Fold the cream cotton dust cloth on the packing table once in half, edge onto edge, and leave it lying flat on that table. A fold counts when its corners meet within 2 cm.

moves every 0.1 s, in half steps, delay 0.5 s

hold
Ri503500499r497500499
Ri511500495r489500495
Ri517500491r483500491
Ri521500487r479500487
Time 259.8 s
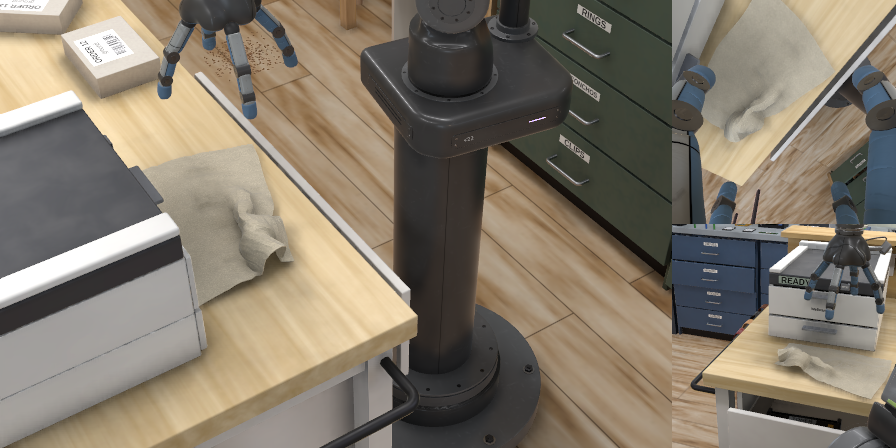C542 R459694541500600500592500538150t500414647i586500647m500586647r414500647e492646625

Ri516500489r484500489
Ri511500492r489500492
Ri507500495r493500495
hold
Rt500501500i502500498r498500498
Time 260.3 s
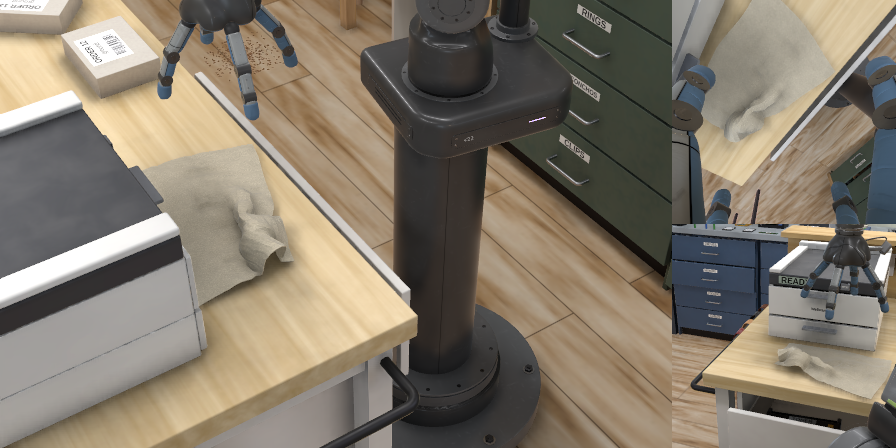C542 R459694541500600500592500538150t500414647i601500639m500586647r399500639e492646625

R503506492t500506500m500494500
R506514477t500511500m500489500
R511528458500502500500t500511500m500489500
R515540436t500509500m500490500
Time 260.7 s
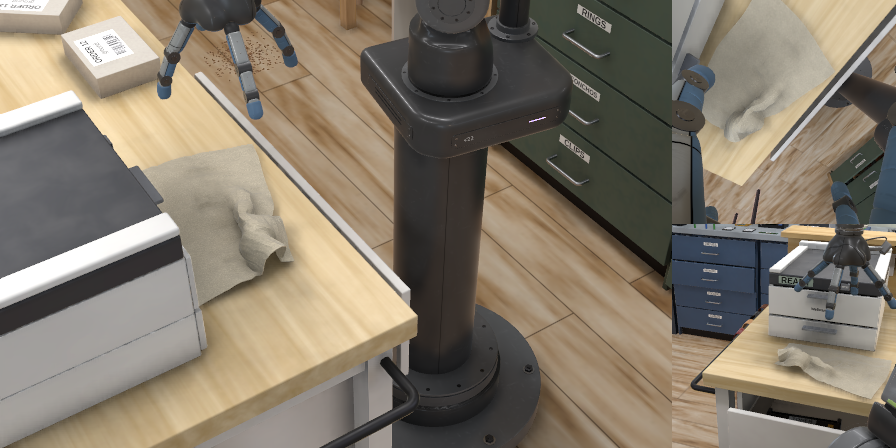C542 R459694541500600500592500538150t500414647i614500630m500586647r386500630e492646625

R520550421500504500500t500507500m500489500
R523556412t500505500m500489500
R525560409500504500500t500505500m500490500
R525562409500504500500t500506500m500489500
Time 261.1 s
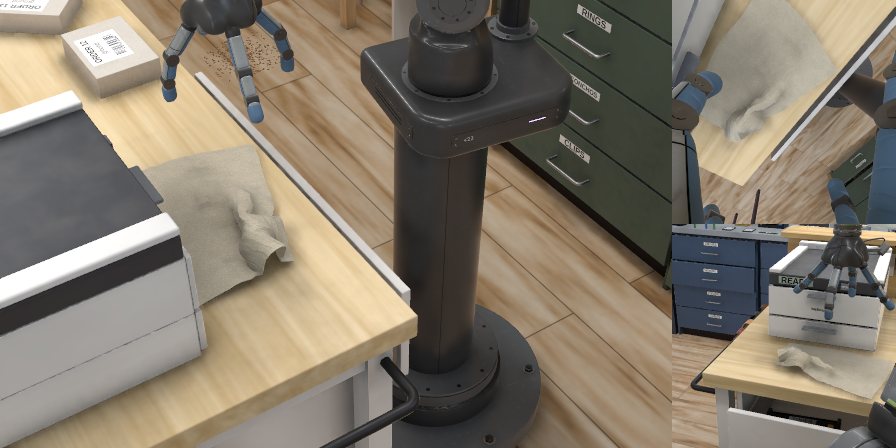C542 R460696539500600500592500538134t500425647i610500633m500575647r390500633e491647623

R525564412500504500500t500507500m500489500
R525566415500504500500t500508500m500489500e490536428
R524572419499504501500t500508500m500489500e493536431
R524576422499506501500t500508500m500489500e496536434
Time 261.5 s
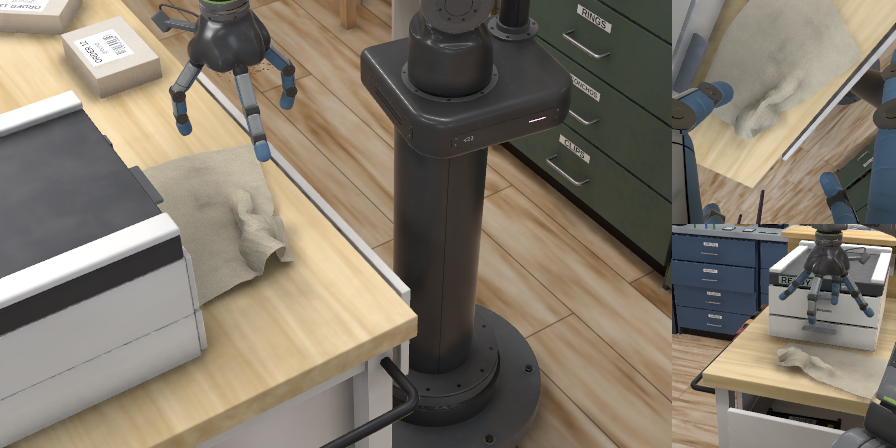C542 R463704526500600500593500536114t500433647i610500633m500563647r390500633e487652614

R521572431t500508500m500495500
R518560445500504500500t500507500m500496500
R513542462t500511500
R507524479500502500500t500503499i504500496m500491498r496500496
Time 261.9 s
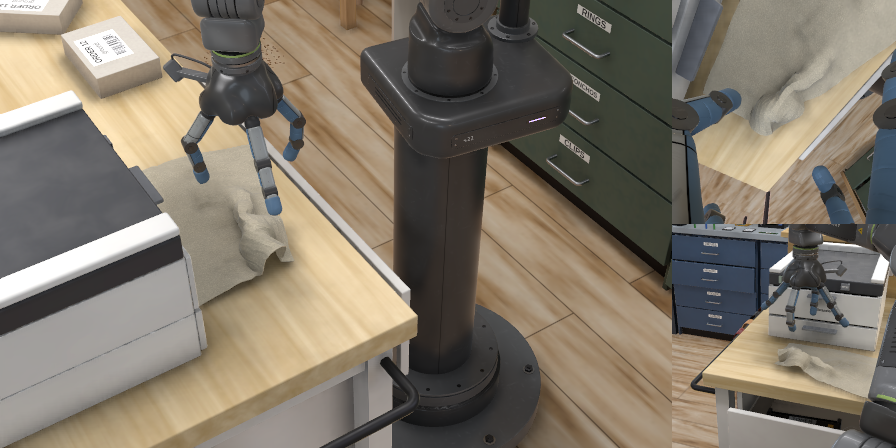C542 R467714513500600501594499534092t500442647i610500633m500550647r390500633e485658602

Rt500511497i502500498m500480494r498500498
Rt500502500i505500496m500499500r495500496
Rt500502501m500507502
hold
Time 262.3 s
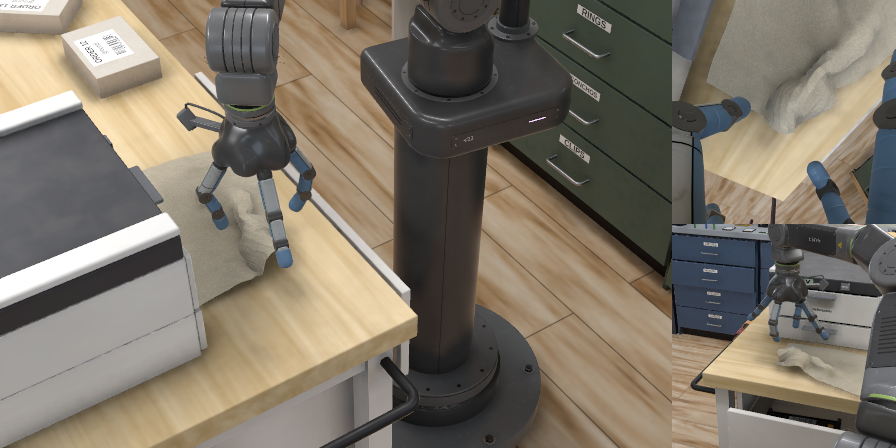C542 R470724504500600501595500532075t500452647i610500633m500544647r390500633e485663594

hold
R500506500m500502500
R500514503
R500526506
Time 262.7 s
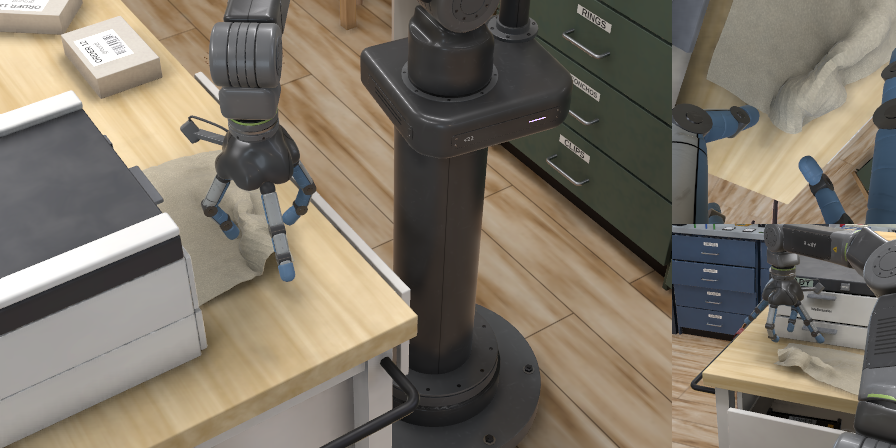C542 R470725503500600500595500532063t500458646i612500632m500537646r388500632e485664593

R500538506
R499548507
R496552504
R490552501
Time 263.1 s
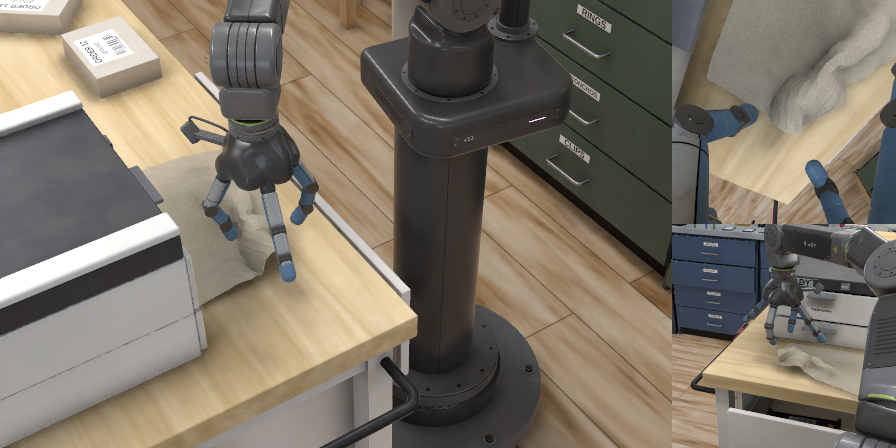C542 R470725503500600500595500532068t500458647i614500630m500542647r386500630e485664593

R482550496
R479544493
R477536492e494516492
R483522494
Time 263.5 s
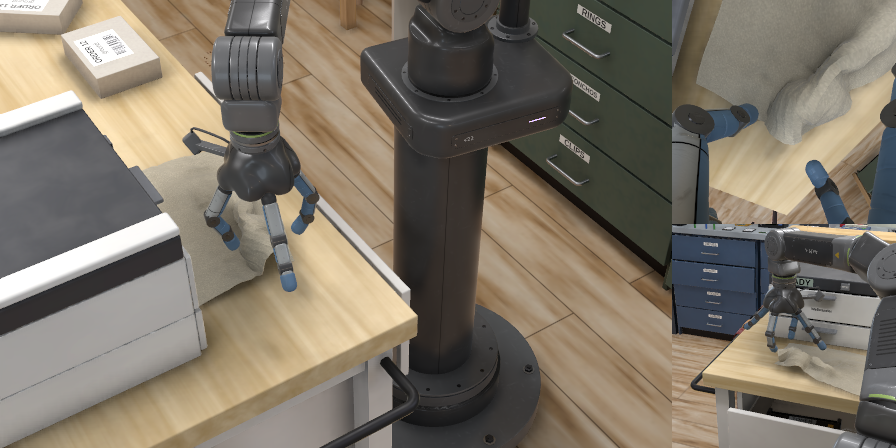C542 R470732504500600500595500532068t500458647i614500630m500542647r386500630e483665594

hold
hold
R497502500
hold
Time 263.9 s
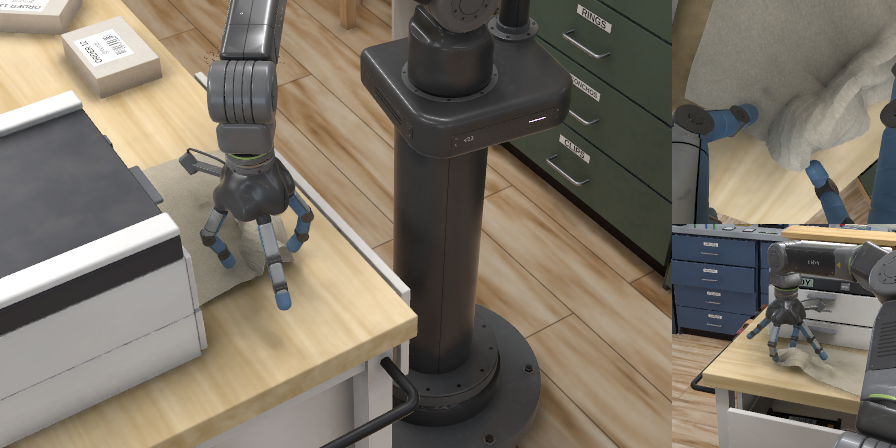C542 R467739503500600500595500532068t500458647i614500630m500542647r386500630e481669593

hold
R500502500
R500506500
R500510500
R500514500
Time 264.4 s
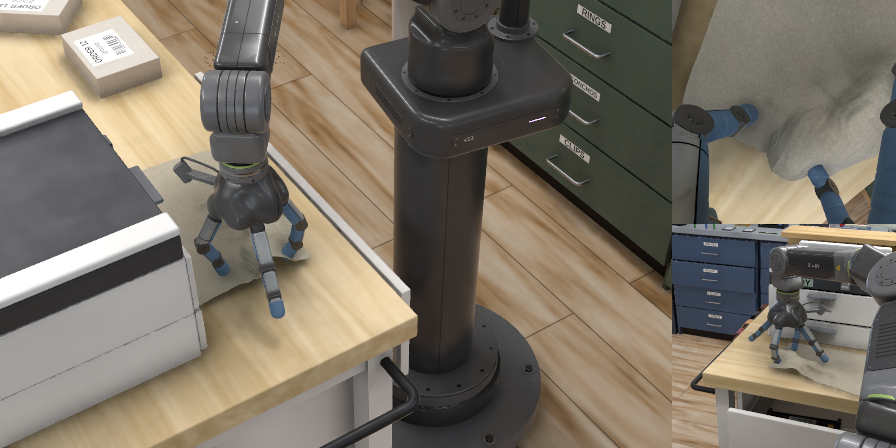C542 R466740502500600500595500532068t500458647i614500630m500543647r386500630e481669592

R500514500
R500516500
R500500500
hold
Rt500499500
hold
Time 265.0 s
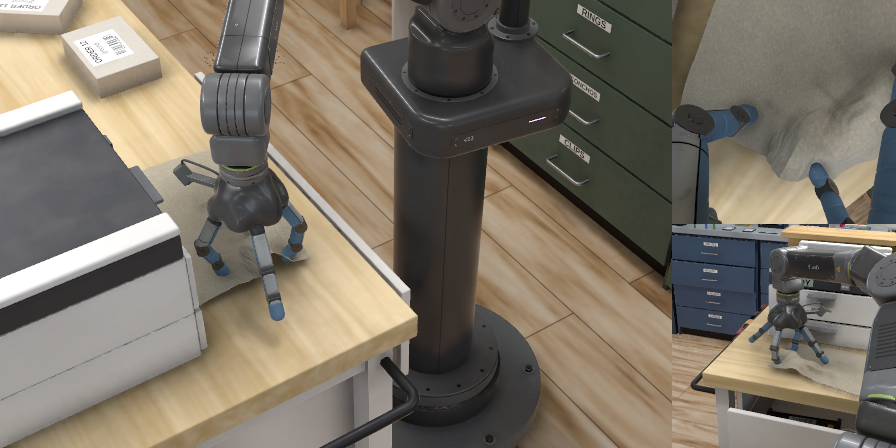C542 R466742502500600500595500532068t500458647i614500630m500542647r386500630e480670592

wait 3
R503502500t500493499m500507500
R507504501t500486499m500514500
R508504503t500483499m500522499
R510502504t500488500m500523499
R510502504m500519499
R511502503499500501500m500512499
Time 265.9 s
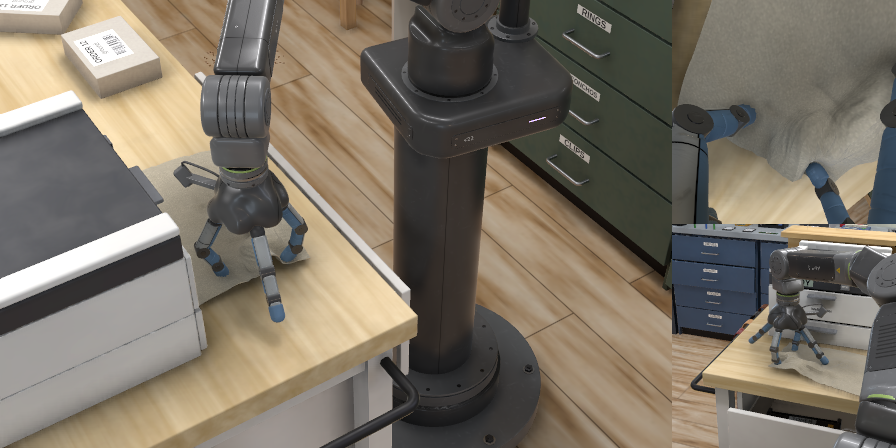C542 R466742502500600500595500532071t500456647i614500630m500543647r386500630e480670592

R511500503
R510500501t500506500m500493501
R508500503t500514500i498500501m500478501r502500501
R508500503t500523498i496500504m500464498r504500504
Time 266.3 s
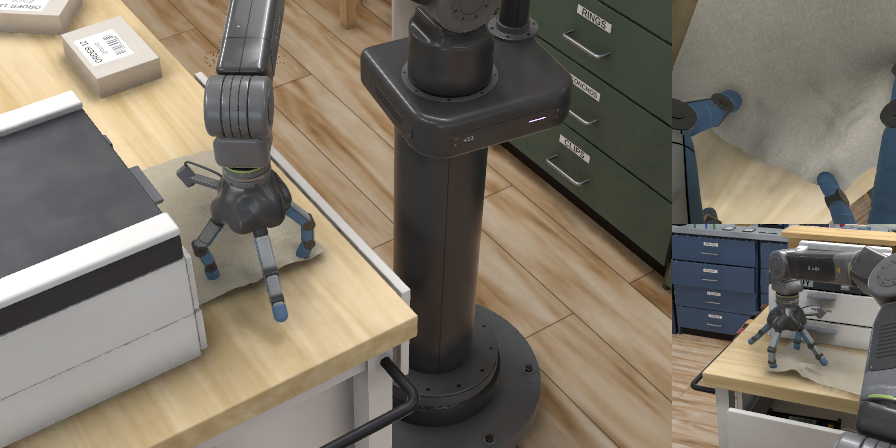C542 R467742503500600500595500532111t500439646i614500630m500566646r386500630e480669593

R510502504t500524496i493500505m500459495r507500505
R508502503t500519496i493500505m500469494r507500505
Rt500484502i506500495m500516502r494500495
R504500501t500473504m500531504
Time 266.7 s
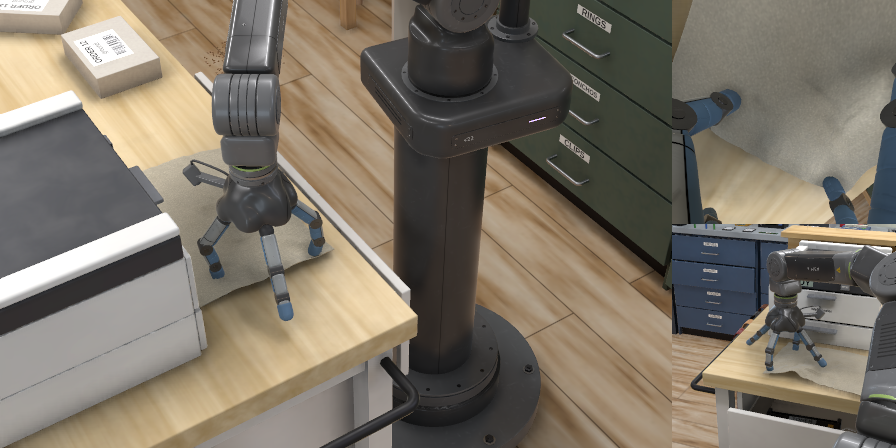C542 R469742503500600500595500532103t500445646i613500631m500564646r387500631e481668593

Rt500475503m500530504
Rt500487500i503500497m500520500r497500497
Rt500496500m500514500
Rm500511499
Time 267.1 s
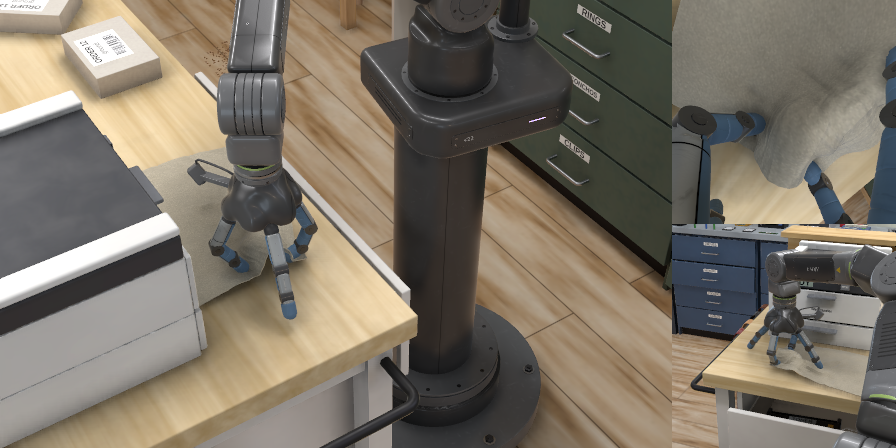C542 R470743504500600500595500532050t500464644i607500636m500530643r393500636e481668594

Ri503500497r497500497
Ri503500497r497500497
hold
Rm500501501
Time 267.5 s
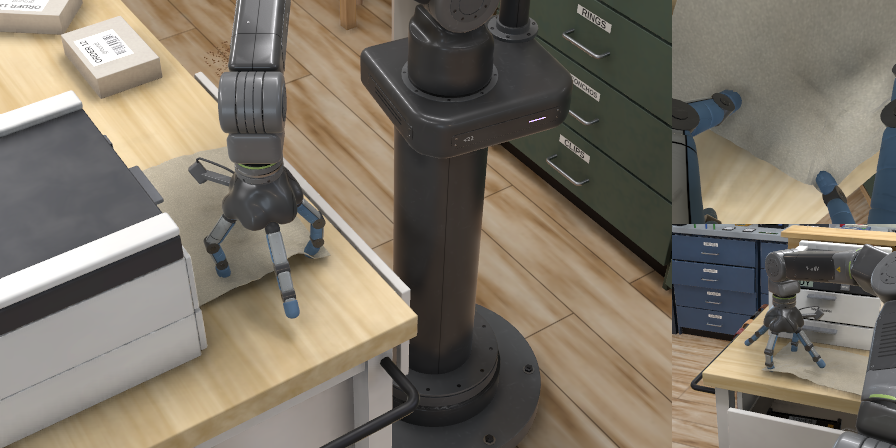C542 R470742504500600500595500532105t500439647i613500631m500560646r387500631e481668594

Ri503500498m500500501r497500498
R500494500m500499501
R500480500i503500497m500498500r497500497
R501462499500502500500m500497500
R503446494500508500500m500497500
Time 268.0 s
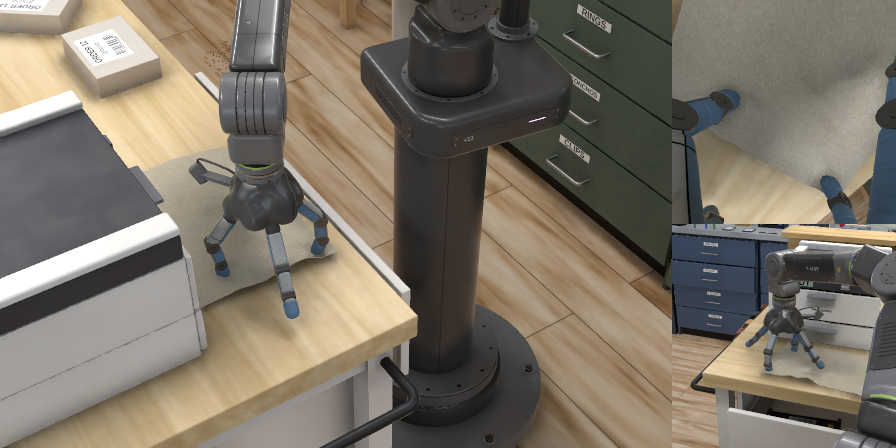C542 R470742504500600500595500532110t500439647i611500632m500566646r389500632e481667594

R506446492500520500500m500497500
R507456490500532500500
R508470489500542500500
R508478489500548500500e520486486
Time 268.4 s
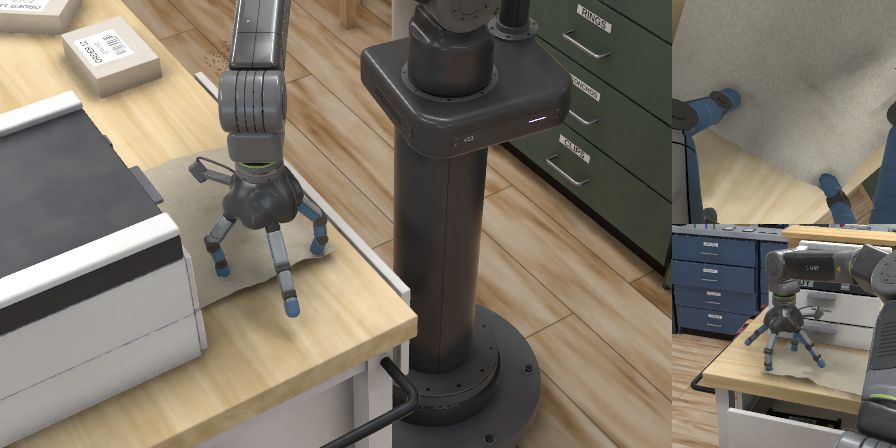C542 R471740504500600500595500531108t500439647i614500629m500564646r386500629e481667594

R510482487500550500500
R510486487500550500500
R510488487500550500500
R508492489500550500500
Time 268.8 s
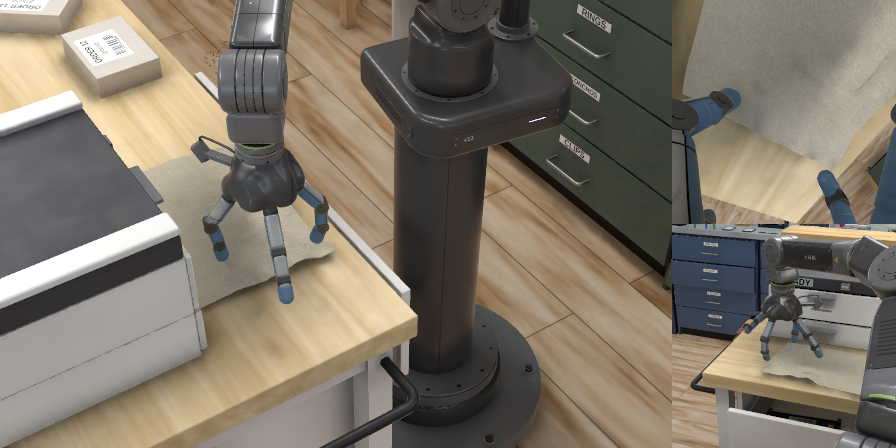C542 R471733503500600500598500518106t500439647i615500629m500561646r385500629e483665593

R506494492500550497500
R503496492499550496500e499504496
R501498493497550494500e493508501
R501502496497550494500
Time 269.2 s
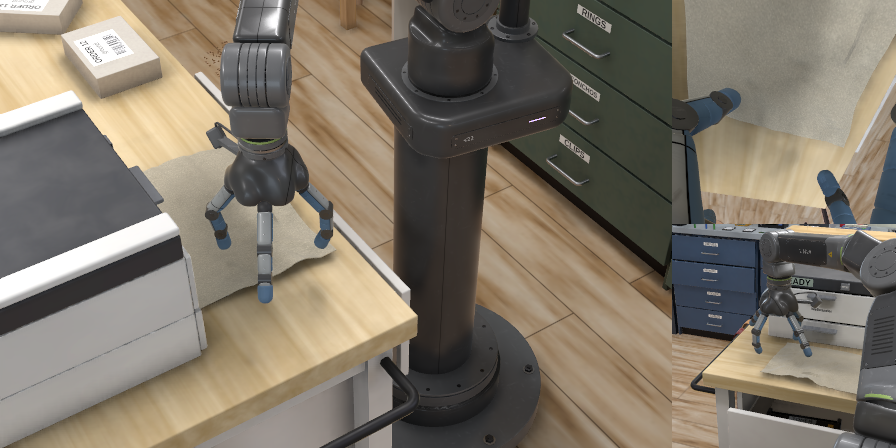C542 R473731501500600500600500492106t500439647i615500629m500561646r385500629e486663591

R500504497497550494500
R500504497497550494500
R499504499497546494500e492504508
R499504499497540494500e489506508
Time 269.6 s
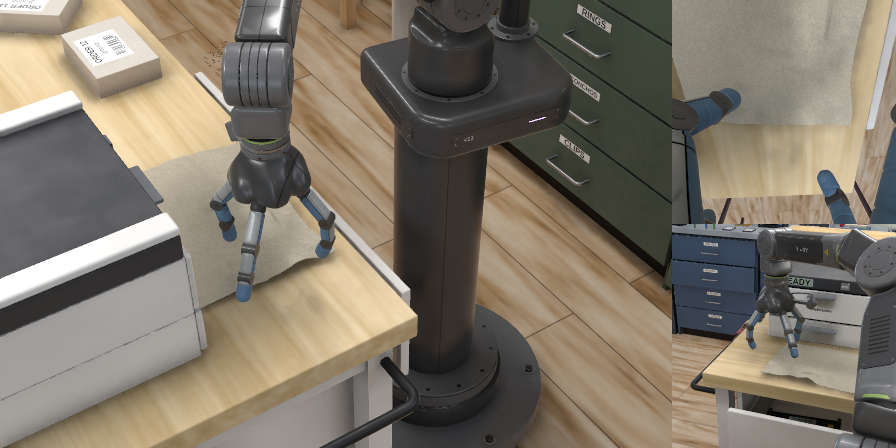C542 R474730499501600499594498466106t500439647i615500629m500561646r385500629e487664590

R499504499499528496500e487508507
Re493506504
R500500500500508500500
hold
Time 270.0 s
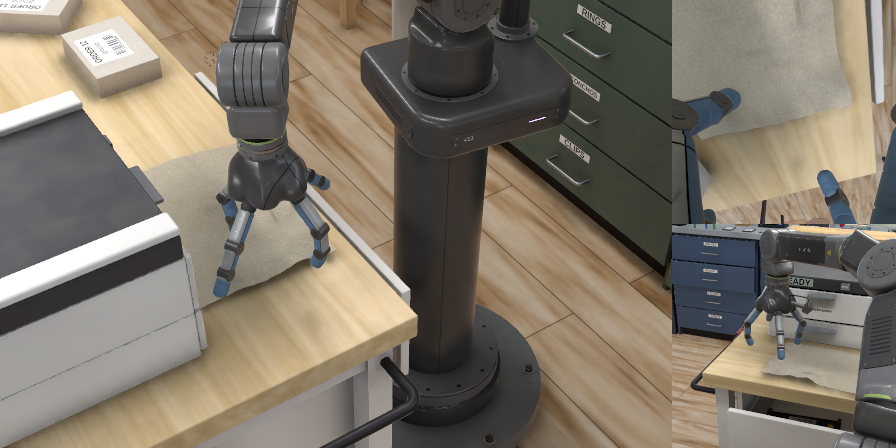C542 R474730499504600497581495442106t500439647i615500629m500561646r385500629e486664591

hold
hold
hold
R503510497499502499500t500504500m500494500
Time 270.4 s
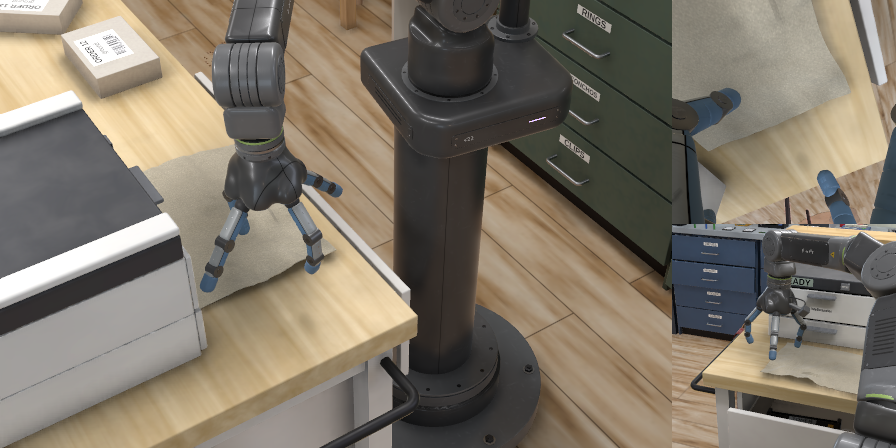C542 R474731499505600496574493433106t500439647i615500629m500561646r385500629e484665592

R504520493499506499500t500510500m500488500
R506538492499510499500t500510500m500488500
R504550490500512500500t500508500m500489500
R501550493m500495500
R500544494t500504500m500496500
R499528496t500503499m500496499
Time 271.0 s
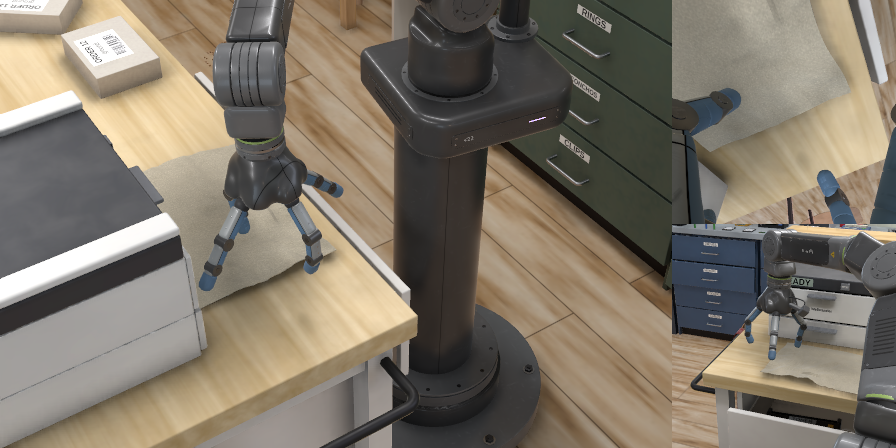C542 R474731498505600495573493432101t500441647i615500629m500558646r385500629e484665592

Rt500510498i496500503m500485497r504500503
Rt500503500i500500501m500497500r500500501
R499502501t500499500m500504501
Rt500497501
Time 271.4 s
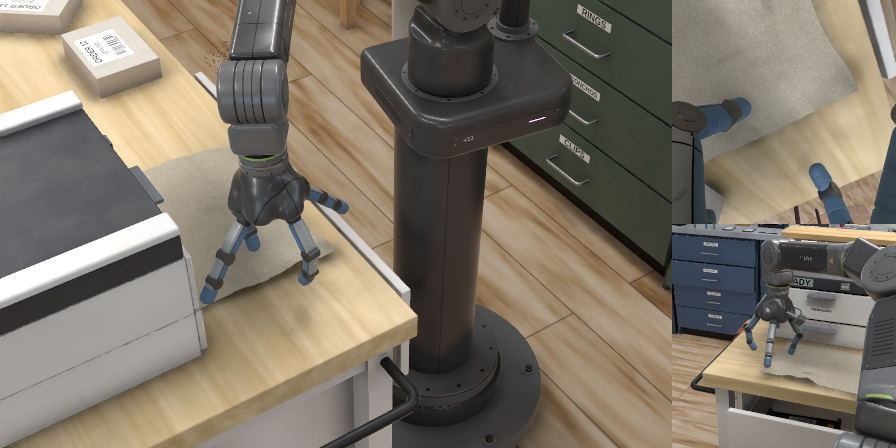C542 R475738497505600495569493428080t500451647i615500629m500547647r385500629e483667590

Ri501500499r499500499
R500500500
R500504500
R500510500
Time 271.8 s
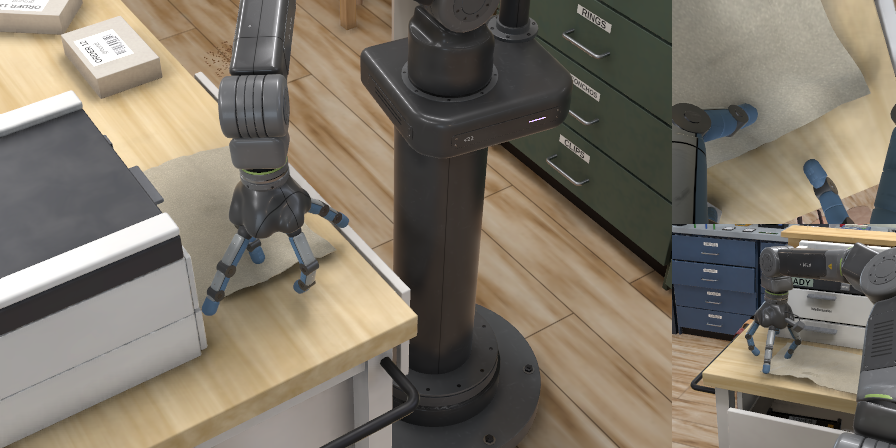C542 R474740497505600495569493428066t500457646i613500630m500539645r387500630e483668590

R500514500
R500516500
R500500500
Rt500499500
hold
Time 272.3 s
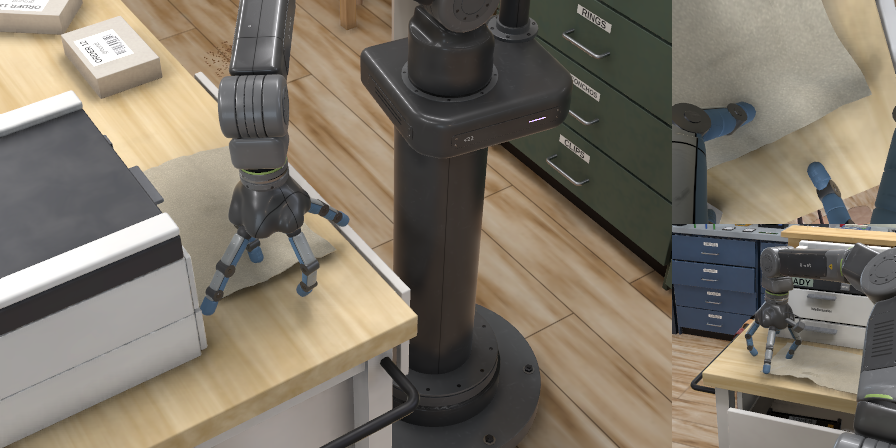C542 R474741497505600495569493428074t500455647i614500629m500545646r386500629e483668590

hold
hold
hold
hold
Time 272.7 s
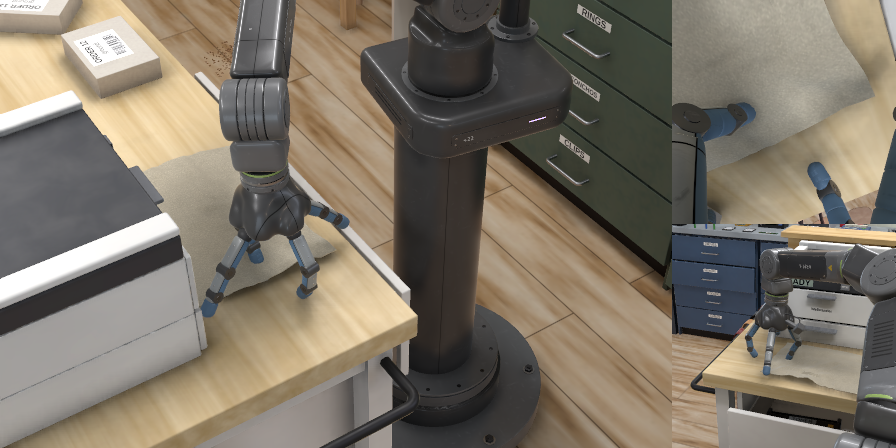C542 R474742497504600495569494428074t500455646i614500629m500545646r386500629e483668590

R500502500
R503504497499502499500
R511504492
R523502480
R538502465499500501500
R549502450t500500501
R556502441497504503500
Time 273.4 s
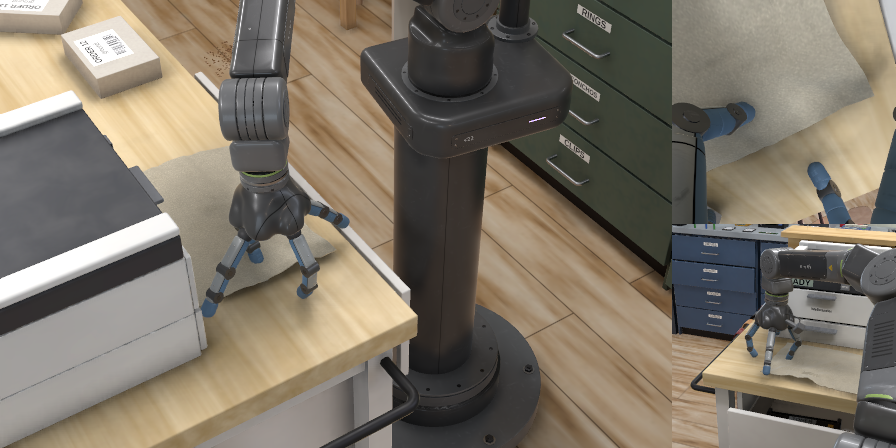C542 R474742497505600495569493428074t500455646i614500629m500545646r386500629e482668590

R558502436496508501500
R558504433494512503500t500502500
R555504433494514503500
R555504431494514506500e544514445
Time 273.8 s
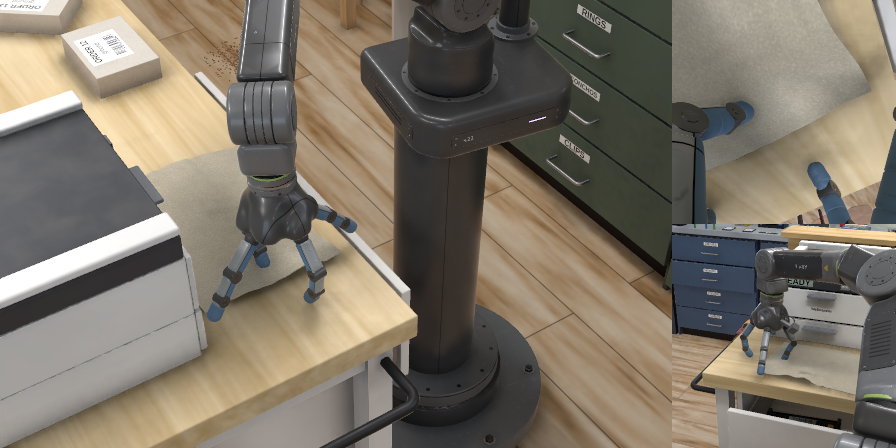C542 R479741493504600494568493427076t500453647i614500629m500545646r386500629e484669587

R554502429494516506500t500503499
R552502428493514507500
R549502428492516508500
R547502428490514510500t500501500
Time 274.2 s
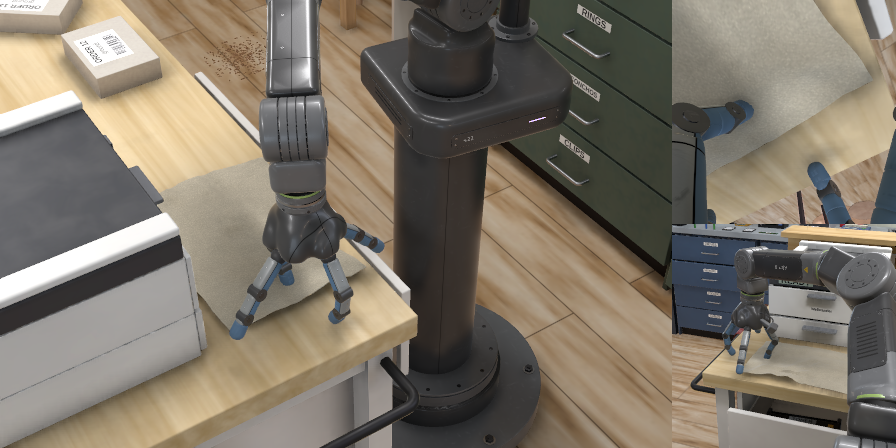C542 R487741483502600493565493424076t500453647i614500629m500545646r386500629e489672579

R547500428490514510500
R540502438493512510500
R531502449494510508500
R520502469
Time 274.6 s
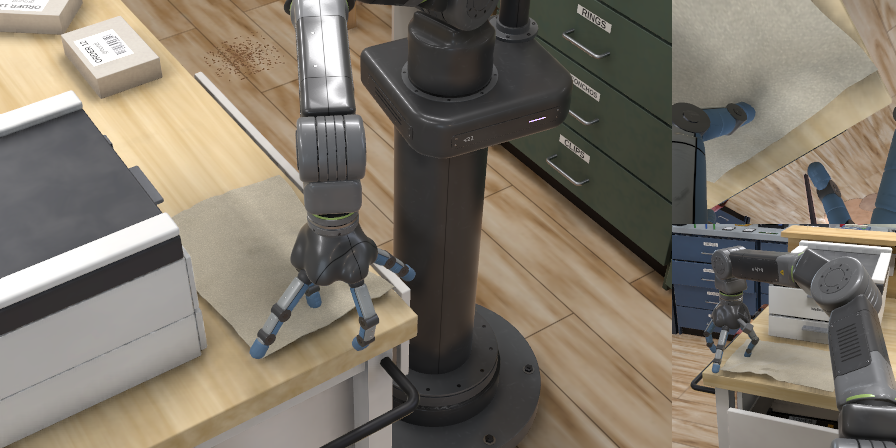C542 R495742473498600490559493419074t500455646i614500629m500545646r386500629e496675570

Rt500500501
hold
hold
hold
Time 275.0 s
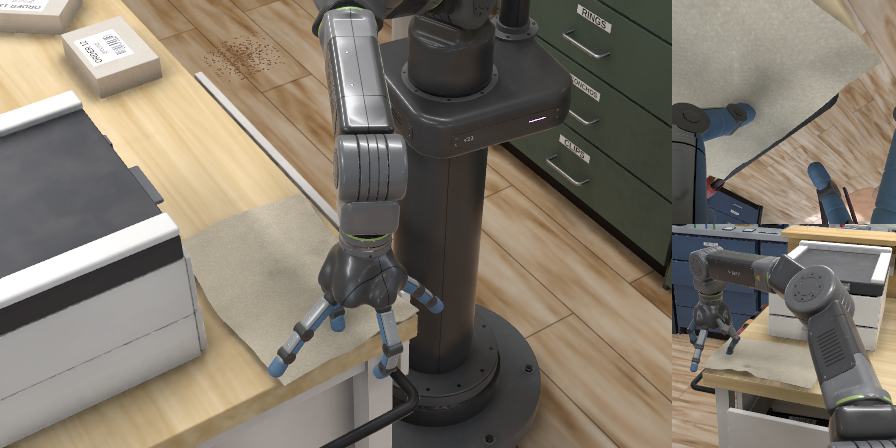C542 R501741463492599487553493416074t500455646i614500629m500545646r386500629e504679563

Rt500501500
R501502499503500506500
R504502499510500518500
R504504501517500531500
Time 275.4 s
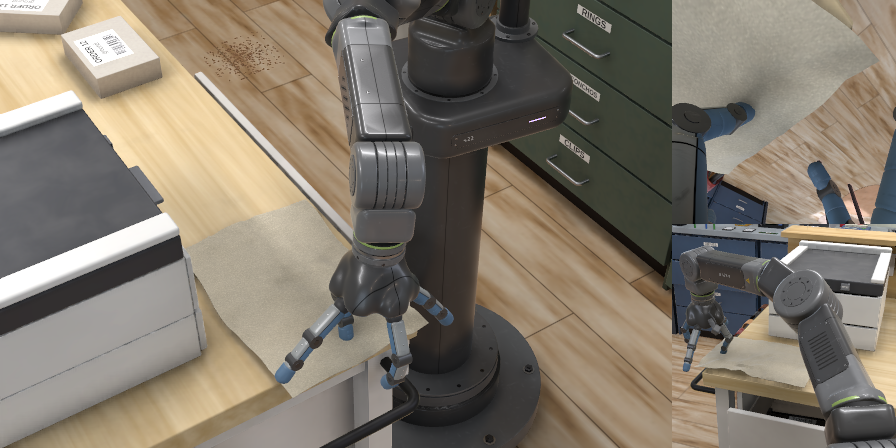C542 R502741461490599486552493415075t500454647i614500629m500545646r386500629e506680561

R504508510524500538500e559534460
R497512520528498542500e558540462
R494516528533498544500t500500499e555546465
R492520531534496542500e552548467
R492522534535496541500t500499500
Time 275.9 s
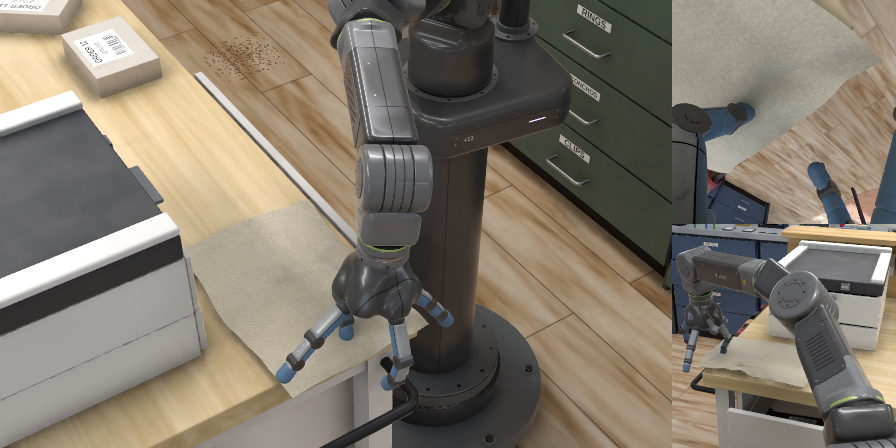C542 R502742461484598490553500415074t500455647i614500629m500545646r386500629e510681559

R489518534530496535500
R486514534
R482506533510498513500
R480502534
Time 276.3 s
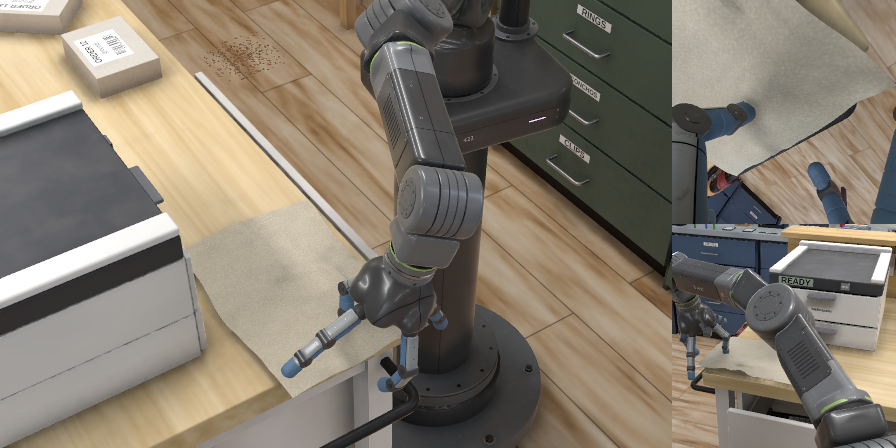C542 R501744465462592505551525418074t500455646i614500629m500546646r386500629e518688553

R483494528
R487486524
R492476514
R497470508
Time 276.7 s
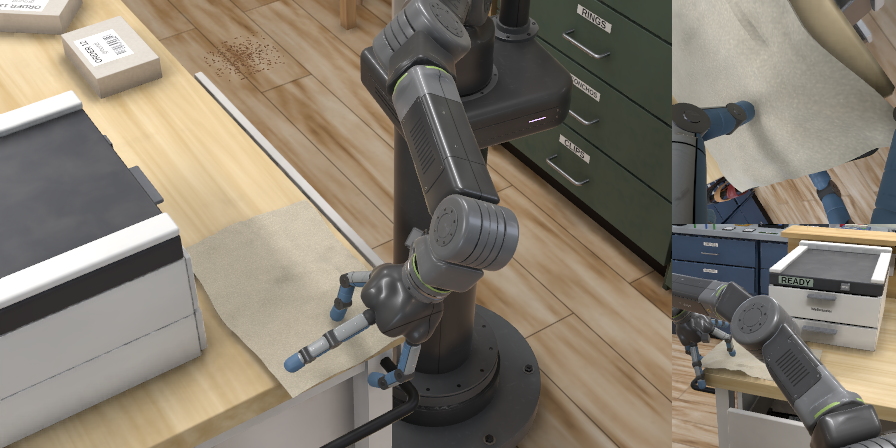C542 R499746470448584515547542423075t500454647i614500629m500546646r386500629e521690552

R499468504
R500470500
R500476500
hold
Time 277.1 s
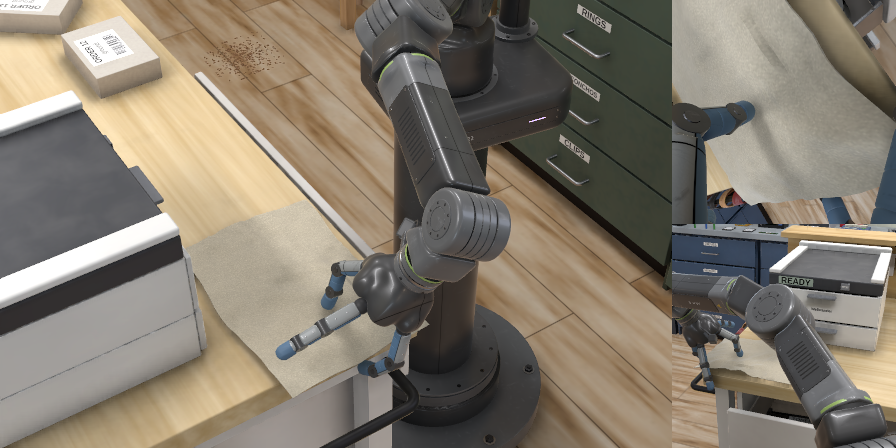C542 R496744474448584515547543423075t500454647i614500629m500546646r386500629e516685555

hold
R500498500
hold
hold
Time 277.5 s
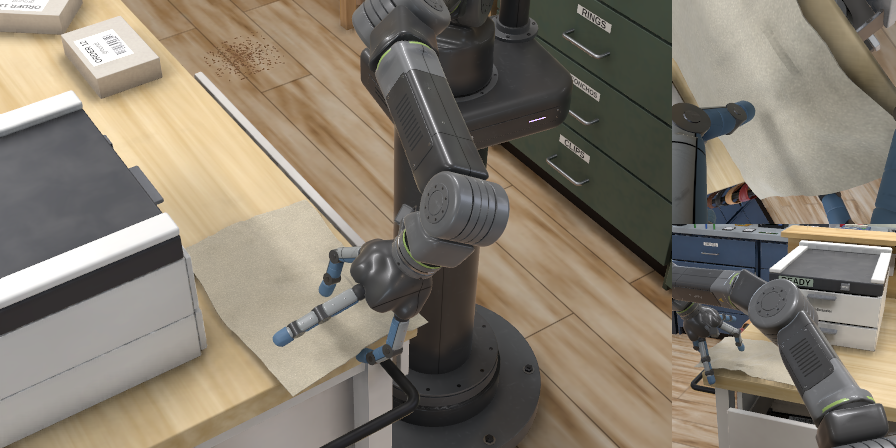C542 R496740474448584515547543423075t500454647i614500629m500546646r386500629e516684555

R501500499t500505500m500495500
hold
R501502496t500505500m500495500
R501502496t500506500m500495500
R501502496t500506500m500495500
R501500496t500506500m500495500
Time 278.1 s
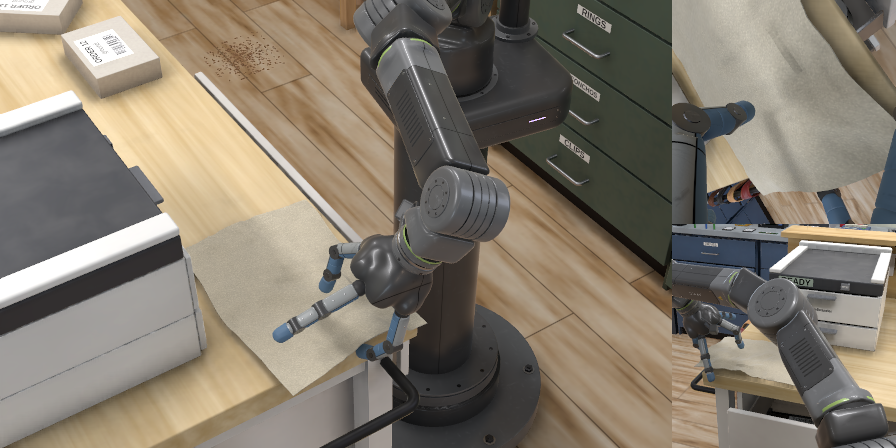C542 R496739474448584515547543423075t500454647i614500629m500545646r386500629e516683555

R503500497t500506500m500495500
R504500496t500506500m500495500
Rt500506500m500495500
R503502494t500506500m500495500
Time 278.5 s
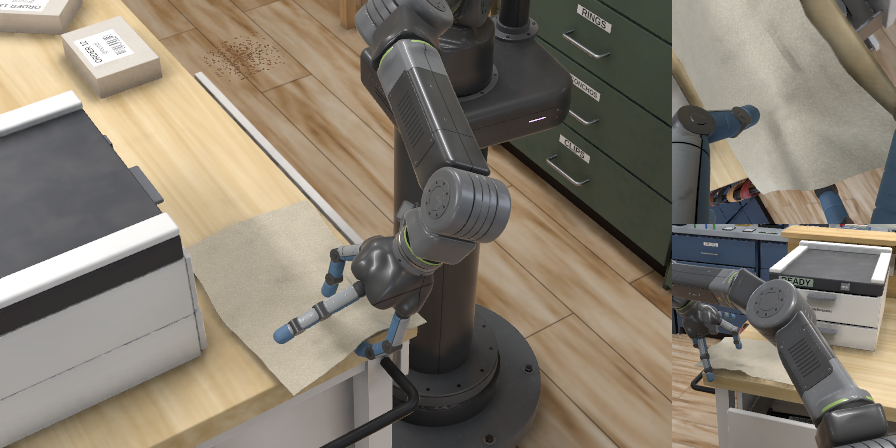C542 R496739474448584515547543423061t500462647i614500629m500539646r386500629e517684555

Rt500506500m500495500
R501502496t500506500m500495500
Rt500506500m500495500
R503502497t500506500m500495500
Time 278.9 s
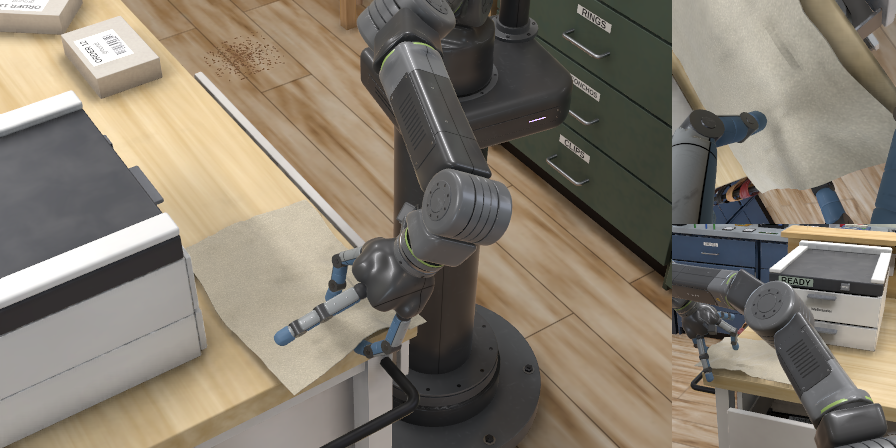C542 R497739473448584515547543423048t500469647i614500629m500534647r386500629e518685554

R503502497t500506500m500495500
R503502494t500506500m500495500
Rt500506500m500495500
R503500494t500506500m500495500
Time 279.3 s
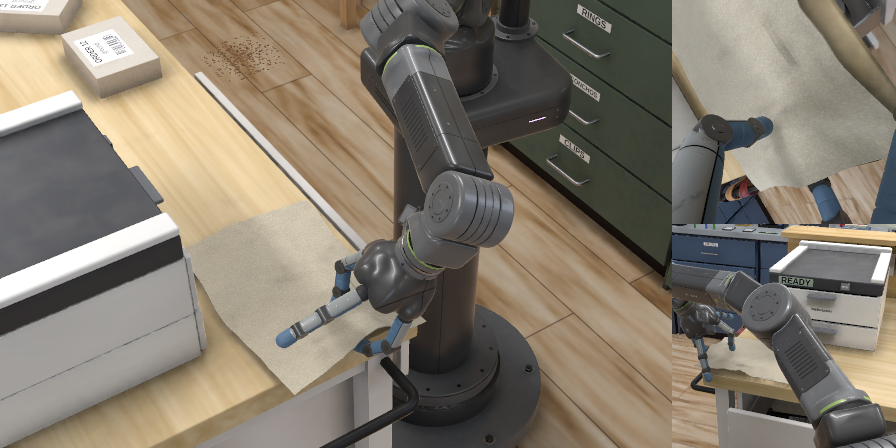C542 R497739473448584515547543423035t500477647i614500629m500528647r386500629e518686554

Rt500506500m500495500
R504500496t500506500m500495500
Rt500506500m500495500
R501502496t500506500m500494500
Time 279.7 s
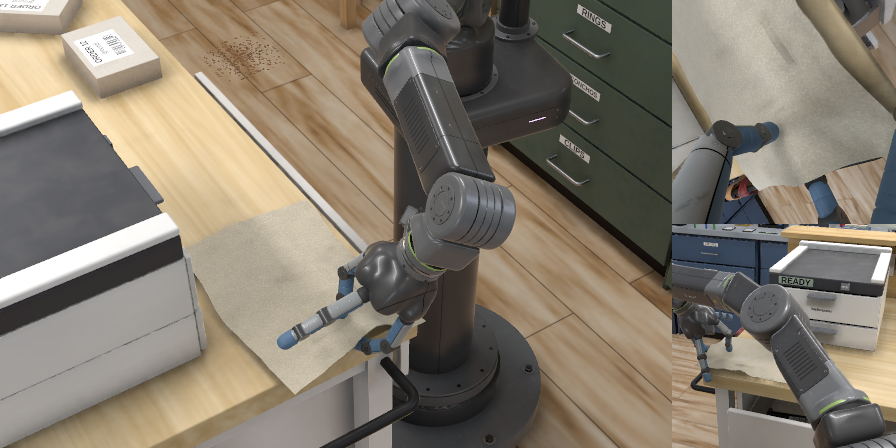C542 R497740472448584515547543423022t500484647i614500629m500522647r386500629e519686553

R501502496t500506500m500494500
R501502496t500505499m500494499
R504500496m500493499
Rm500493499
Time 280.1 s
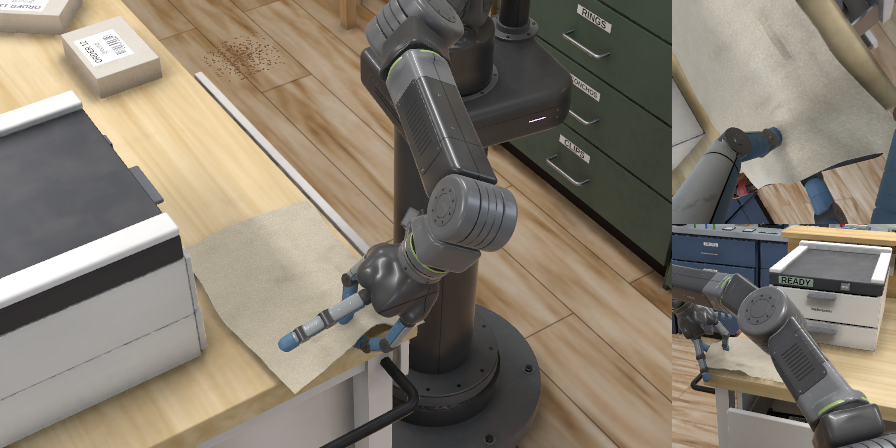C542 R498740471448584515547543423009t500492647i614500629m500517647r386500629e520687553

R504502496m500496498
Rt500509496i498500502m500490495r502500502
R503502494t500513493i496500504m500484491r504500504
Rt500515491i494500505m500480488r506500505
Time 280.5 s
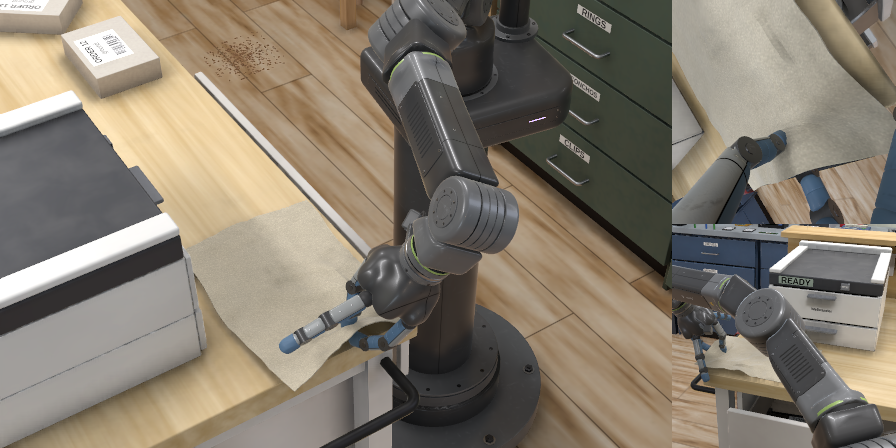C542 R498740471448584515547543423000t500496648i614500629m500513648r386500629e521688552

R501500496i494500505r506500505
R501500496i494500505r506500505
Ri494500505m500481489r506500505
R503502497i493500505r507500505
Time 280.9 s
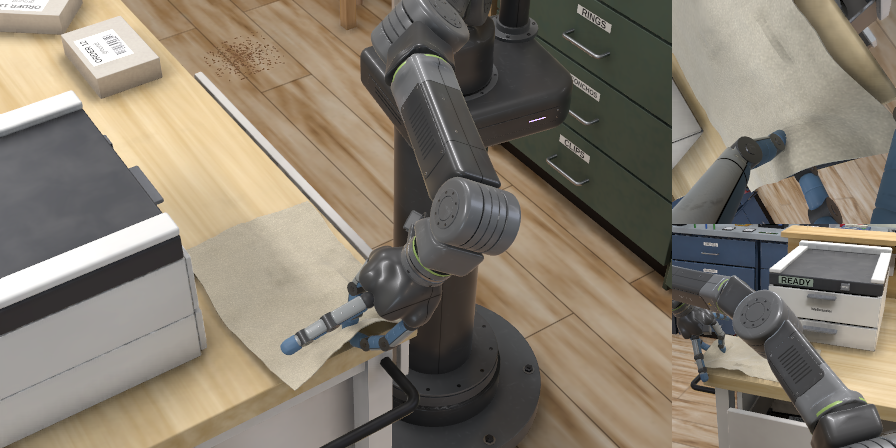C542 R499740470448584515547543423000t500497648i614500630m500512648r386500630e522689552

hold
Rt500511494m500485492
R500500497t500510495i494500504m500487493r504500502
Rt500511494m500485492r504500503
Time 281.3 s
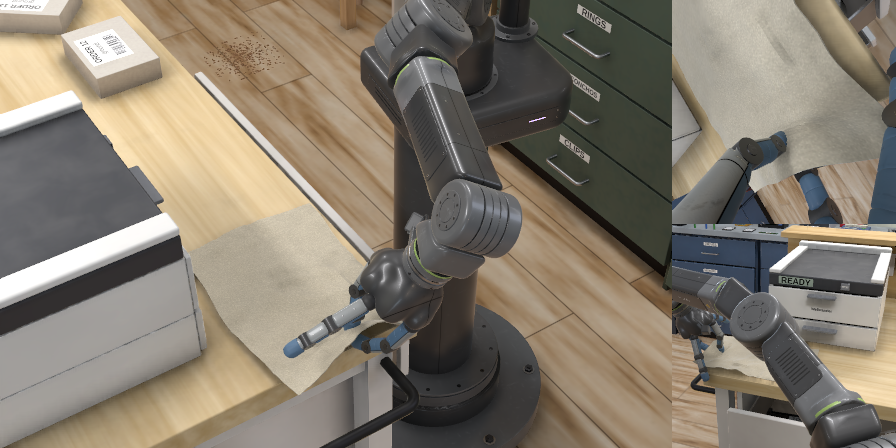C542 R499740470448584515547543423000t500497648i607500635m500512648r393500635e523690551

Rt500512493i494501504m500483491r505500503
Rt500513492i495501503m500482490r503500502
R497500500t500514492m500480489r499500499
R494496500493500496500r499500499
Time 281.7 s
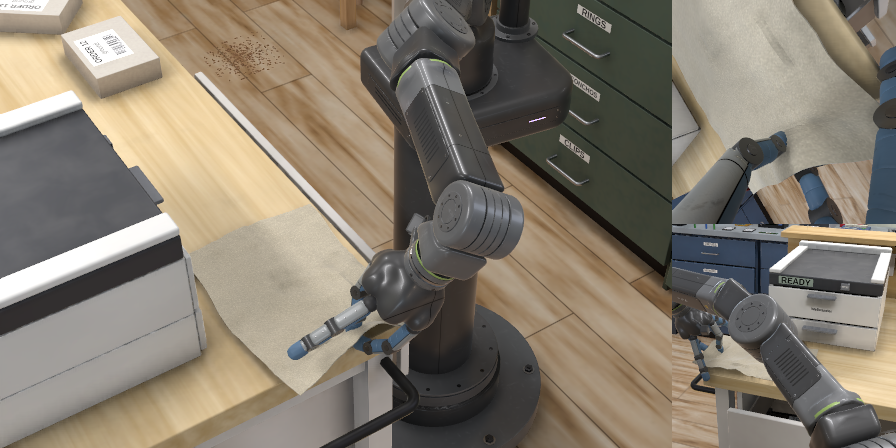C542 R499740470448584515547543423000t500497648i604499638m500512648r399500640e524690551

R492490503486500492500i494501504
R487480507473500484500i493501504r502500501
R484472513465502479500i493501504r503500502e407412568
R479466518459502476500r503500502
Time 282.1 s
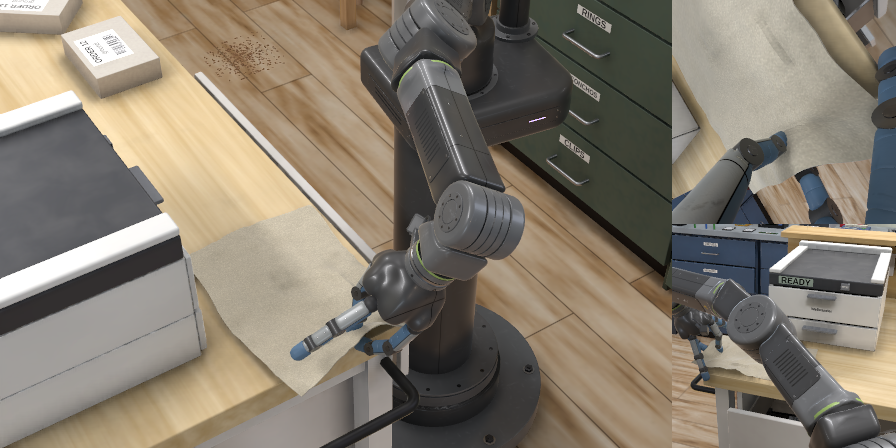C542 R500740469448584515547543423000t500498648i603499638m500512648r404500643e524691551

R477466525456502473500i493500504r502500501
R475466534455500472500r500500499
R472468542455500472500i493500504r499500499
R469468554456500473500i493500504r501500500
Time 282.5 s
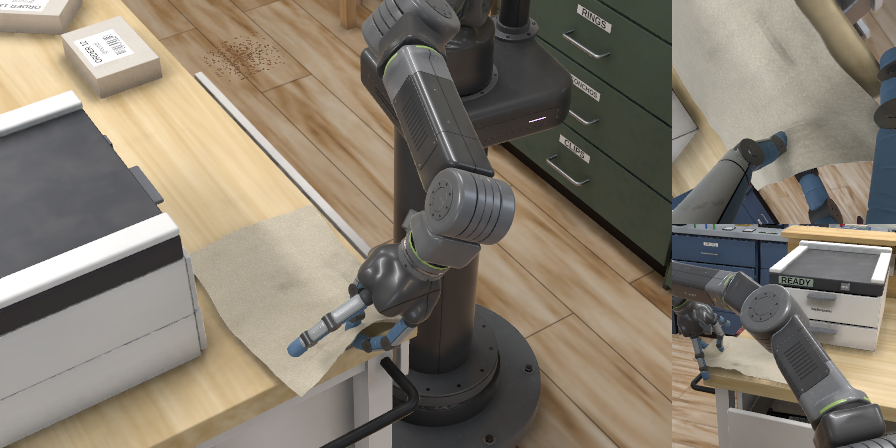C542 R499739470453588506550532420000t500498648i604500637m500512648r404500643e515683556

R460470565460500475500i493500504r504500502
R453474578466500477500t500511494i494500503m500486493e439440643
R446480588472500483500t500508495i497500501m500490495r502500501
R442486595479500487500t500509495i501500499m500489495r499500499
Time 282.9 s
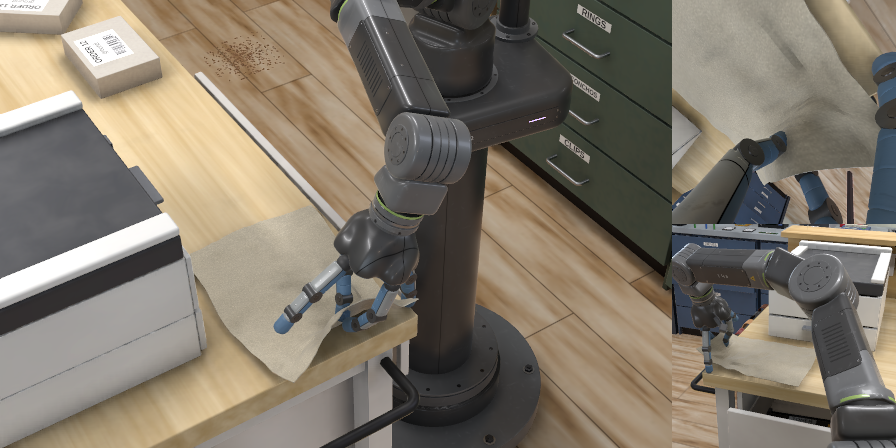C542 R495734473466593485552506415000t500497648i598500641m500512648r406500643e499669572

R438494599484500490500t500509495i504500498m500490495r497500498
R436502600492498492500r496500498
R438508596i503500498
R446510582i502500499r498500499
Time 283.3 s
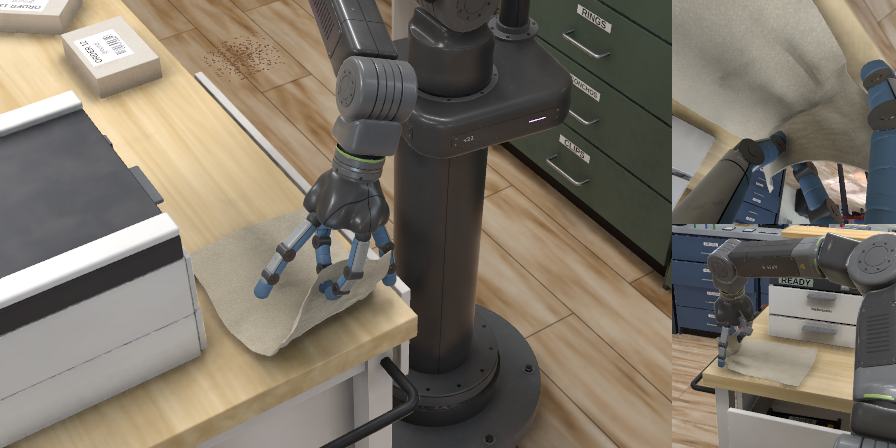C542 R489729483478592467551482416000t500497648i590500645m500511648r409500645e488660593

R458510565i502500499r499500499
R475508542501500499500r499500499
hold
R494502508
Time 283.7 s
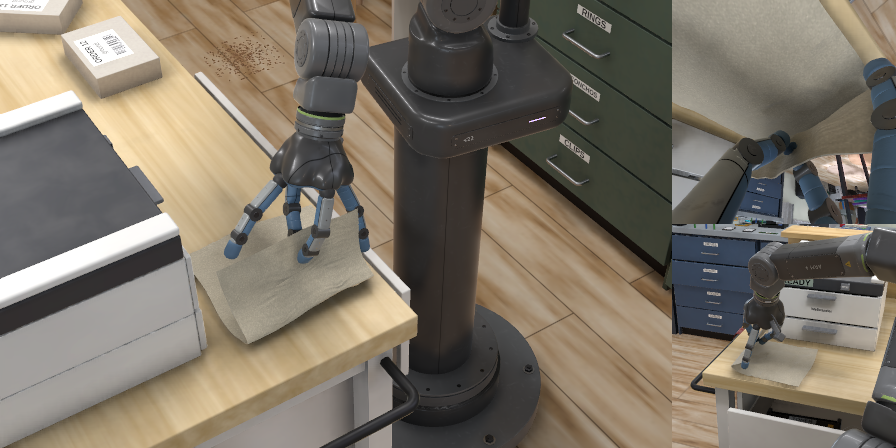C542 R479729498482590461551474418000t500497648i594500643m500511648r405500643e484655612

hold
hold
hold
hold
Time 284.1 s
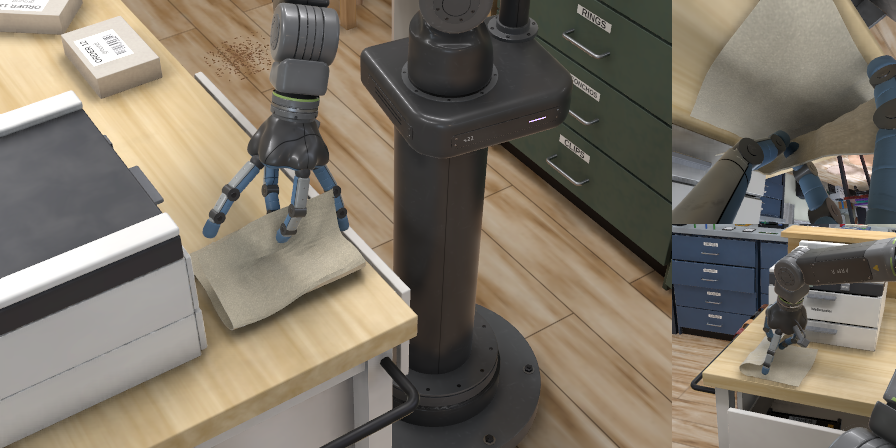C542 R474730506483590461551474418000t500497648i596500642m500511648r404500642e482655620

R497502506497500497500
R494504511494500494500
R490510521489500492500
R486512528486500492500
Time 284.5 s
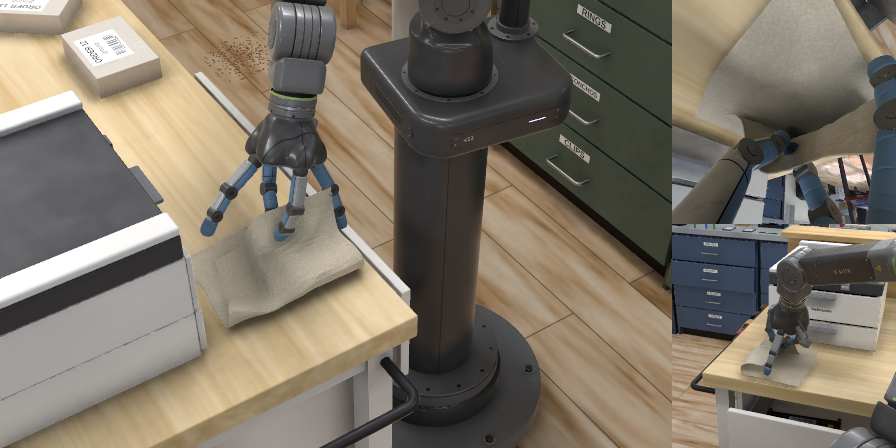C542 R474730507483591461551474418000t500497648i596500642m500511648r404500642e482655621

R486512528486500492500
R487510524487500493500
R493508516492500494500
hold
hold
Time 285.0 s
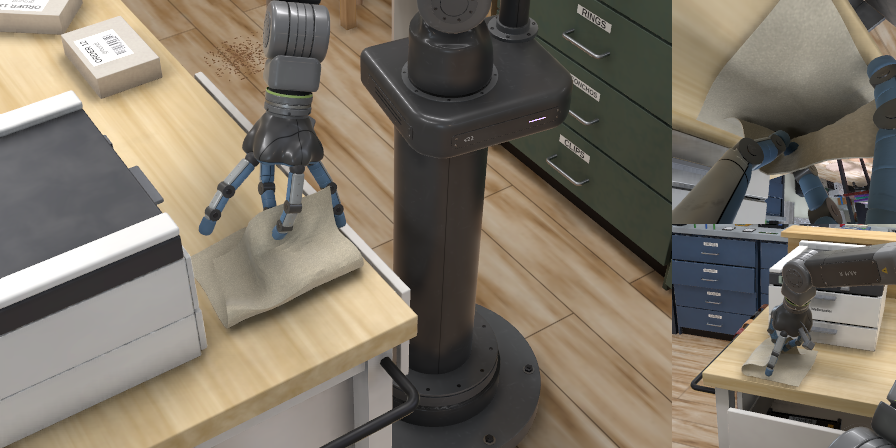C542 R472732509486589457550469419000t500497648i596500642m500511648r404500642e481656625

R499500501
hold
hold
R500500500t500497500i504500497m500493497
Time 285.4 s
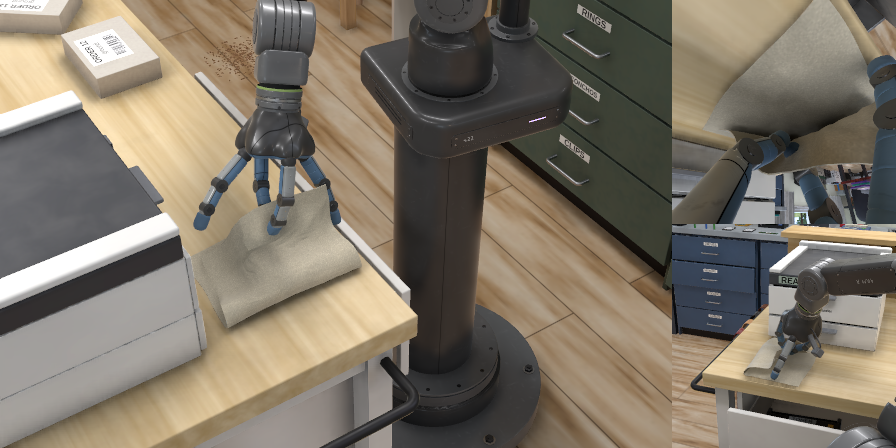C542 R471733512489587453549463421000t500497648i596500642m500511647r404500642e480658631

Ri507500496
Rt500497500
Rt500497499i506500496
Rt500499499i505500496
Rt500502498i505500497
Rt500505496i506500496
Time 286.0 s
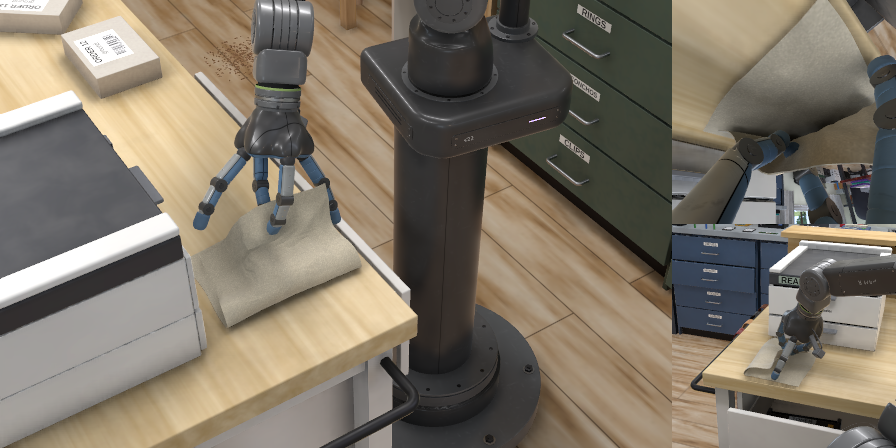C542 R471733512489587452548463421000t500494649i598500641m500510647r404500642e479658631

Ri504500497
hold
Ri502500498
Ri502500498
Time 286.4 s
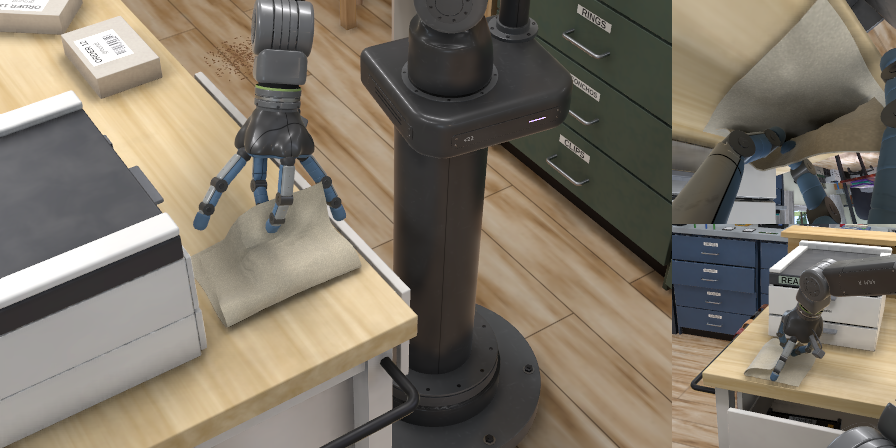C542 R471733512489587452548463421001t500490648i605500636m500507646r404500642e479658631

Ri502500498
Ri503500497
Ri504500497
Ri503500497
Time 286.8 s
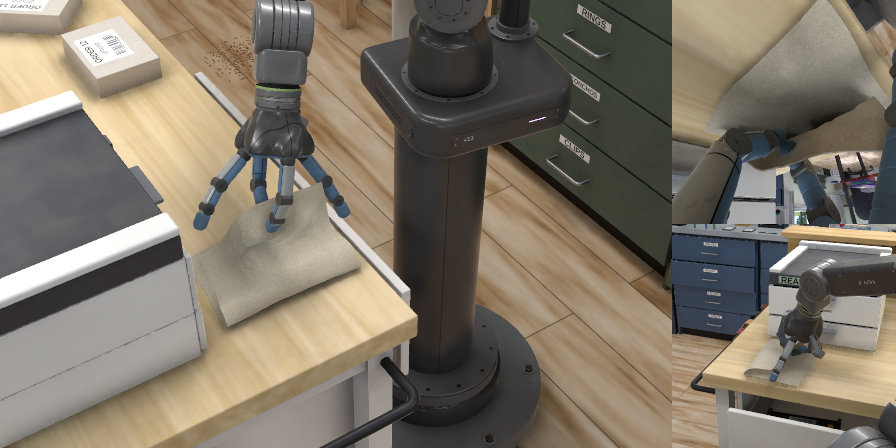C542 R471733512489587452548463421000t500491647i611500632m500507646r404500642e479658631

R497504503497500497500
R494508508492500494500i501500498
R490512516484498490500i501500499
R487516521479498487500
R483518525475500486500
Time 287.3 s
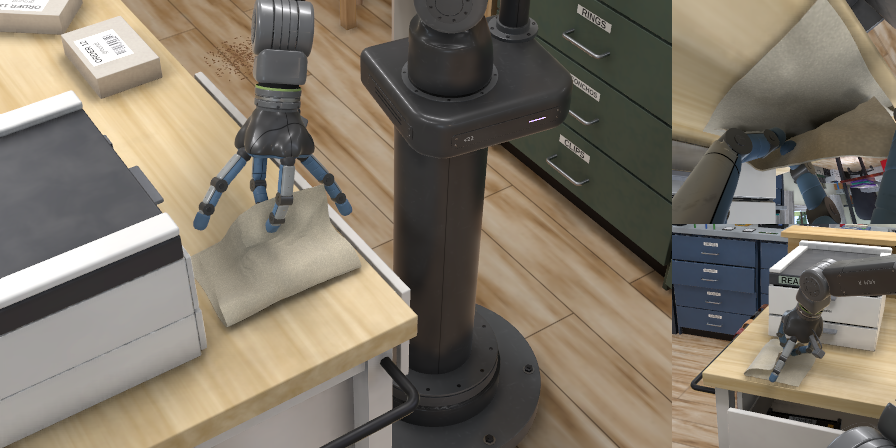C542 R471733512489587452548463421000t500491647i615500629m500507646r404500642e479658631

R484518527475500486500
R487516524476500487500
R490512518482500490500
R494508511487500493500
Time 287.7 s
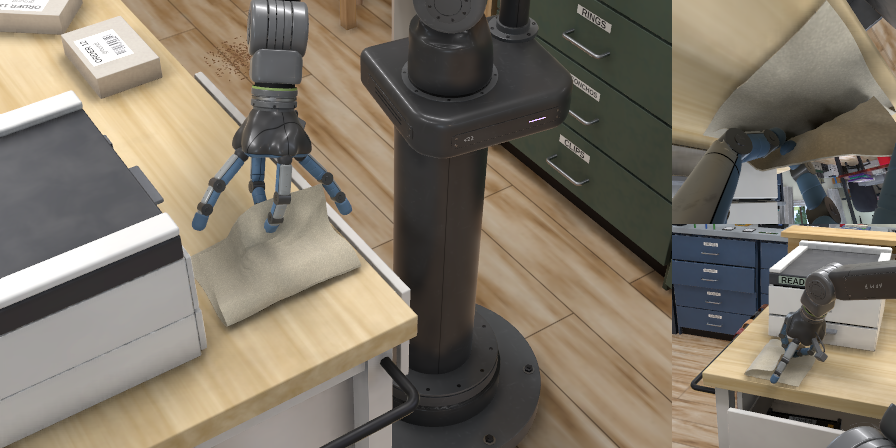C542 R470734514493585447547456424000t500491647i615500628m500507646r404500642e477661636

hold
hold
hold
hold
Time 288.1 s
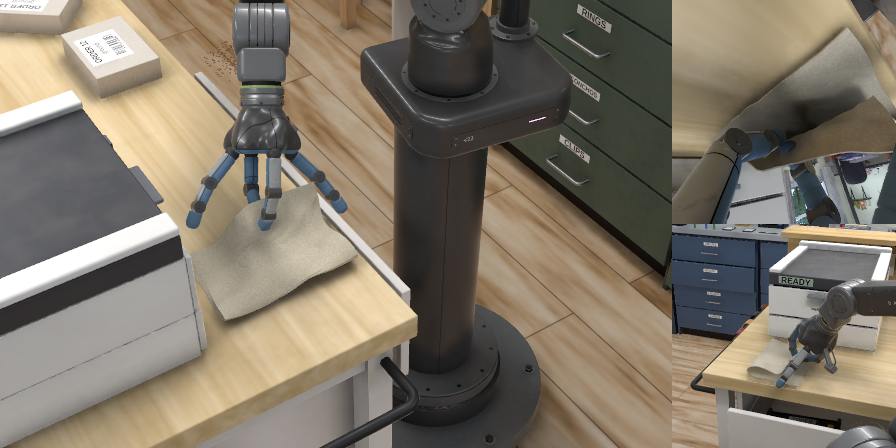C542 R468737517499578437544444430000t500491647i615500628m500507646r404500642e474667645

hold
hold
hold
hold
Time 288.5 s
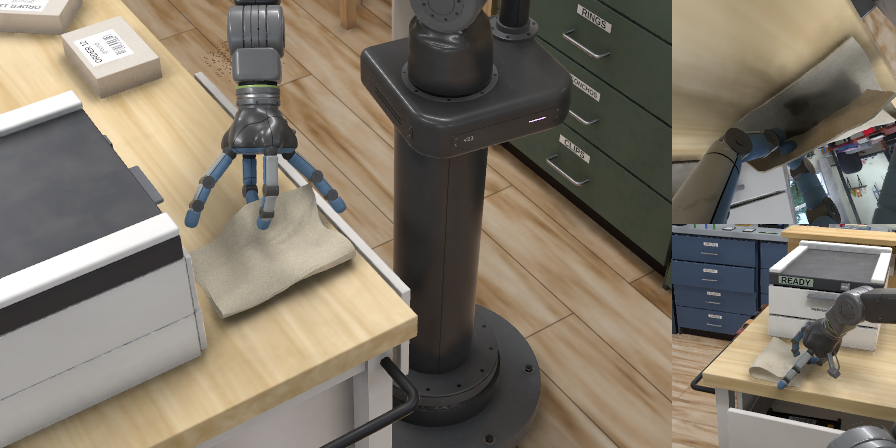C542 R468737518500576435543441432000t500491647i615500628m500507646r404500642e474669647

hold
hold
hold
hold
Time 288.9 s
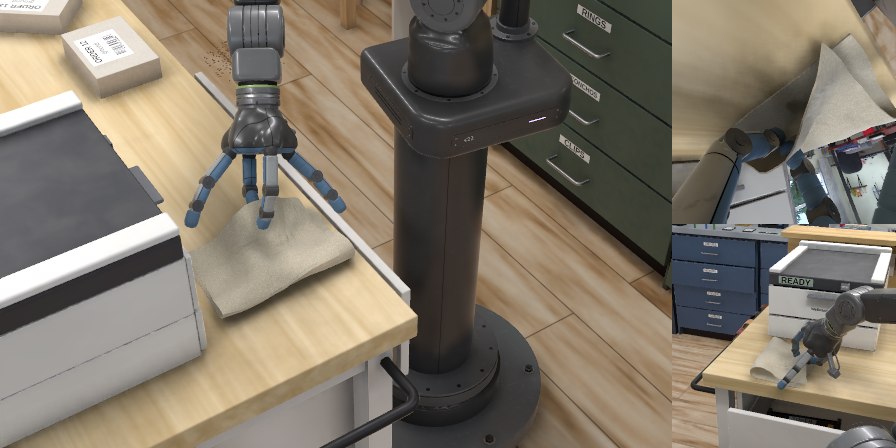C542 R468737518500576435543441431000t500491647i615500628m500507646r404500642e474669647

R501502499500502500500
R503502494500506500500
R506502492500510500500
R508502489500514500500e528452472
R510502487501516501500e540440463
R511504486503516500500e547432456
R510502487501514501500e545438458
R507502490500512500500e541450465
Re528468477
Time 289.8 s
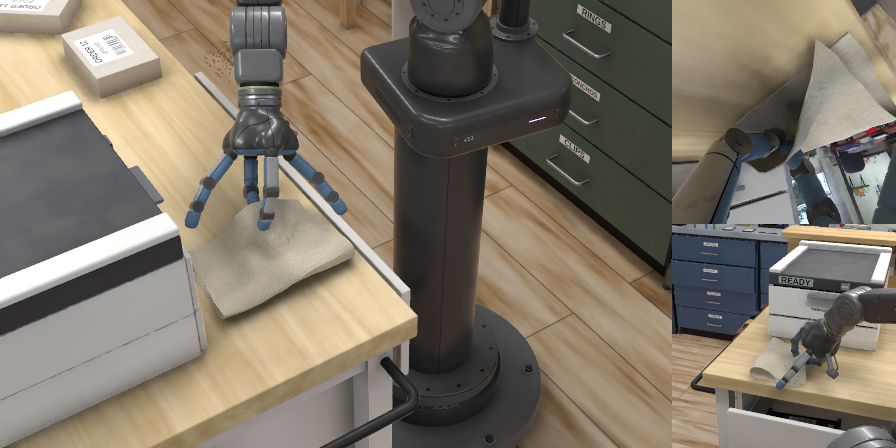C542 R468737517498576435540441430000t500491647i615500628m500507646r404500642e476665645

hold
hold
hold
hold
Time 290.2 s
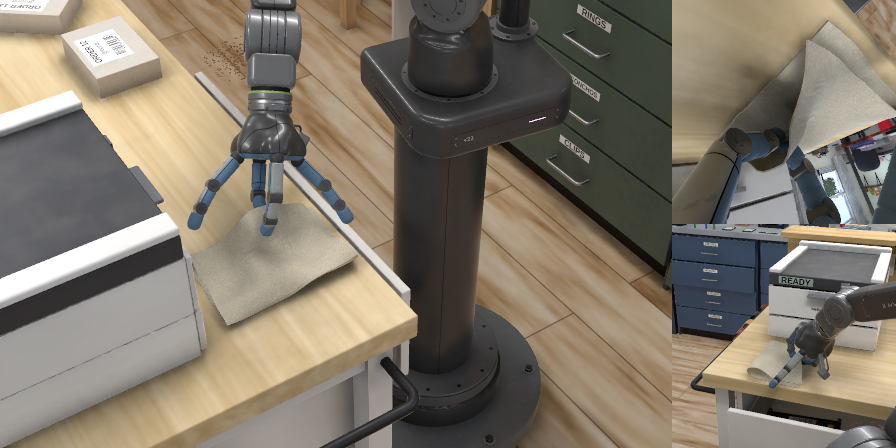C542 R469738515493576436535442427000t500491647i615500628m500507646r404500642e483656639

Rt500496499m500503500
hold
hold
Rt500496500m500503500
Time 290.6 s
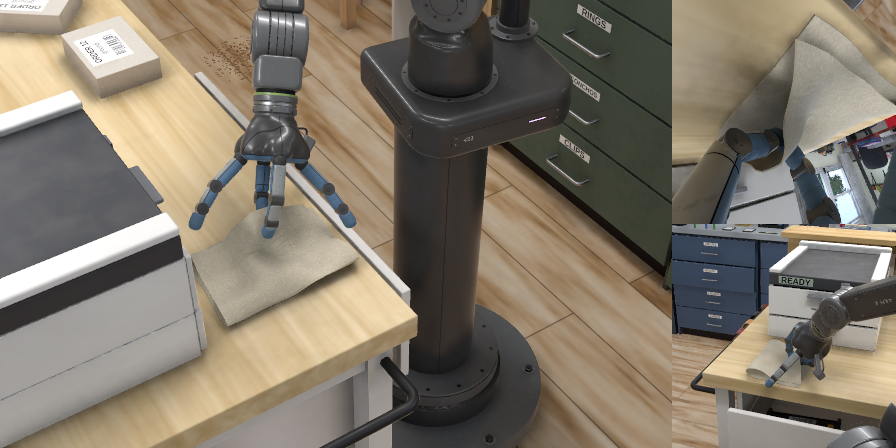C542 R470738514491576436533441426000t500491647i615500628m500507646r404500642e484653638

Rt500496500m500503500
Rt500495500m500503500
Rt500494501m500503500
Rt500495501m500503500
Rm500503500
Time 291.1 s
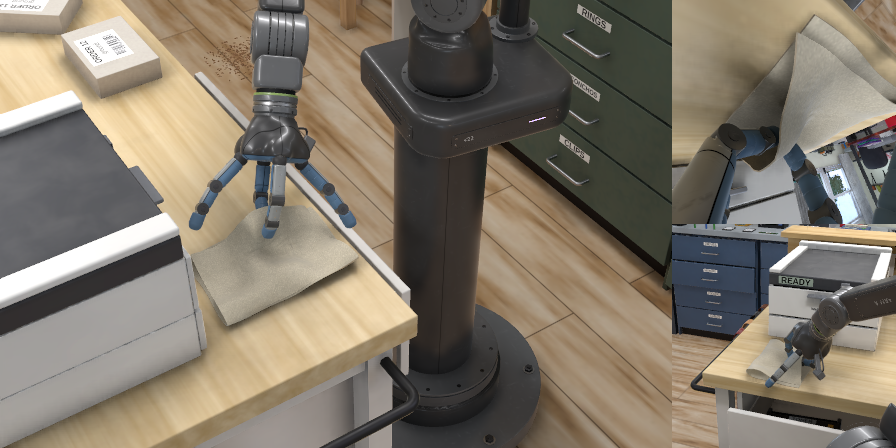C542 R470738514491576436533441426006t500487646i615500628m500509646r404500642e484653638

Rm500503500
Rm500503500
Rm500503500
Rm500503500
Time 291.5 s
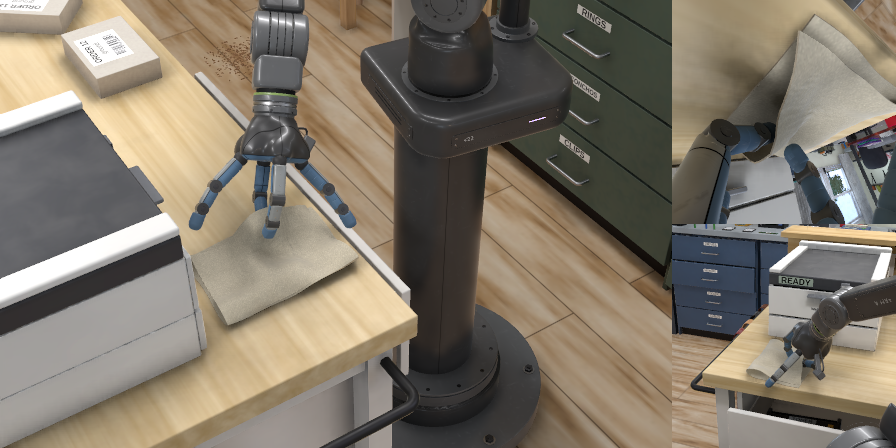C542 R470738514491576436533441426016t500481646i615500628m500513645r404500642e484653638

Rm500503500
Rm500503500
R497500503507498499500m500504500
R493500507516496499500m500504501e489510497
R487502516527490499500m500505501e483514489
R486502520535486499500m500505501
R483502523541484499500m500505501
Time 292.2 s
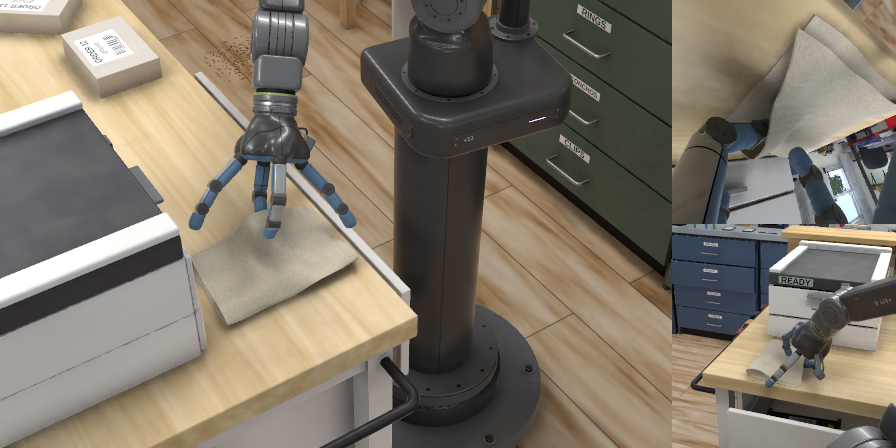C542 R470738514491576436533441426023t500479647i615500628m500518645r404500642e484653638

R482502524542484497500
R482502524544484499500
R482502524545484497500
R484496524547486499500
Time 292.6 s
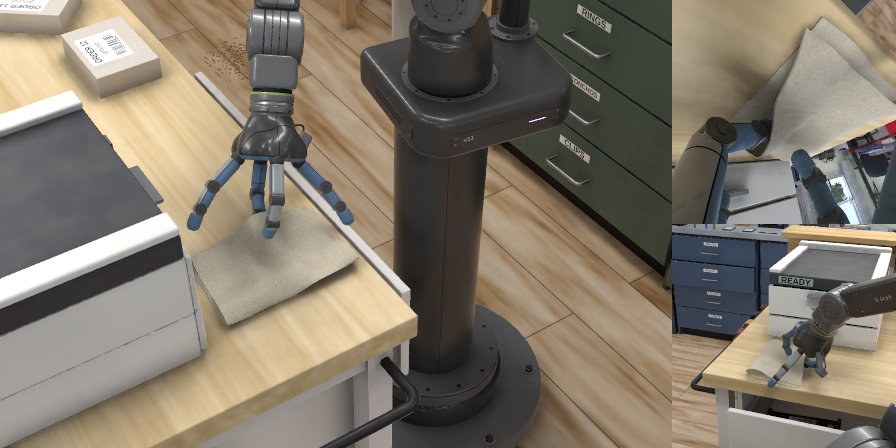C542 R468738516493581442535448422028t500479647i615500628m500523646r404500642e482655637

R487488527547486499500
R494474534544486501500e497504455
R500460540540486500500
R506452542535488501500
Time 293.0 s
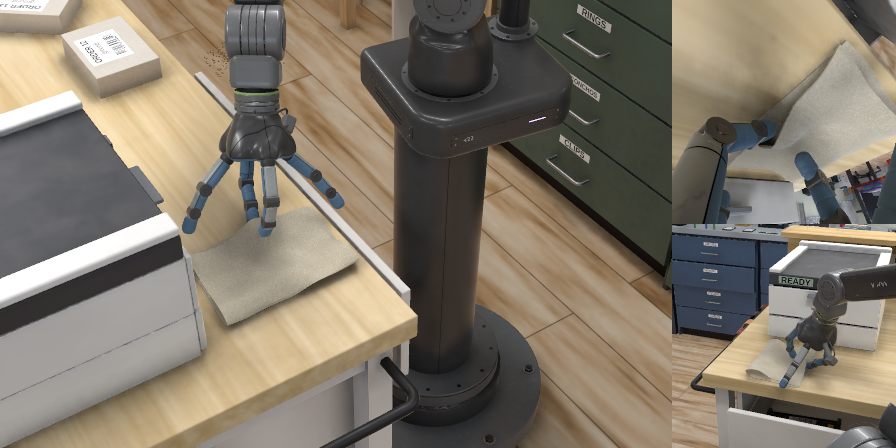C542 R466739520498592461541465416032t500479647i615500628m500527647r404500642e479658631

R509452540530490501500
R507466527520494500500
R504480516
hold
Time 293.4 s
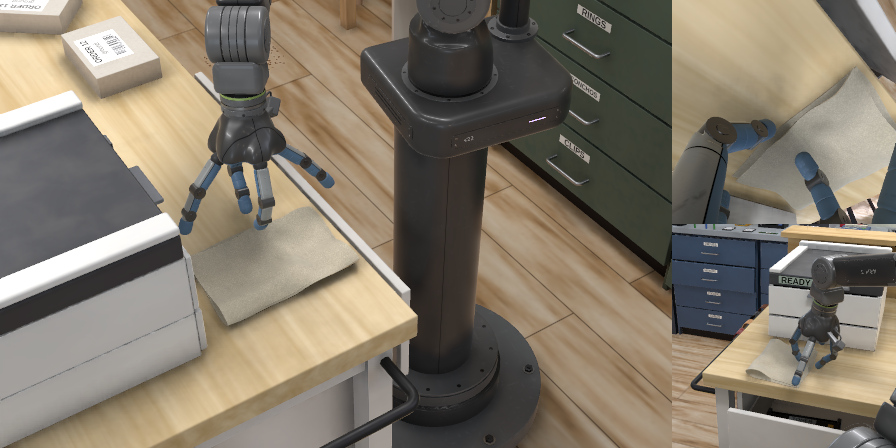C542 R464737525500599484548486413032t500479647i615500628m500527647r404500642e478659623

R500498503503500500500
R500500500
hold
R501496501t500495500i499500502r482500488
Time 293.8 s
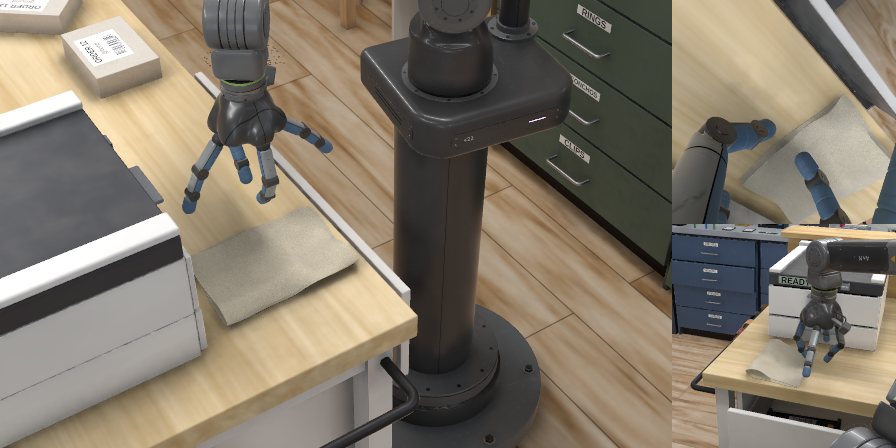C542 R465730531500600499552499415032t500479647i615500628m500527647r404500642e480657621

R513480507t500489500m500505500
R527460513t500485500m500511500r485500489
R540440520t500483500i499500501m500516500
R550428524t500483500m500518500
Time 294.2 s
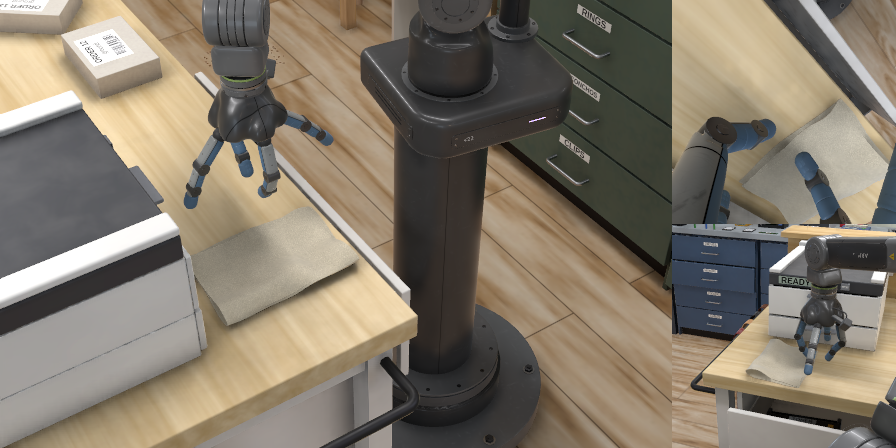C542 R465730532500600500552500415032t500479647i615500628m500527647r404500642e480657621

R552420527t500482500m500519500
R554420525500500500500t500482500m500519500
R548430523t500482500m500519500
R540444520t500483500m500518500
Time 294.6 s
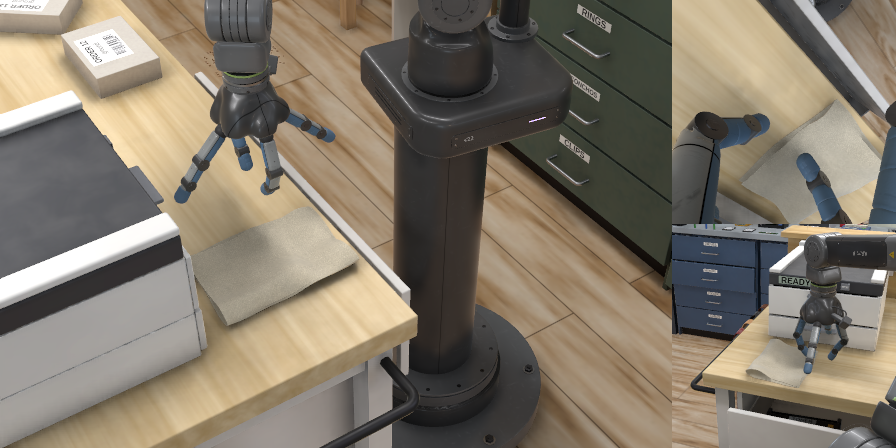C542 R467727533500600500552500415051t500466647i615500629m500534647r387500630e482655623

R524464513t500485499m500518499
Rt500482499m500518499
Rt500484500m500516500
Rt500491500m500510500
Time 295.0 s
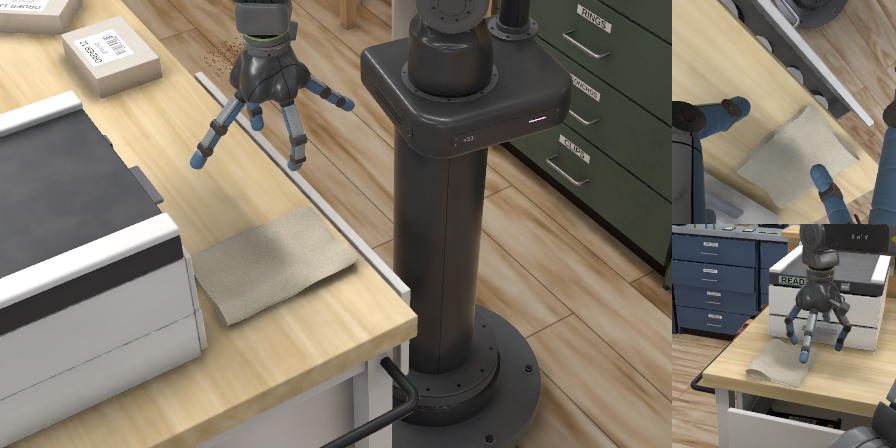C542 R475715537500600500552500415097t500443647i615500629m500556647r385500629e489649628

Rt500497500
Rt500499500
hold
hold
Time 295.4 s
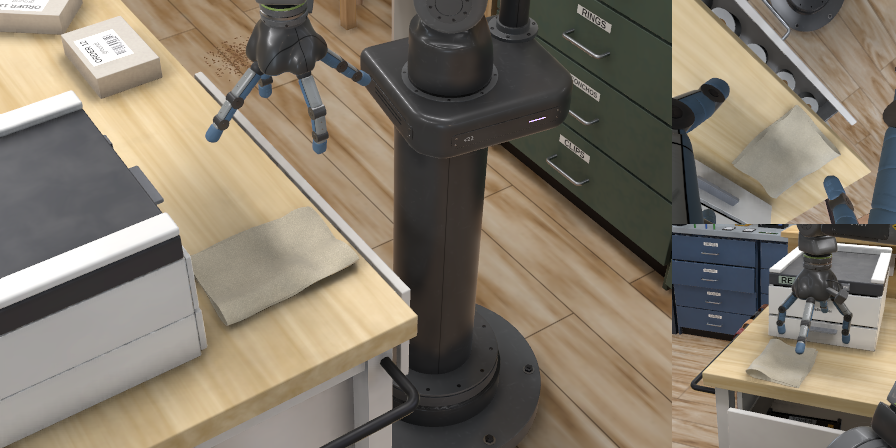C542 R479709539500600500552500415142t500421647i615500629m500579647r385500629e491647629

hold
hold
hold
hold
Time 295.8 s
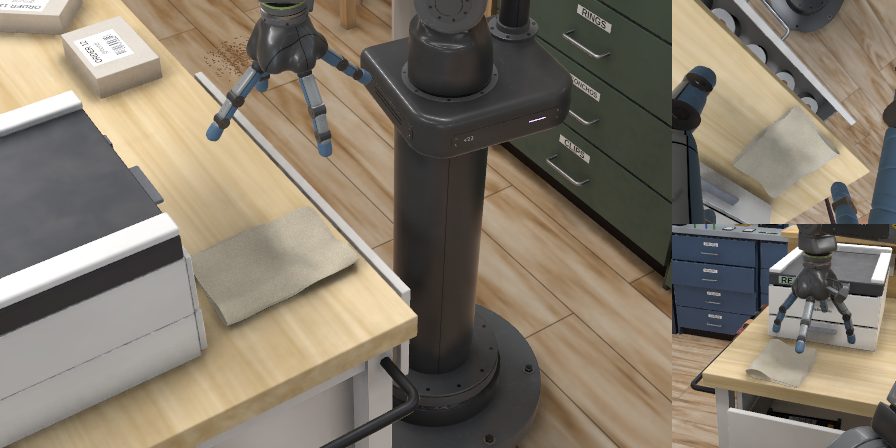C542 R479709539500600500552500415150t500414647i615500629m500586647r385500629e491647629

hold
hold
hold
hold
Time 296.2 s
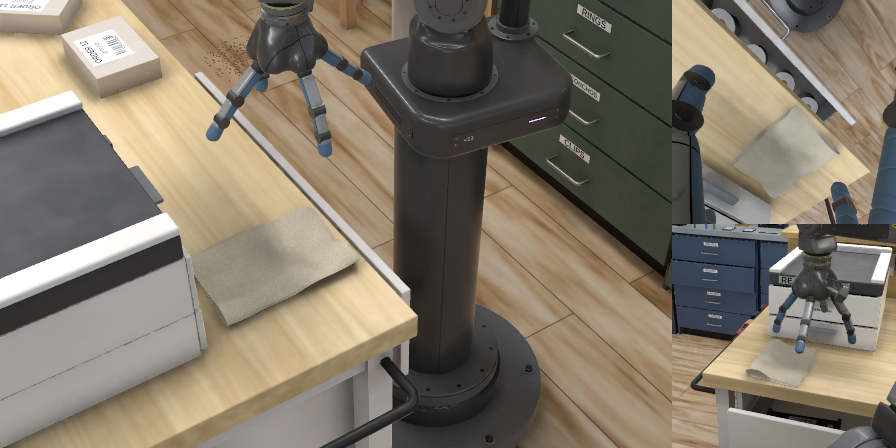C542 R479709539500600500552500415150t500414647i615500629m500586647r385500629e491647629

hold
hold
hold
hold
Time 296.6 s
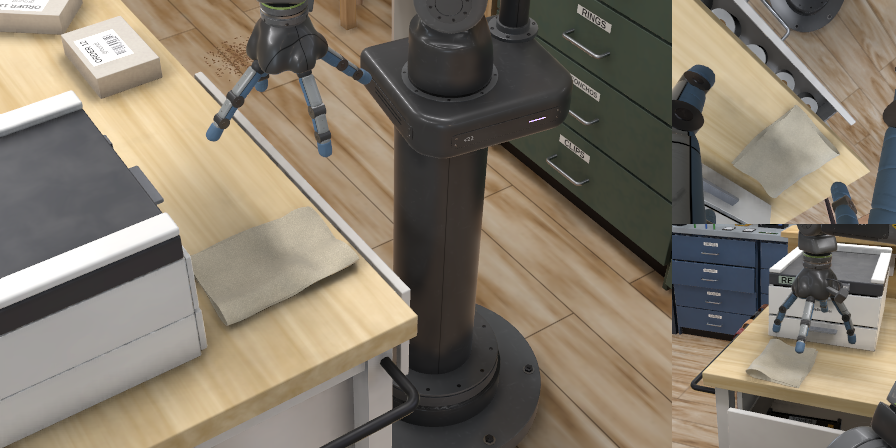C542 R479709539500600500552500415150t500414647i615500629m500586647r385500629e491647629

done
